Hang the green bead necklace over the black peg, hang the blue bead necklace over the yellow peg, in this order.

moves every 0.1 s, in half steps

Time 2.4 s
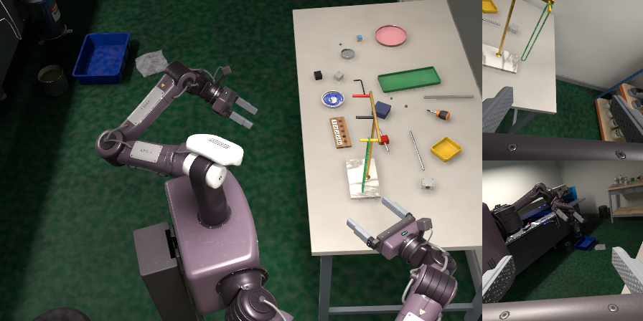C551 R558798450440507580580516558110e545822344 L489829561580550467489457410110e387810523

R498498497 L498498497
B500502500
B501509500
R497500499 B502517500
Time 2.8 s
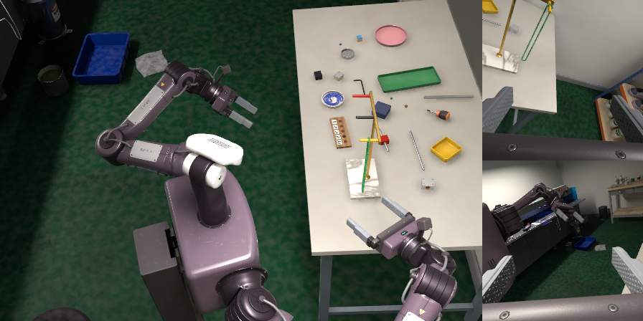C551 R558797451440507580580516558110e545821346 L488829562580550467489458410110e387810525

L497502507 B503526500
B503534500
B504541500
B505547500
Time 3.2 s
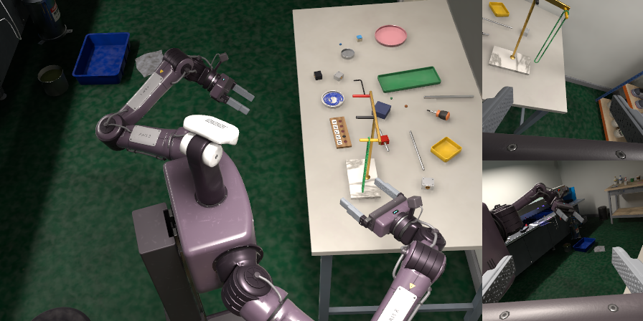C551 R555798468440507580580516558110e542822360 L486829579580550467489457410110e384810539

B505552499
B505555499
B505557500
B506559500
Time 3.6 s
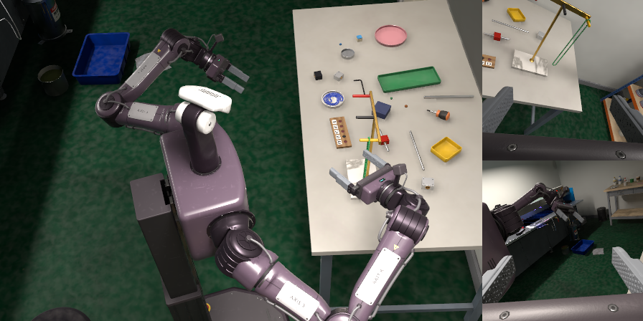C551 R551798492440507580580516558110e538822383 L482829603580550467489457410110e380810563

B506559500
B506558500
B505556500
B505552499
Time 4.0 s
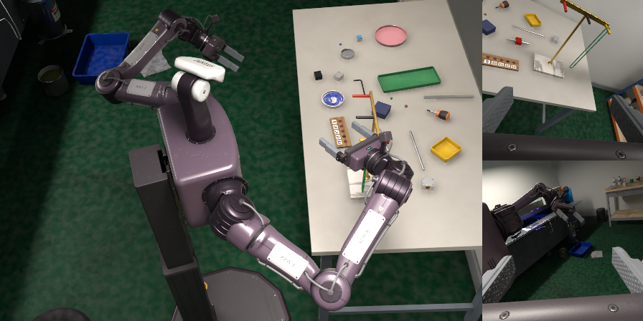C551 R547798518440507580580516558110e534822409 L477829629580550466489457410110e376810588

B505546499
B504540500
B503534500
B502526500
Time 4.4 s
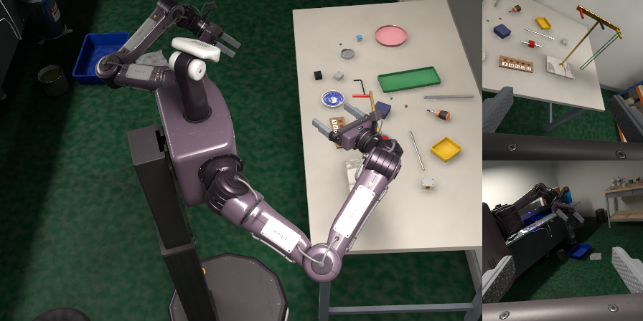C551 R544798534441507580580516558110e530821427 L475829646580550466489457410110e373810606

B502518500
B501509500
hold
hold
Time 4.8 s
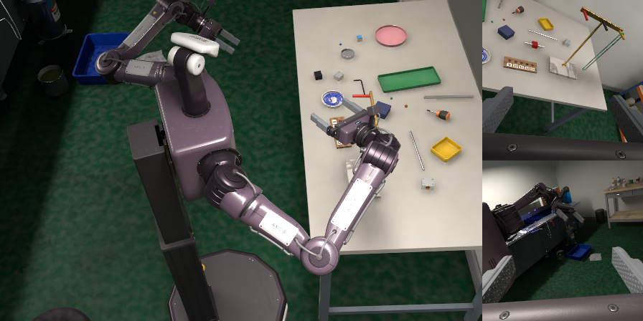C551 R543798538441507580580516558110e529821432 L474829649580550466489457410110e372810611

hold
hold
hold
hold
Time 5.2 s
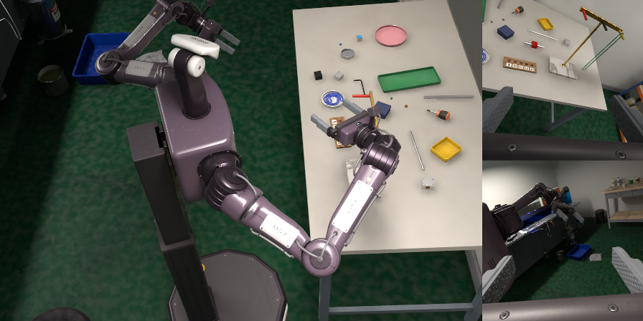C551 R543798537441507580580516558110e529822432 L474829649580550466489457410110e372810611

hold
hold
hold
R496496491 L509500496500502500460
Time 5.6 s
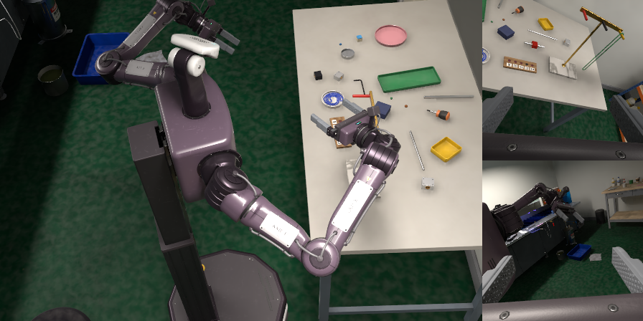C551 R543798537441507580580516558110e529822432 L474829649580550466489457410110e372810611

R493494490 L524502493498504501460
R496492493 L547506491496504505460
R498490497 L567508485494506509500
R499486498 L589510475492510510460
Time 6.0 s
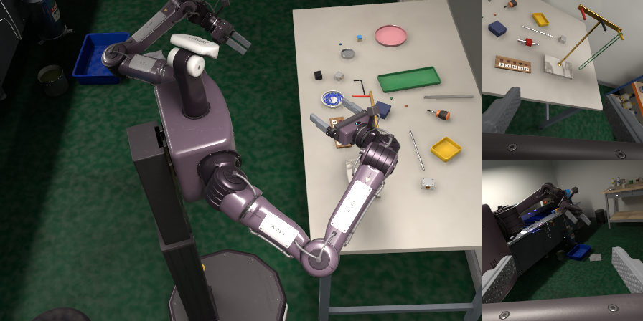C551 R543796536441507580580516558110e529821431 L487831646576552461487453413086e377810620

R499482498 L604510465493512512460e563502588
R499478498 L609506454496510512460
R498476497 L609502447499508513469
R497476495 L604498436502508513500
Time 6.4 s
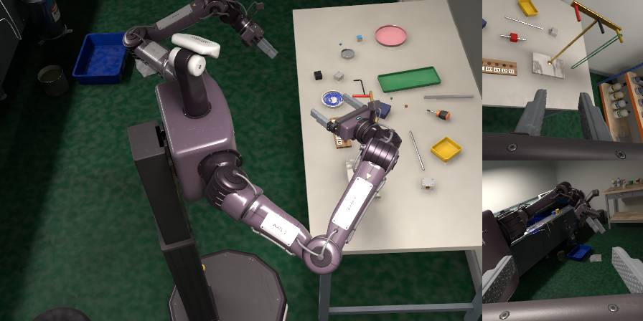C551 R543791537441507580580516558110e530820432 L511833637567558453485449415034e392808639

R494474494 L599496429504506514500
R495472496 L595496423506504513500
R498472497 L591496416508504512500
R498472497 L585496410511502512500
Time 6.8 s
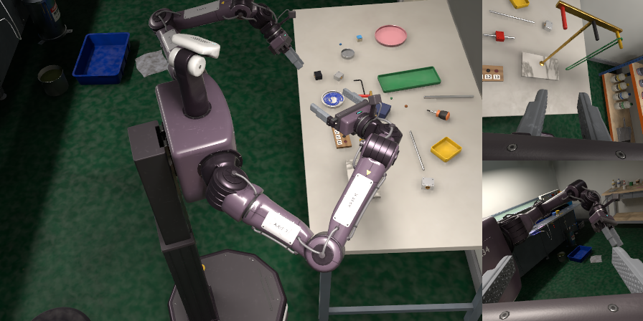C551 R543785536441507580580516558110e532818433 L532832619558567453486452414034e414803653

R498470497 L580496406512500511500
R497470495 L573496401513500508500
R495470496 L566498396516498506500e634464507
R495470496 L561502393519496504500
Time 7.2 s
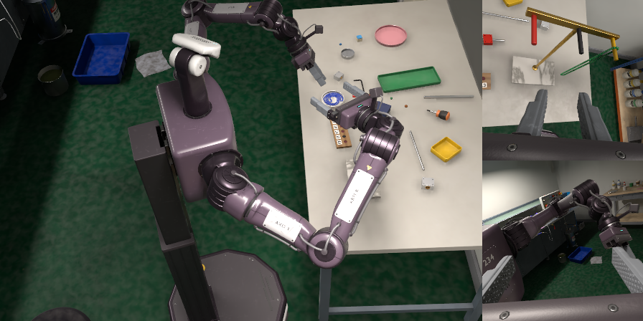C551 R543779536441507580580516558110e533816435 L549832598553575462490461409034e443797658

R495470496 L554504390522494500500
R496472498 L546510388522492497500
R496474498 L540514390524492493500e635458444
R496476498 L531520395526490488500
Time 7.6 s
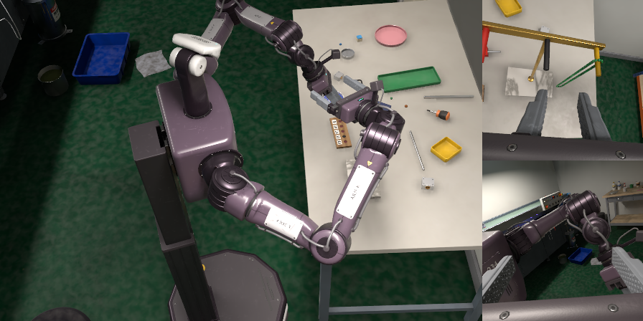C551 R543773536441507580580516558110e535813436 L559836573557579479495478403034e473788650

R496478498 L524522402525490483500
R496478501 L519524413523492480500
R496480501 L514524426521494477500e580468411
R495484503 L510520446516496477500e555462420
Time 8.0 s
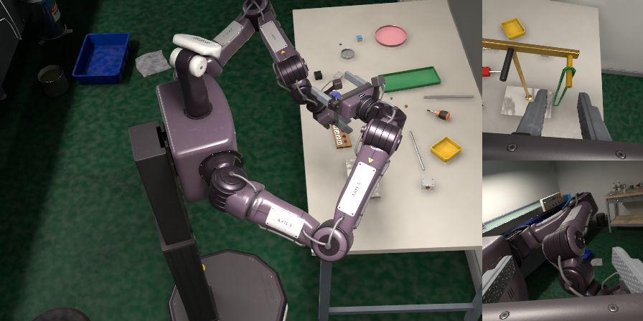C551 R543769536441507580580516558110e536811437 L564841555570571495499495400034e495780631

R495488503 L506514465513498480500e537474437
R495492503 L501510480507498486500e522486461
R495494503 L499506491504500492500e511490476
L499502498502500496500e505494489
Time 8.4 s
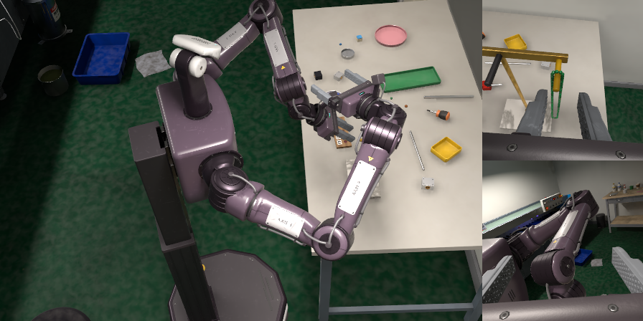C551 R543768536441507580580516558110e536810438 L565843551576565500499500400034e501775621

R495498503
hold
hold
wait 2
R494498502 L494498502
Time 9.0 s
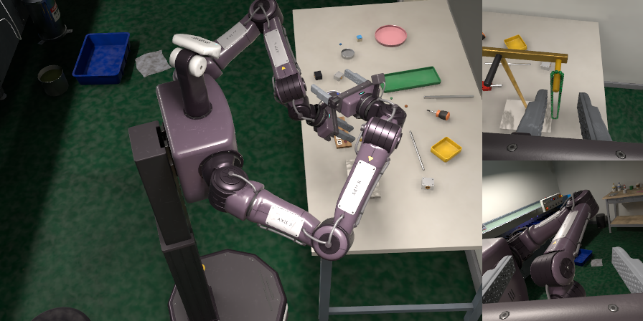C551 R543767536441507580580516558110e536810438 L565843551576565500499500400034e501775620

R491498504 L492498503
hold
hold
L497498502
hold
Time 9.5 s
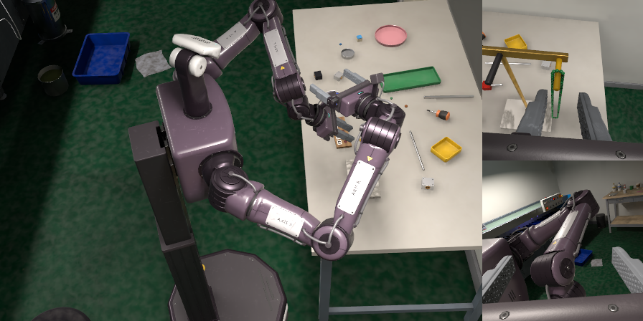C551 R543767536441507580580516558110e536810438 L565843551576565500499500400034e501775621

L497502502
L499512506
L499526510
L503542515
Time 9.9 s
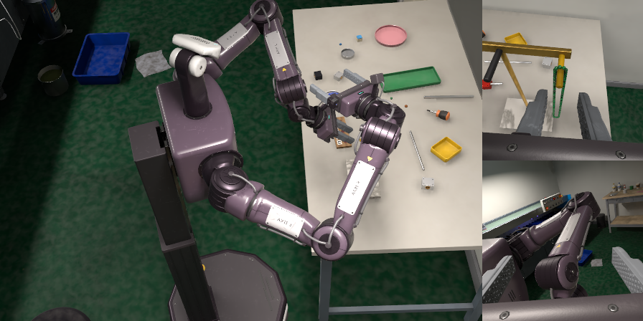C551 R543767536441507580580516558110e536810438 L565848552576565500499500400034e501777621

L506554520
L508566523
L511566524
L518556519
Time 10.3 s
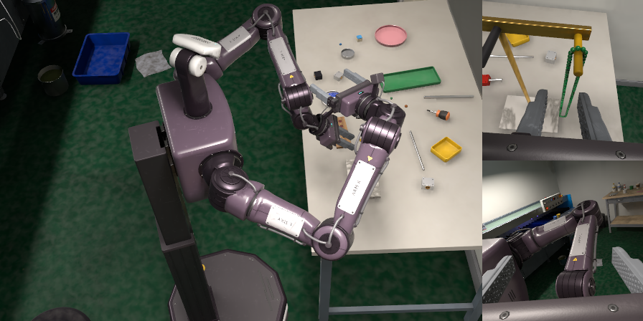C551 R543767536441507580580516558110e536810438 L568862557576565500500500400034e502785625

L524542515e502518503
L530530509
L534518504
L537512502
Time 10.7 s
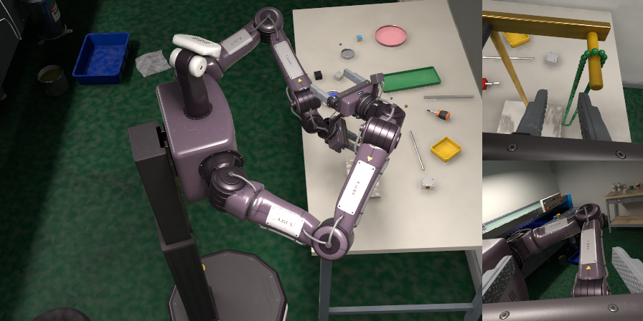C551 R543767536441507580580516558110e536810438 L576868559576565500500500400034e502788625

L534506501
L526502502
L516500502
L506500501
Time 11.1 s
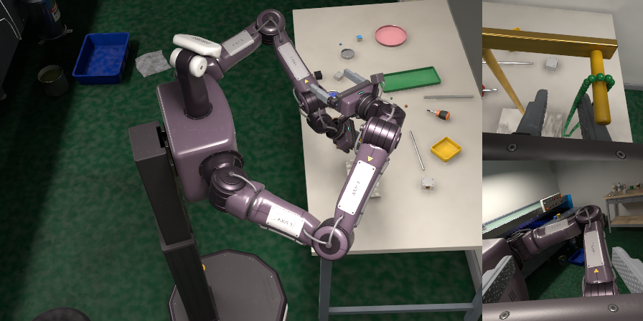C551 R543767536441507580580516558110e536810438 L582869559576565500499500400034e504790624

hold
hold
hold
hold
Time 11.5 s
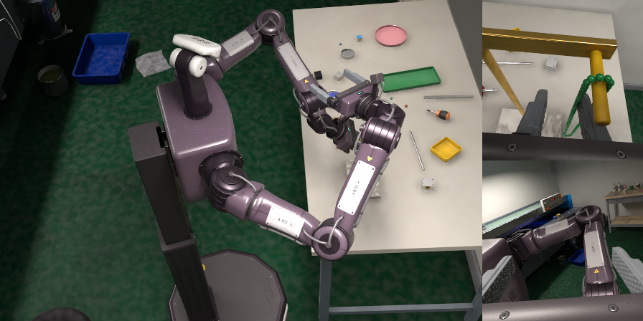C551 R543767536441507580580516558110e536810438 L582869559576565500499500400034e504790624

hold
hold
hold
hold
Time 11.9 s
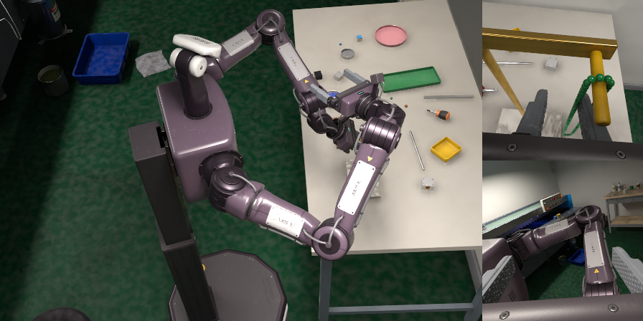C551 R543767536441507580580516558110e536810438 L582869559576565500499500400034e504790624

hold
hold
hold
hold
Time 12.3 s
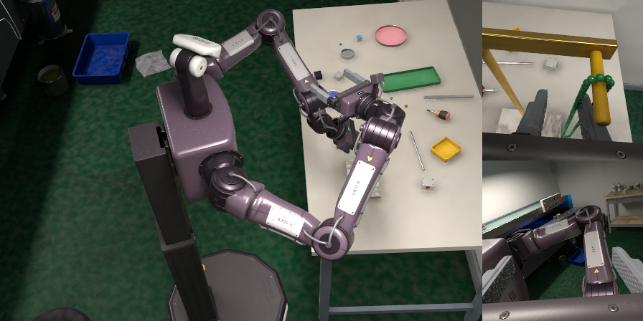C551 R543767536441507580580516558110e536810438 L582869559576565500499500400034e504790624

L498498501500500500466
hold
hold
hold
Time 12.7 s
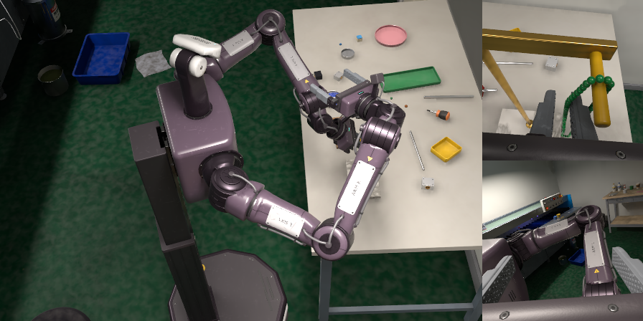C551 R543767536441507580580516558110e536810438 L582869559576565500499500400009e504790624

hold
hold
L497498502
L496494505503502501500
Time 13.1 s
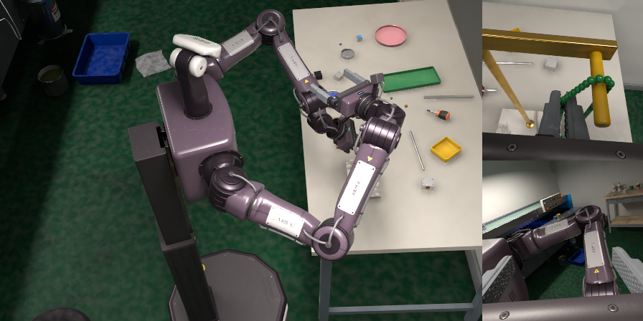C551 R543767536441507580580516558110e536810438 L582869559576565500499501400005e504790624

L497488509506504501500
L498478511512510499500
L497470509516516499500
L494462509522520500500
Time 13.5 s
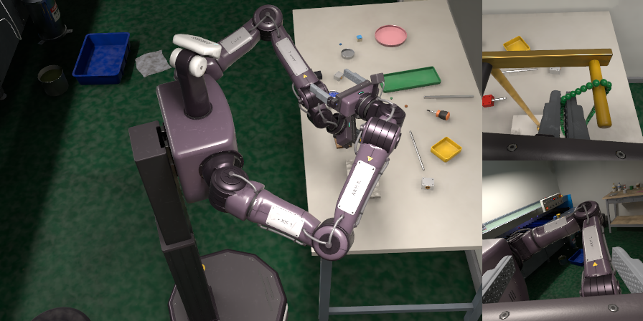C551 R543767536441507580580516558110e536810438 L582864561576565499490511401005e502786625

L497456509529524500500
L497450507534528501500
L496446501539532501500
L490446492542536498500e490446481
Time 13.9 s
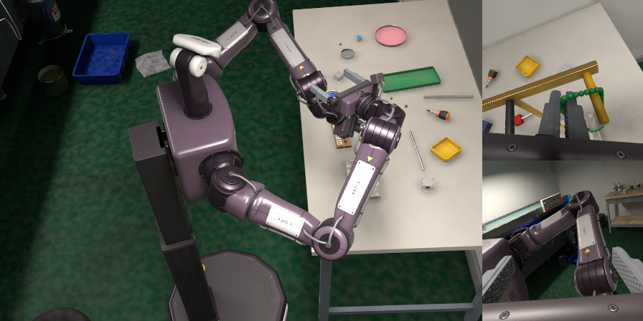C551 R543767536441507580580516558110e536810438 L582853561576565500468537413005e499776624

L483452482542536498500
L475460483536530500500
L466468489527524501500
L466476499523520502500
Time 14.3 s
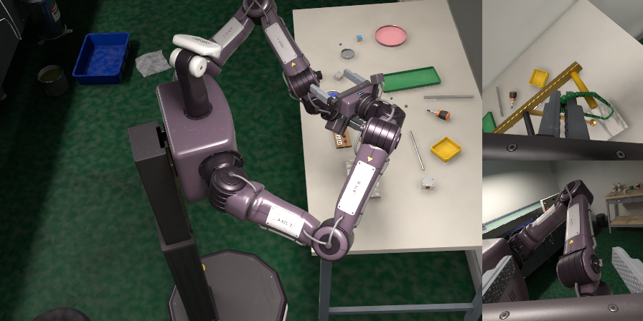C551 R543767536441507580580516558110e536810438 L576845558576565500451557434005e497766620

L469484508522518500500
L468490521513512498500
L464496533504504499500
L468498545
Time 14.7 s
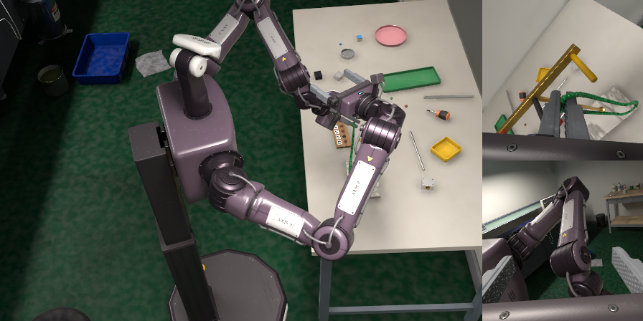C551 R543767536441507580580516558110e536810438 L569844563576565500447562443005e492764624

L476500554
L486502555e462508544
L493502550
L496500541
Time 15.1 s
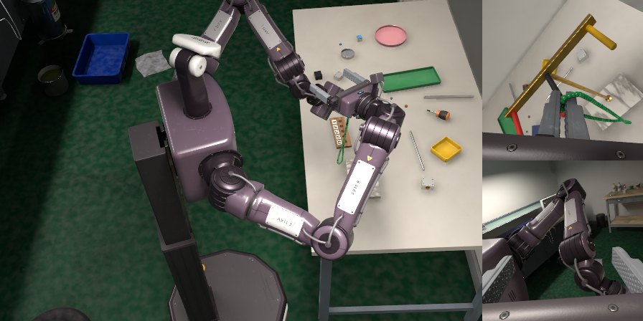C551 R542767536441507580580516558110e536810438 L567844575576565500447562442005e483765634

L498500533
L497500524
L496498515
L497498507
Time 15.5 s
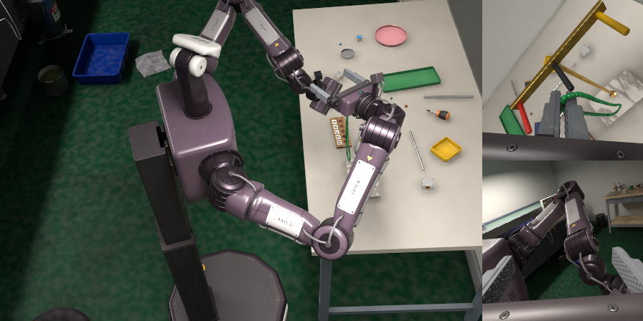C551 R543767536441507580580516558110e536810438 L567844579576565500447562442005e479767638

hold
hold
hold
hold
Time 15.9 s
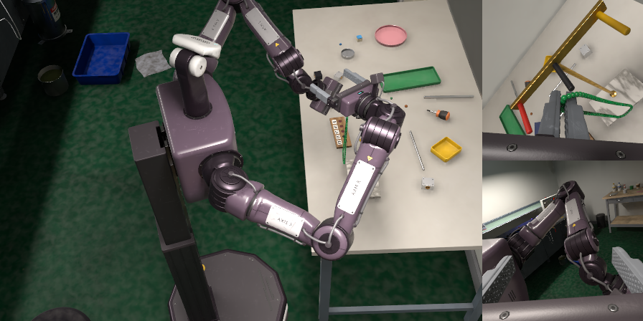C551 R543767536441507580580516558110e536810438 L567845579576565500447562442005e479767638

R496498501
hold
hold
hold
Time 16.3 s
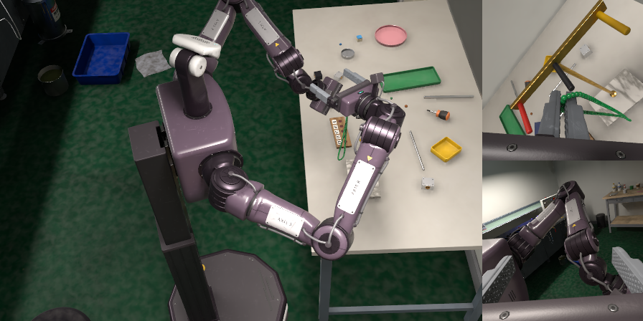C551 R543767536441507580580516558110e536810438 L567845579576565500447562442005e479767638

hold
hold
hold
hold
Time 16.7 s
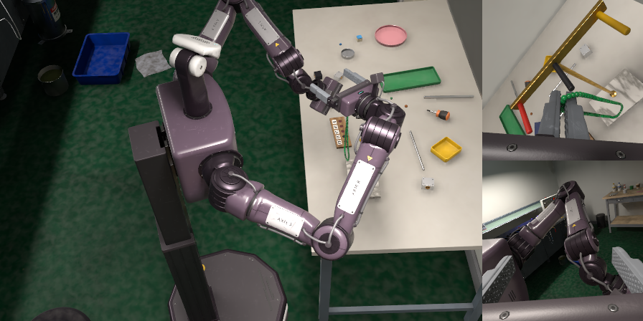C551 R543767536441507580580516558110e536810438 L567845579576565500447562442005e479767638

L510500501
L526502500502502499500
L537504497
L542504498
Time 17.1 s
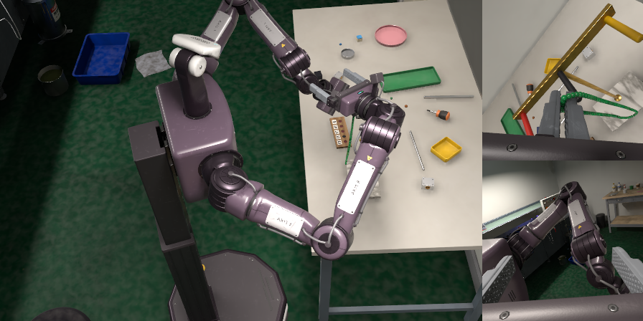C551 R543767536441507580580516558110e536810438 L574845579576565500446562443005e482768637

L545502503497498499500
L540506510492494498500
L525512527477482498500e502520511
L508520545464470500500
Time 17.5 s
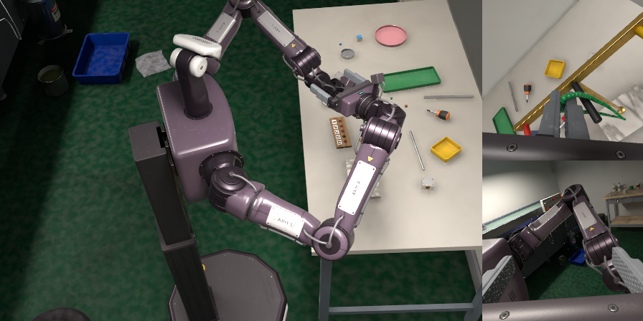C551 R543767536441507580580516558110e536810438 L582848583576565500453555431005e485771636

L499532539457464500500
L497546521454462499500
L498556508457462500500
L498556501460464500500
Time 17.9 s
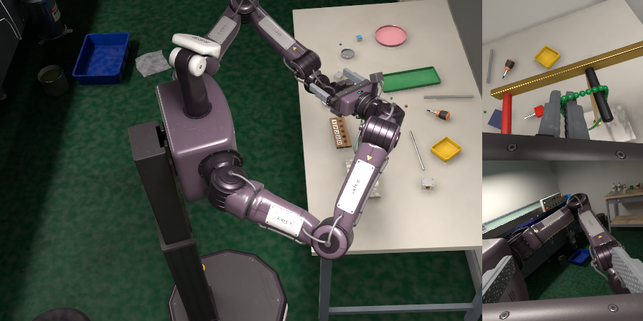C551 R542767536441507580580516558110e536810438 L582859587576565499476527407005e484781642

L499542498467472500500
L497526499478482500500
L496510501490490499500
hold
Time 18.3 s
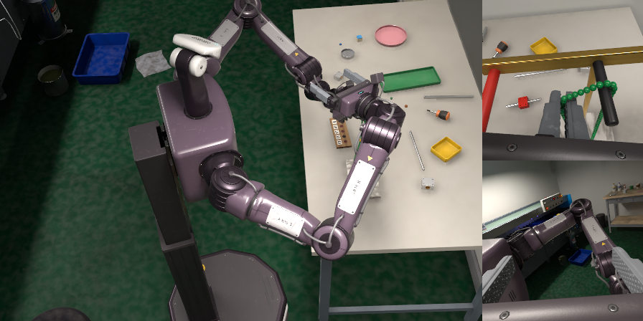C551 R543767536441507580580516558110e536810438 L582864587576565500488513402005e485786643

hold
hold
hold
hold
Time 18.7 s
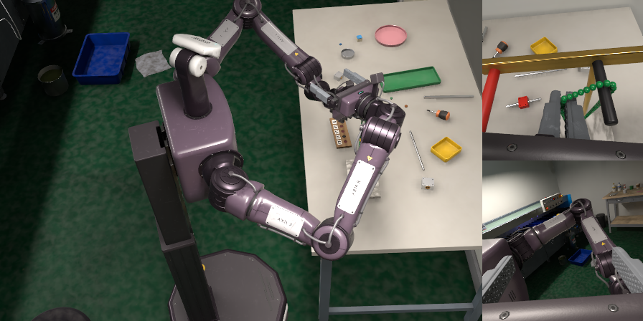C551 R543767536441507580580516558110e536810438 L582864587576565500488513402005e485786642

hold
L497498499
hold
hold
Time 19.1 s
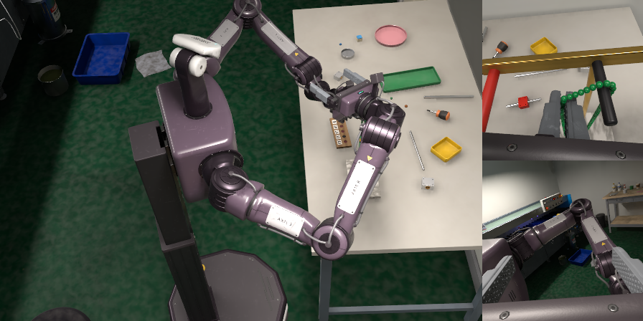C551 R542767536441507580580516558110e536810438 L582864587576565500488513402005e485786642

hold
hold
hold
hold
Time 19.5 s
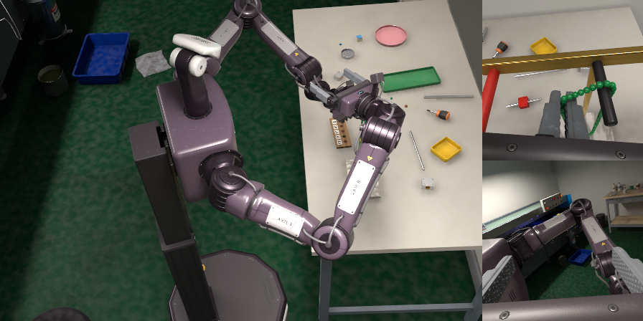C551 R543767536441507580580516558110e536810438 L582864587576565500488513402005e485786642

hold
hold
hold
hold
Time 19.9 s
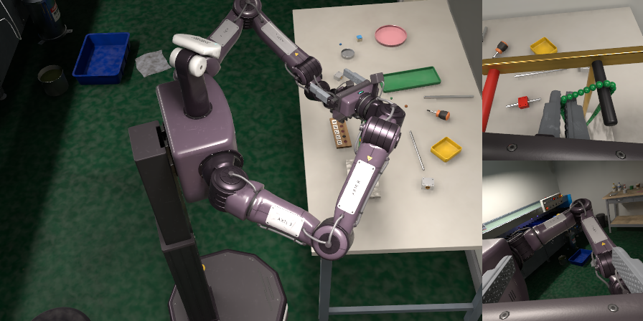C551 R543767536441507580580516558110e536810438 L582864587576565500488513402005e485786642

L498498501500500500511
hold
hold
hold
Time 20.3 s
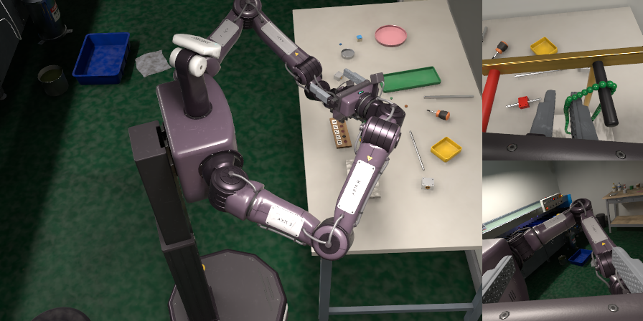C551 R543767536441507580580516558110e536810438 L582864587576565500488513402016e485786642

hold
hold
hold
hold
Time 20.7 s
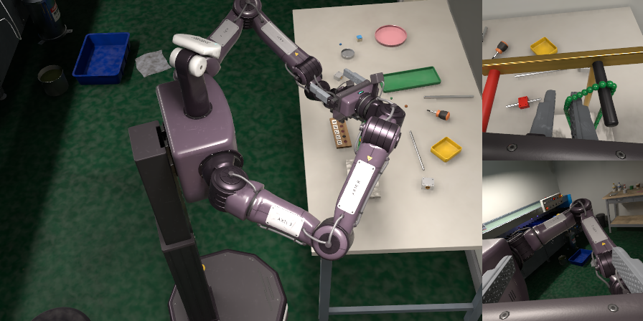C551 R543767536441507580580516558110e536810438 L582864587576565500488513402016e485786642

hold
L483496499499500498534
L468494499e487496509
L450490500e477490513
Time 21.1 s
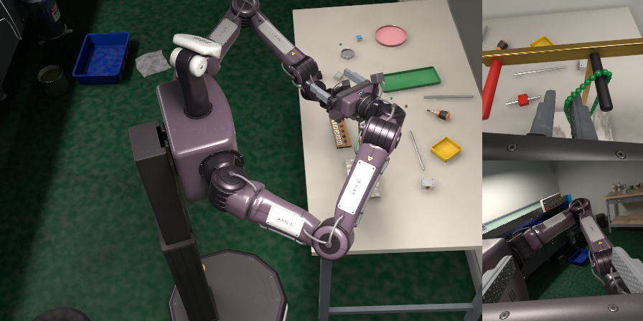C551 R543767536441507580580516558110e536810438 L578863587576564499488513402016e483786644

L435490503
L430498513500496500500
L435510529498492501500
L457532555497486499500
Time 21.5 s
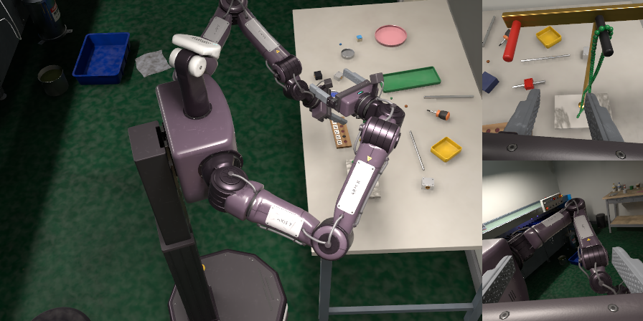C551 R542767536441507580580516558110e536810438 L565863590576565501491513401050e474786649

L479552576497478499500e457544526
L492562589496474501500e465554523
L497564593496474501500e464554519
L497564593497476499500
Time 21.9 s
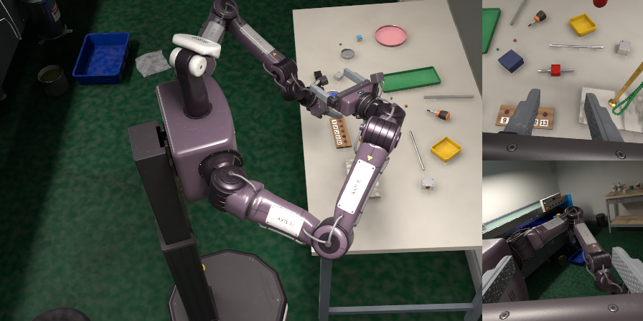C551 R543767536441507580580516558110e536810438 L563878611574565515512509401050e465797655

L496564592497474499500
L498562590496474498500e486536504
L498564590496474498500
L496564592497474499500
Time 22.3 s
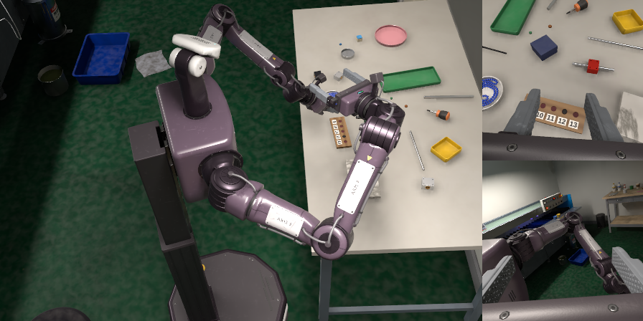C551 R542767536441507580580516558110e536810438 L563893632571565528531506405050e461804656

L498562590496474498500
L498564590496474498500
L498564590496474498500
L496562592496474498500
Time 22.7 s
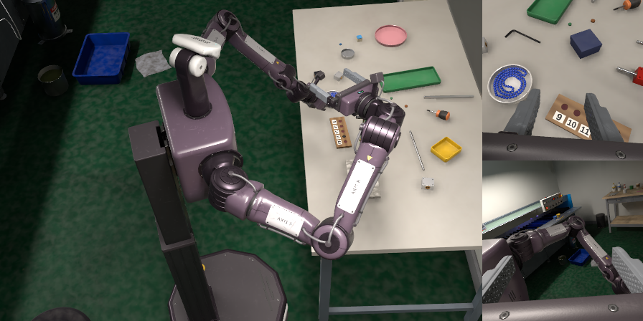C551 R542767536441507580580516558110e536810438 L563907653565565539549503413050e463810655

L496562589497476499500
L497560586499476498500
L496558582498476497500e534534480
L495548568496480498500e534530480
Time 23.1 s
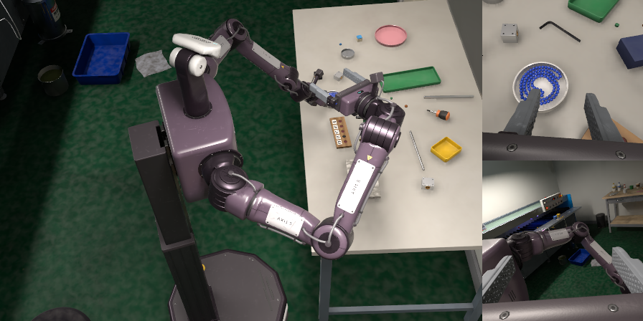C551 R542767537441507580580516558110e536810438 L562921672558565549564500423050e469817652

L497536553499484498500
L497524535500490500500
L497512521500494500500
L497502509
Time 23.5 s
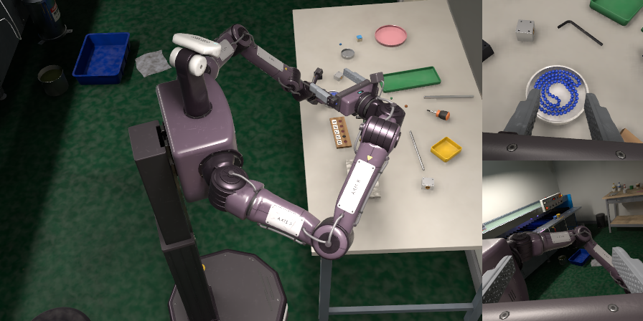C551 R542767536441507580580516558110e536810438 L562926679555566552569500428050e472821649

L496500501500498500500
hold
hold
hold
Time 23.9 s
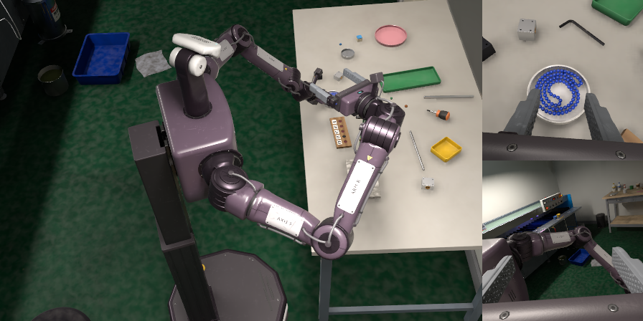C551 R542767536441507580580516558110e536810438 L562926679554566553570499429050e472822649

hold
L501496497
hold
hold
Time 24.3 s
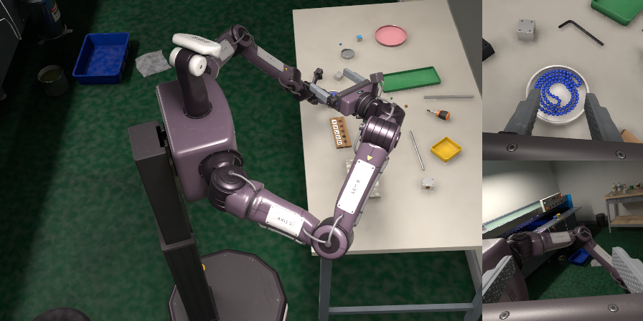C551 R542767536441507580580516558110e536810438 L562926679554566553570500429050e472822649

L498498497
hold
hold
hold
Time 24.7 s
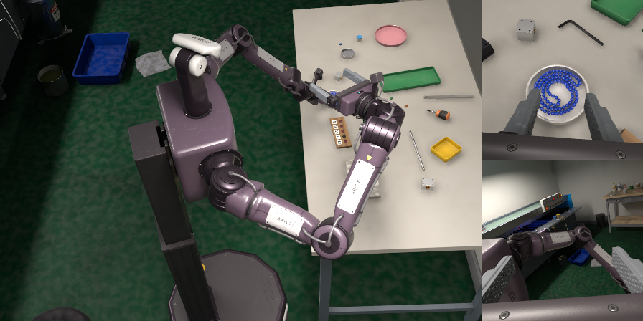C551 R542767536441507580580516558110e536810438 L562926679554566553570500429050e472822649

hold
hold
hold
hold
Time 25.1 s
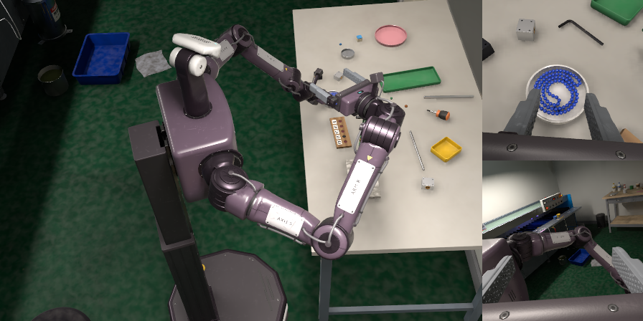C551 R542767536441507580580516558110e536810438 L562926679554566553570500429050e472822649

hold
hold
hold
hold
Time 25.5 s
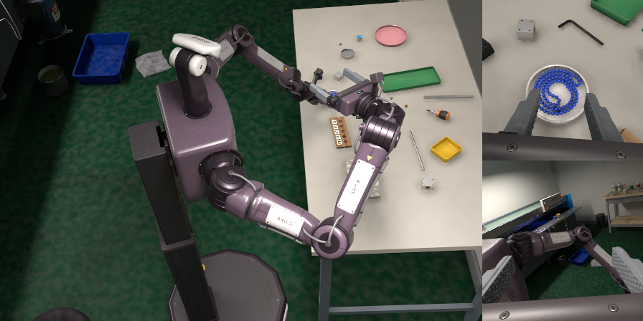C551 R542767536441507580580516558110e536810438 L562926679554566553570500429050e472822649

hold
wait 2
L503506505500500500460
L507516510
L510524515
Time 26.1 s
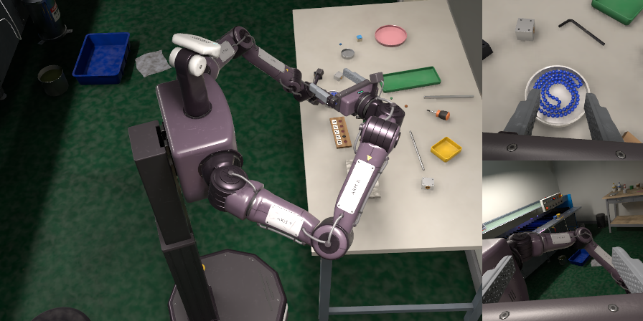C551 R542767536441507580580516558110e536810438 L563928680554566553570500429046e474823648

L511526517
L511524512
L507520507
L503514505
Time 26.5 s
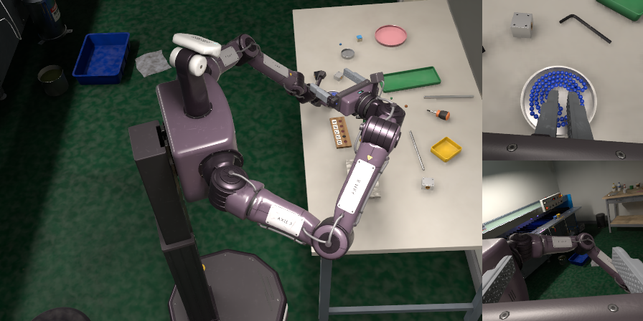C551 R543767536441507580580516558110e536810438 L566934683554566552570499429009e478829643

L499510503
L499510498
L497510499
L499508498
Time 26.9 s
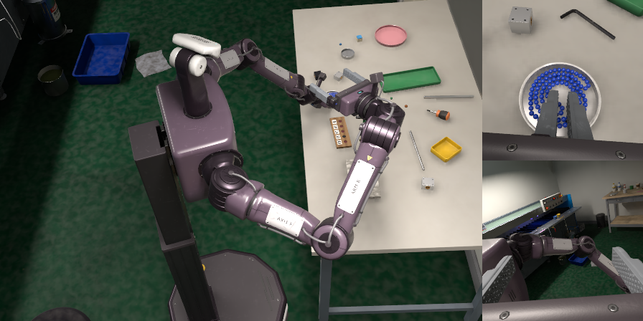C551 R542767536441507580580516558110e536810438 L566937684554566552570500429009e479831641

L499508498
hold
hold
hold
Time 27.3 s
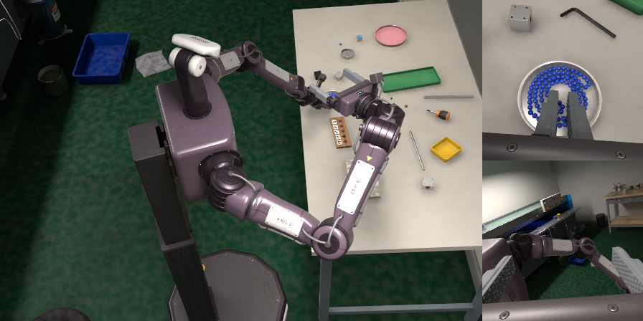C551 R542767536441507580580516558110e536810438 L566938684554565553570499429010e479833640

hold
L497502499501500502495
L497502499501500502495
L497502499500500500495
hold
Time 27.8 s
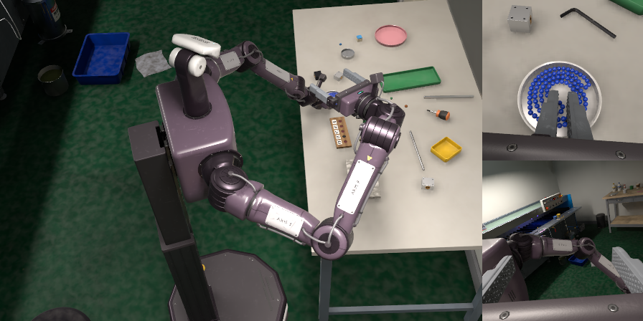C551 R542767536441507580580516558110e536810438 L566938684554565553570500429005e480833640

hold
hold
hold
L496502498498502501490
hold
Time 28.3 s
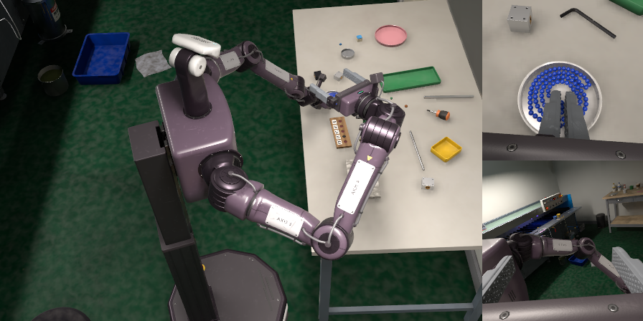C551 R542767536441507580580516558110e536810438 L566938684555565553570500428004e479833640

hold
hold
L496494498
L496488498
L497478499500498500500
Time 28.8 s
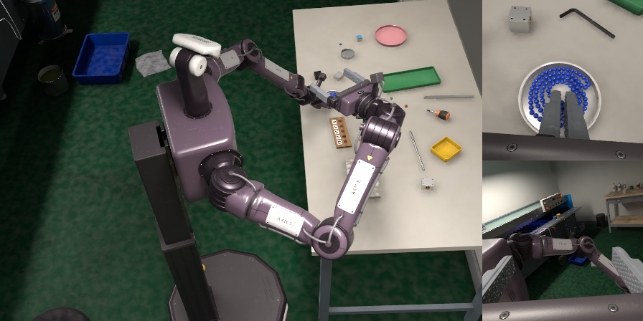C551 R543767536441507580580516558110e536810438 L566937684554566552570500428004e479831641

L499468498499498498500
L499456496497498495500
L497446495494498494500
L498434494493498493500
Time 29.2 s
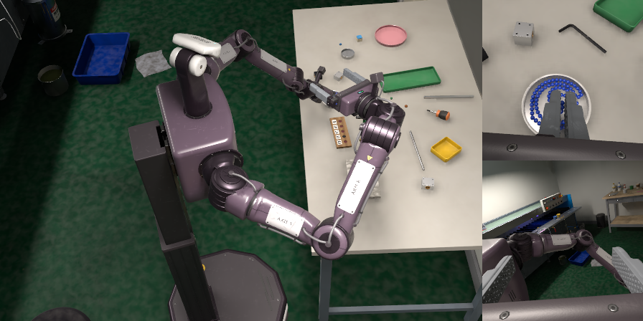C551 R542767536441507580580516558110e536810438 L566927683555566551571495430004e475825646

L499424491492498491500
L499416491488498489500e464452529
L499410491487496487500
L498404489486496486500
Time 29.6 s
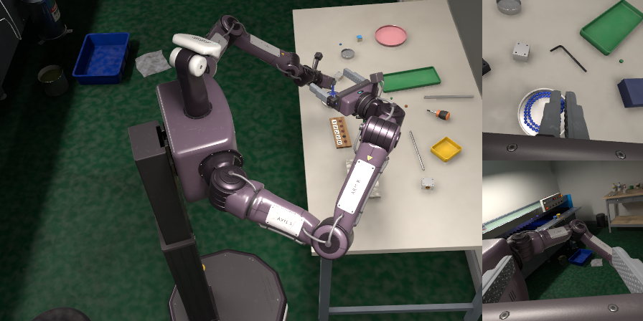C551 R542767536441507580580516558110e536810438 L566908681560565547572482432004e465815653

L498396487483496485500
L498394487483496485500
L498396487481496486500
L497398485480496484500
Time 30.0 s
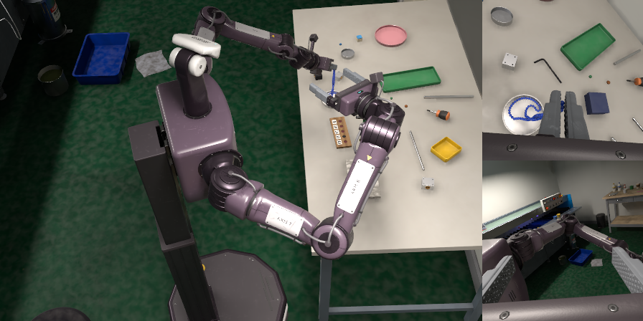C551 R542767536441507580580516558110e536810438 L566885679566564540571465438004e452807658

L499396484480496484500
L499398477478496486500
L495404467477494487500
L493412457478496488500
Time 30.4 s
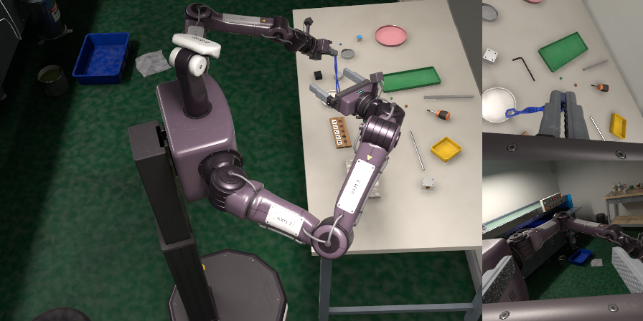C551 R542767537441507580580516558110e536810438 L565864673572562532568448448004e442803658

L493420450476496489500
L491430439475496488500
L489440428476496489500
L488452417477496491500
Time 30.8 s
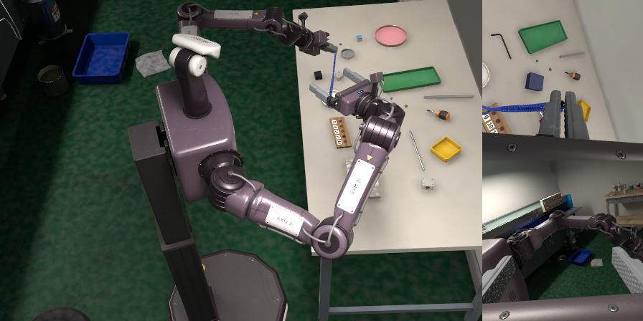C551 R542767537441507580580516558110e536810438 L563849659576561523564434461004e436802658

L488462410476496492500
L488470402476498492500e506492498
L488476398478498493500e513488501
L491482396481498493500
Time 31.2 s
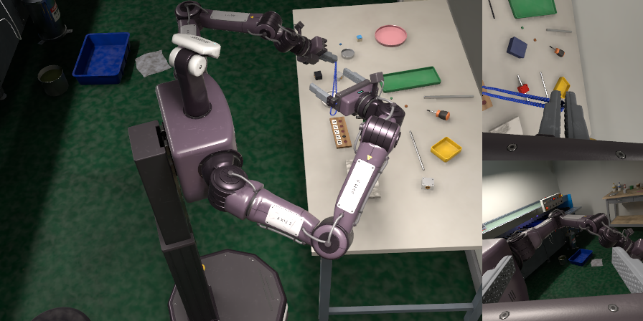C551 R542767536441507580580516558110e536810438 L561844638579560514561425475004e436800658

L494488396482498495500
L495490395483498497500
L500488395486498497500
L502488395487500499500
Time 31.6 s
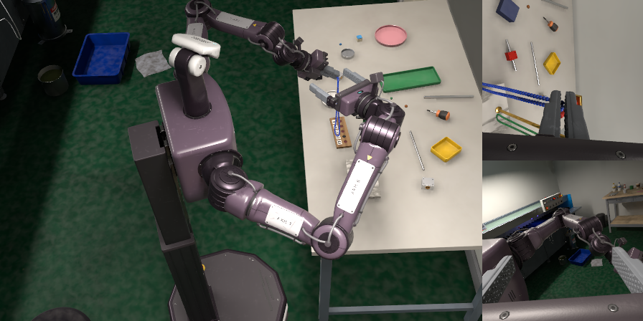C551 R542767536441507580580516558110e536810438 L561842618580559509559421484004e445798658

L505488396487500499500
L508488396489498498500e593476481
L510488395492498498500e603470470
L511486397492500498500
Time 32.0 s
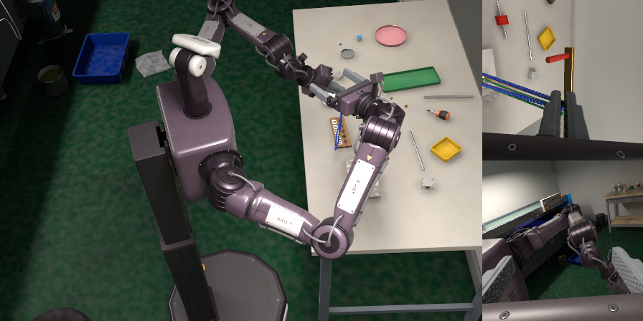C551 R542767536441507580580516558110e536810438 L563839592581558504558419492004e464794654

L511488401490500499500
L510488410492498498500
L506490419494498499500
L506490429494500499500e565478450
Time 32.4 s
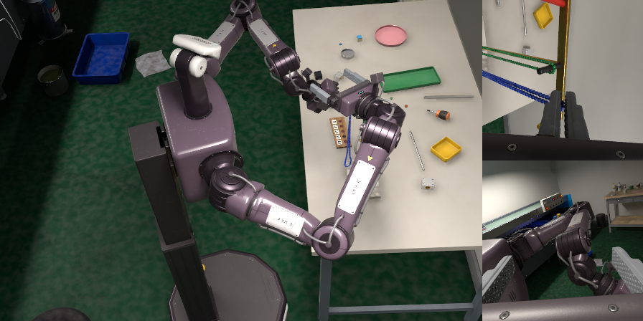C551 R543767536441507580580516558110e536810438 L565837575582558502558419496004e484789644

L503492440494500499500
L502492456496500501500
L501494466496500501500e524484472
L500496478e514478478
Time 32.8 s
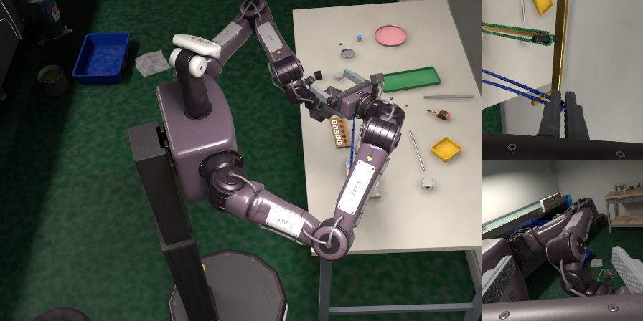C551 R543767536441507580580516558110e536810438 L567836563581558500558419500004e493785635

L498498487e507484488
Le503490493
hold
hold
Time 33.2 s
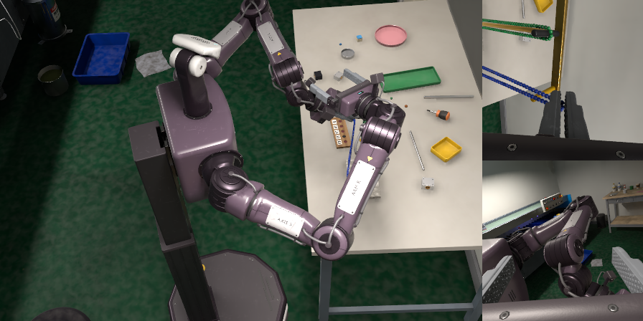C551 R543767536441507580580516558110e536810438 L567836562582558500558418500004e494782633

hold
hold
hold
L495498503
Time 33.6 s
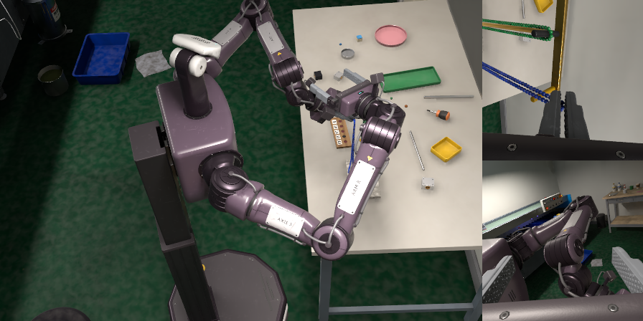C551 R543767536441507580580516558110e536810438 L567836562581558500558419500004e494782633

hold
hold
hold
hold
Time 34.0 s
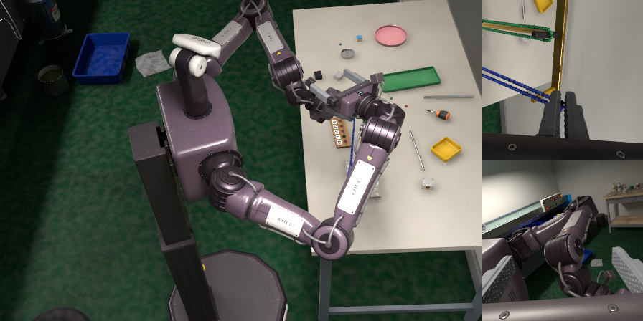C551 R543767536441507580580516558110e536810438 L567836562581558500558419500004e494782634

hold
hold
hold
hold
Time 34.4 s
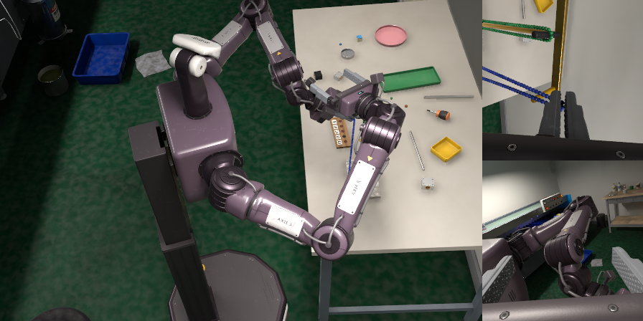C551 R543767536441507580580516558110e536810438 L567836562581558500558419500004e494782634

hold
hold
hold
hold
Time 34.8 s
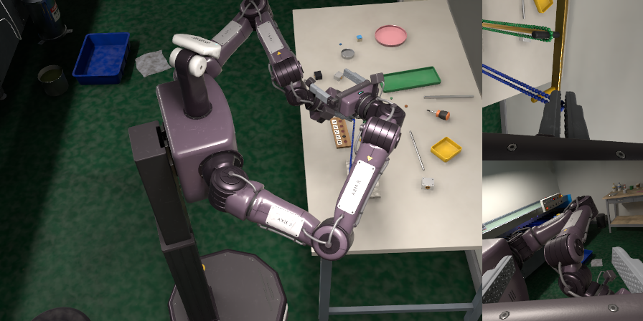C551 R543767536441507580580516558110e536810438 L567836562581558500558419500004e494782634

hold
hold
hold
hold
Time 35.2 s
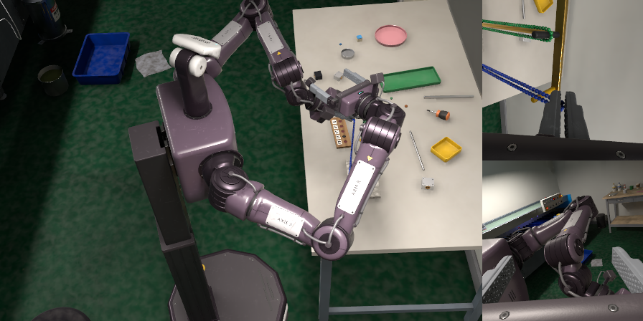C551 R543767536441507580580516558110e536810438 L567836562581558500558419500004e494782634

hold
hold
hold
hold
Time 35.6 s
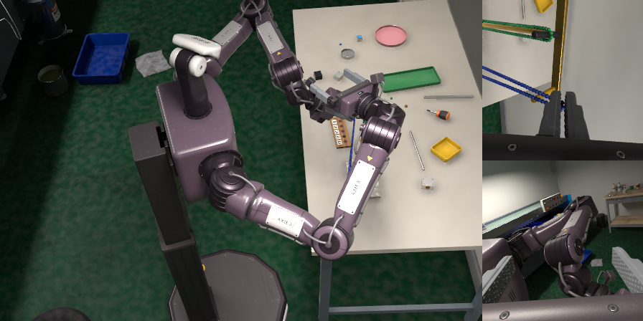C551 R543767536441507580580516558110e536810438 L567836562581558500558419500004e494782634

hold
hold
hold
hold
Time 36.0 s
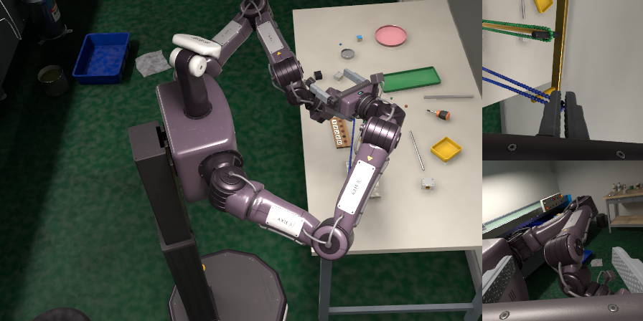C551 R543767536441507580580516558110e536810438 L567836562581558500558419500004e494782634

hold
hold
hold
hold
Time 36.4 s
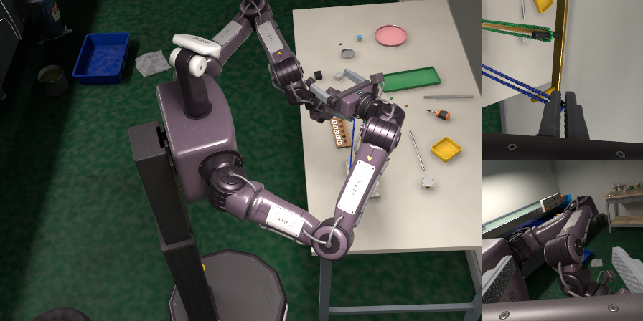C551 R543767536441507580580516558110e536810438 L567836562581558500558419500004e494782634

hold
hold
hold
hold
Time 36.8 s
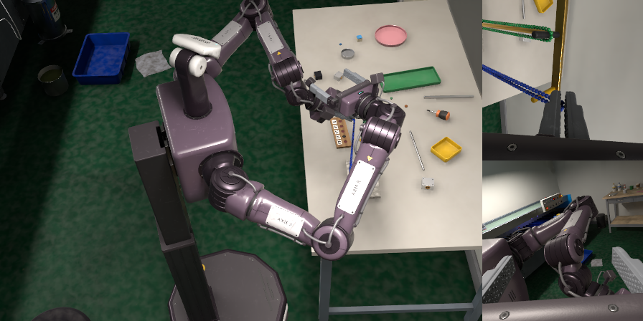C551 R543767536441507580580516558110e536810438 L567836562581558500558419500004e494782634

hold
hold
L499512496
L502524492
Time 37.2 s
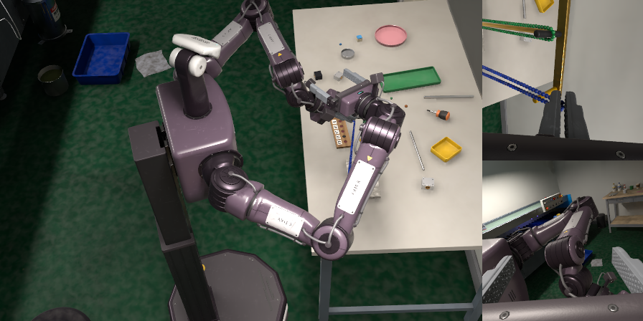C551 R542767536441507580580516558110e536810438 L567838562581558500558419500004e494782633

L507534488499500498500
L507540486
L506534487
L507524488
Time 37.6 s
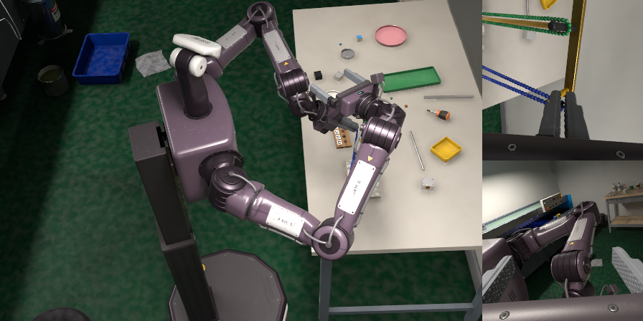C551 R543767536441507580580516558110e536810438 L570846559582558499558418500004e498787631

L507512488
L507504488
L508500487
L508498487
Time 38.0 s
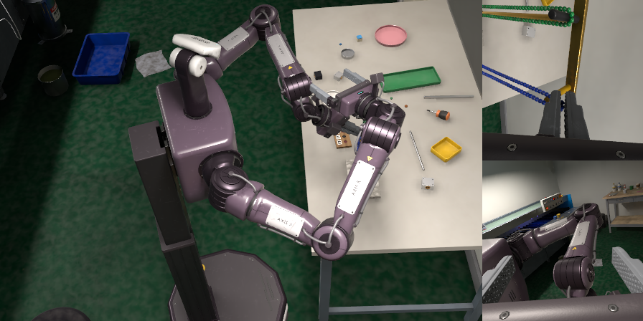C551 R542767536441507580580516558110e536810438 L572847556582558499558418500004e500788628

L508498487
L507498486
L510498493
L514500503
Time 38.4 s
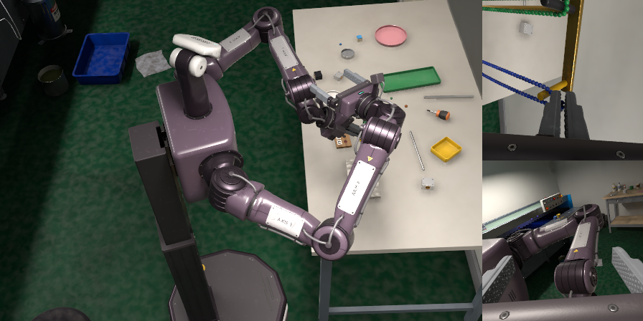C551 R543767536441507580580516558110e536810438 L575847554582558499558418500004e502789626

L519502514
L520502523e492500513
L514510522
L507518517
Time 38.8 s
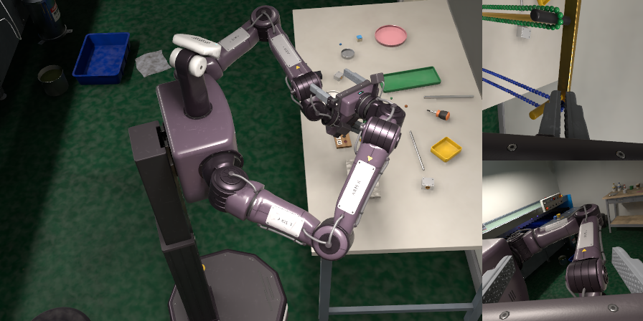C551 R543767536441507580580516558110e536810438 L580849558582558499558418500004e500789628

L501520512
L498518508
L499510506
hold
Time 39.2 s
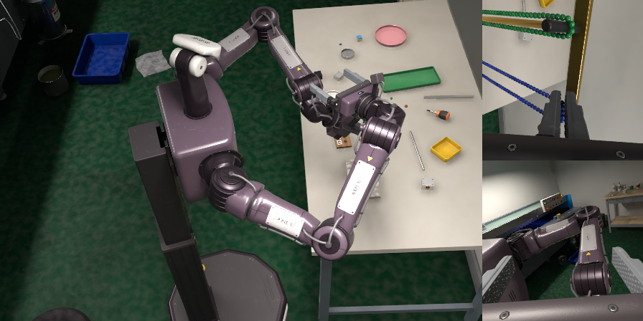C551 R543767536441507580580516558110e536810438 L580853559582558499558418500004e500791630

hold
hold
hold
hold
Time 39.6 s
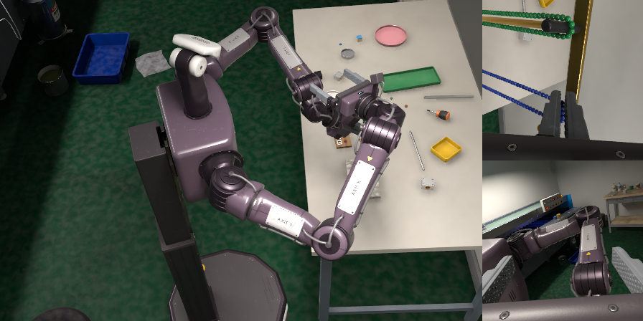C551 R543767536441507580580516558110e536810438 L580853559582558499558418500004e500791630

hold
hold
hold
hold
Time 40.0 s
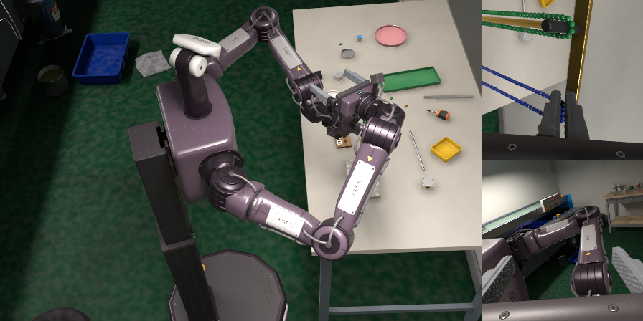C551 R543767536441507580580516558110e536810438 L580853559582558499558418500004e500791630

hold
hold
hold
hold
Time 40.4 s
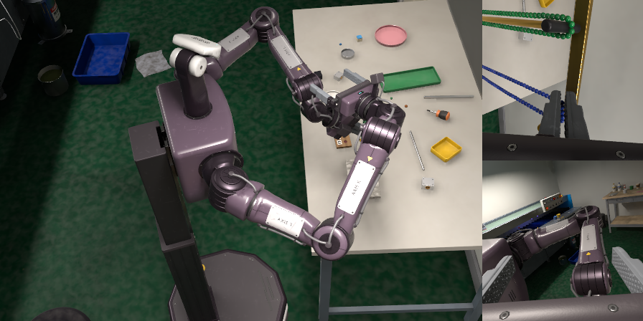C551 R543767536441507580580516558110e536810438 L580853559582558499558418500004e500791630

hold
hold
hold
hold
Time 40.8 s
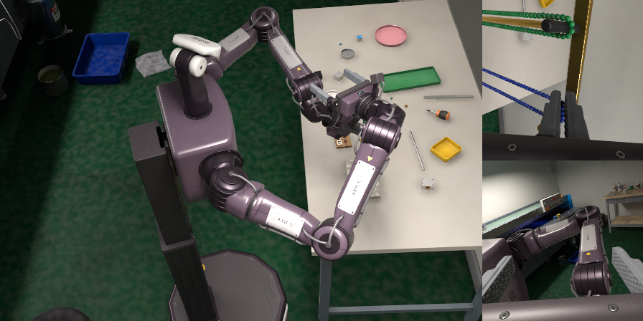C551 R543767536441507580580516558110e536810438 L580853559582558499558418500004e500791630

hold
hold
L496498501502500499531
hold
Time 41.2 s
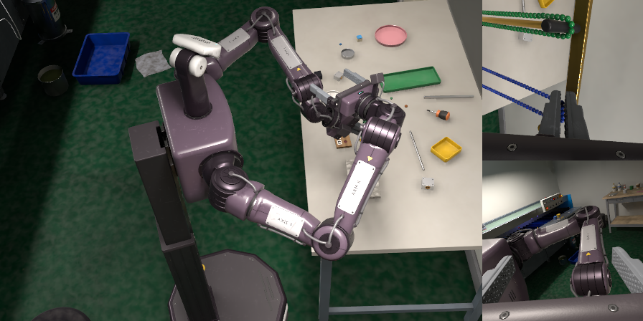C551 R543767536441507580580516558110e536810438 L580853559582557500557418499004e500791630

hold
hold
hold
hold
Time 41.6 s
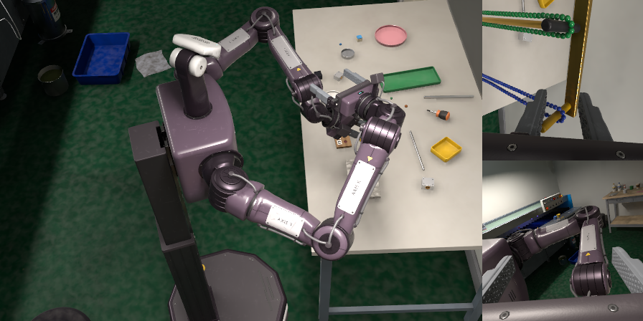C551 R543767536441507580580516558110e536810438 L580853559582557500557418499035e500791629

L497498502
L491494508
L484488515
L470480520504504499500
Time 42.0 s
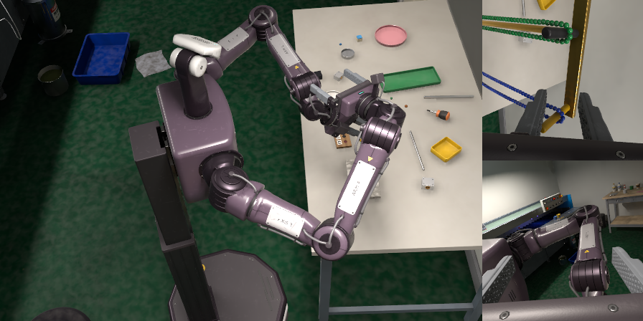C551 R543767536441507580580516558110e536810438 L579852560582557500557418499035e498791631

L454476521513508501500
L434472517521514503500e478468514
L421470511527518504500
L417470509529520505500
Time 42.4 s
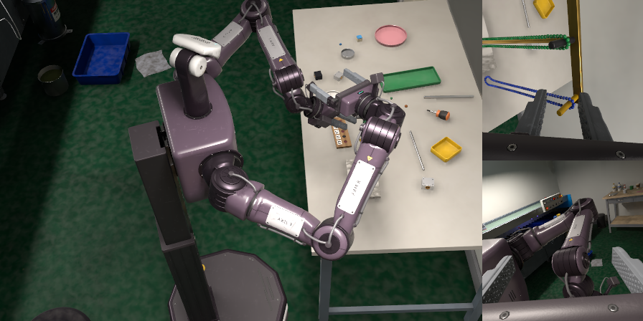C551 R542767536441507580580516558110e536810438 L564845564581559500557421478035e493785635

L419472508529522505500
L431476508527518504500e482454498
L444480506521514503500e482444491
L460486505514510503500e483456492
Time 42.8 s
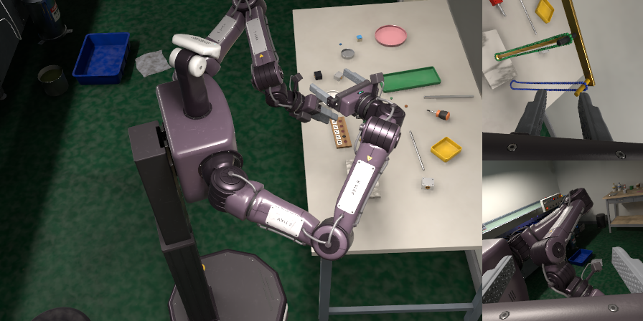C551 R542767536441507580580516558110e536810438 L550840566580560500555428458035e489775635

L473492503509506503500e488472496
L487496502e493486497
hold
hold
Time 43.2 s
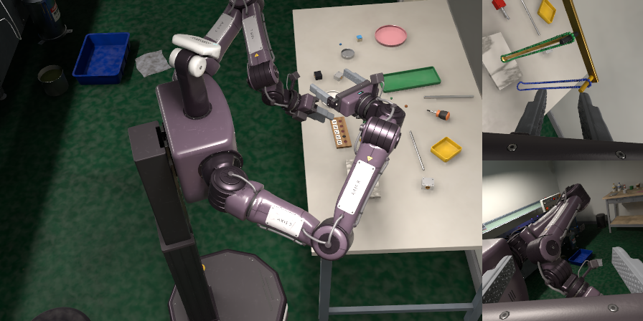C551 R543767536441507580580516558110e536810438 L548840566579562500555430455035e487770634

hold
L496498501
hold
hold
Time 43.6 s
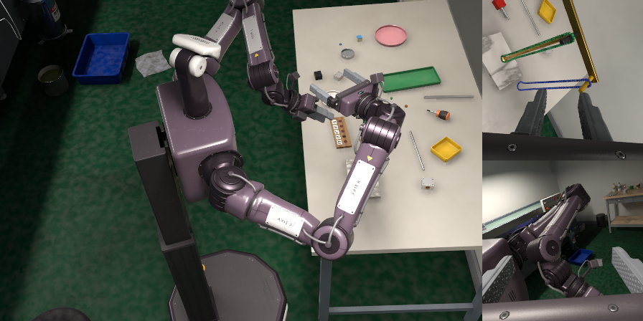C551 R542767536441507580580516558110e536810438 L548840566579562500555430455035e487770634

hold
hold
hold
hold
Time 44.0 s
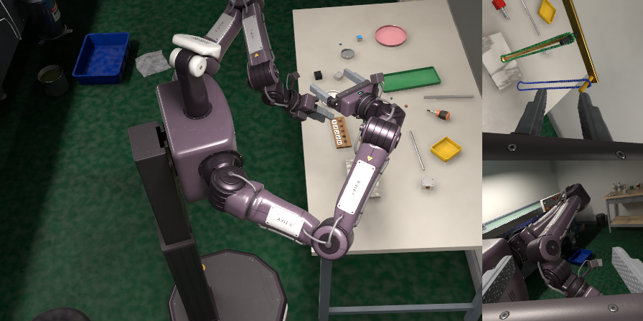C551 R543767536441507580580516558110e536810438 L548840566579562500555430455035e487770634

hold
hold
hold
hold
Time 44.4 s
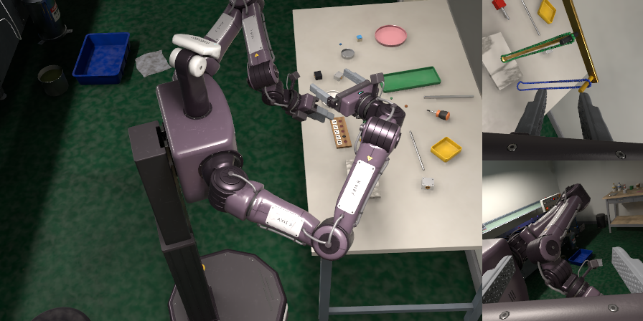C551 R543767536441507580580516558110e536810438 L548840566579562500555430455035e487770634

done
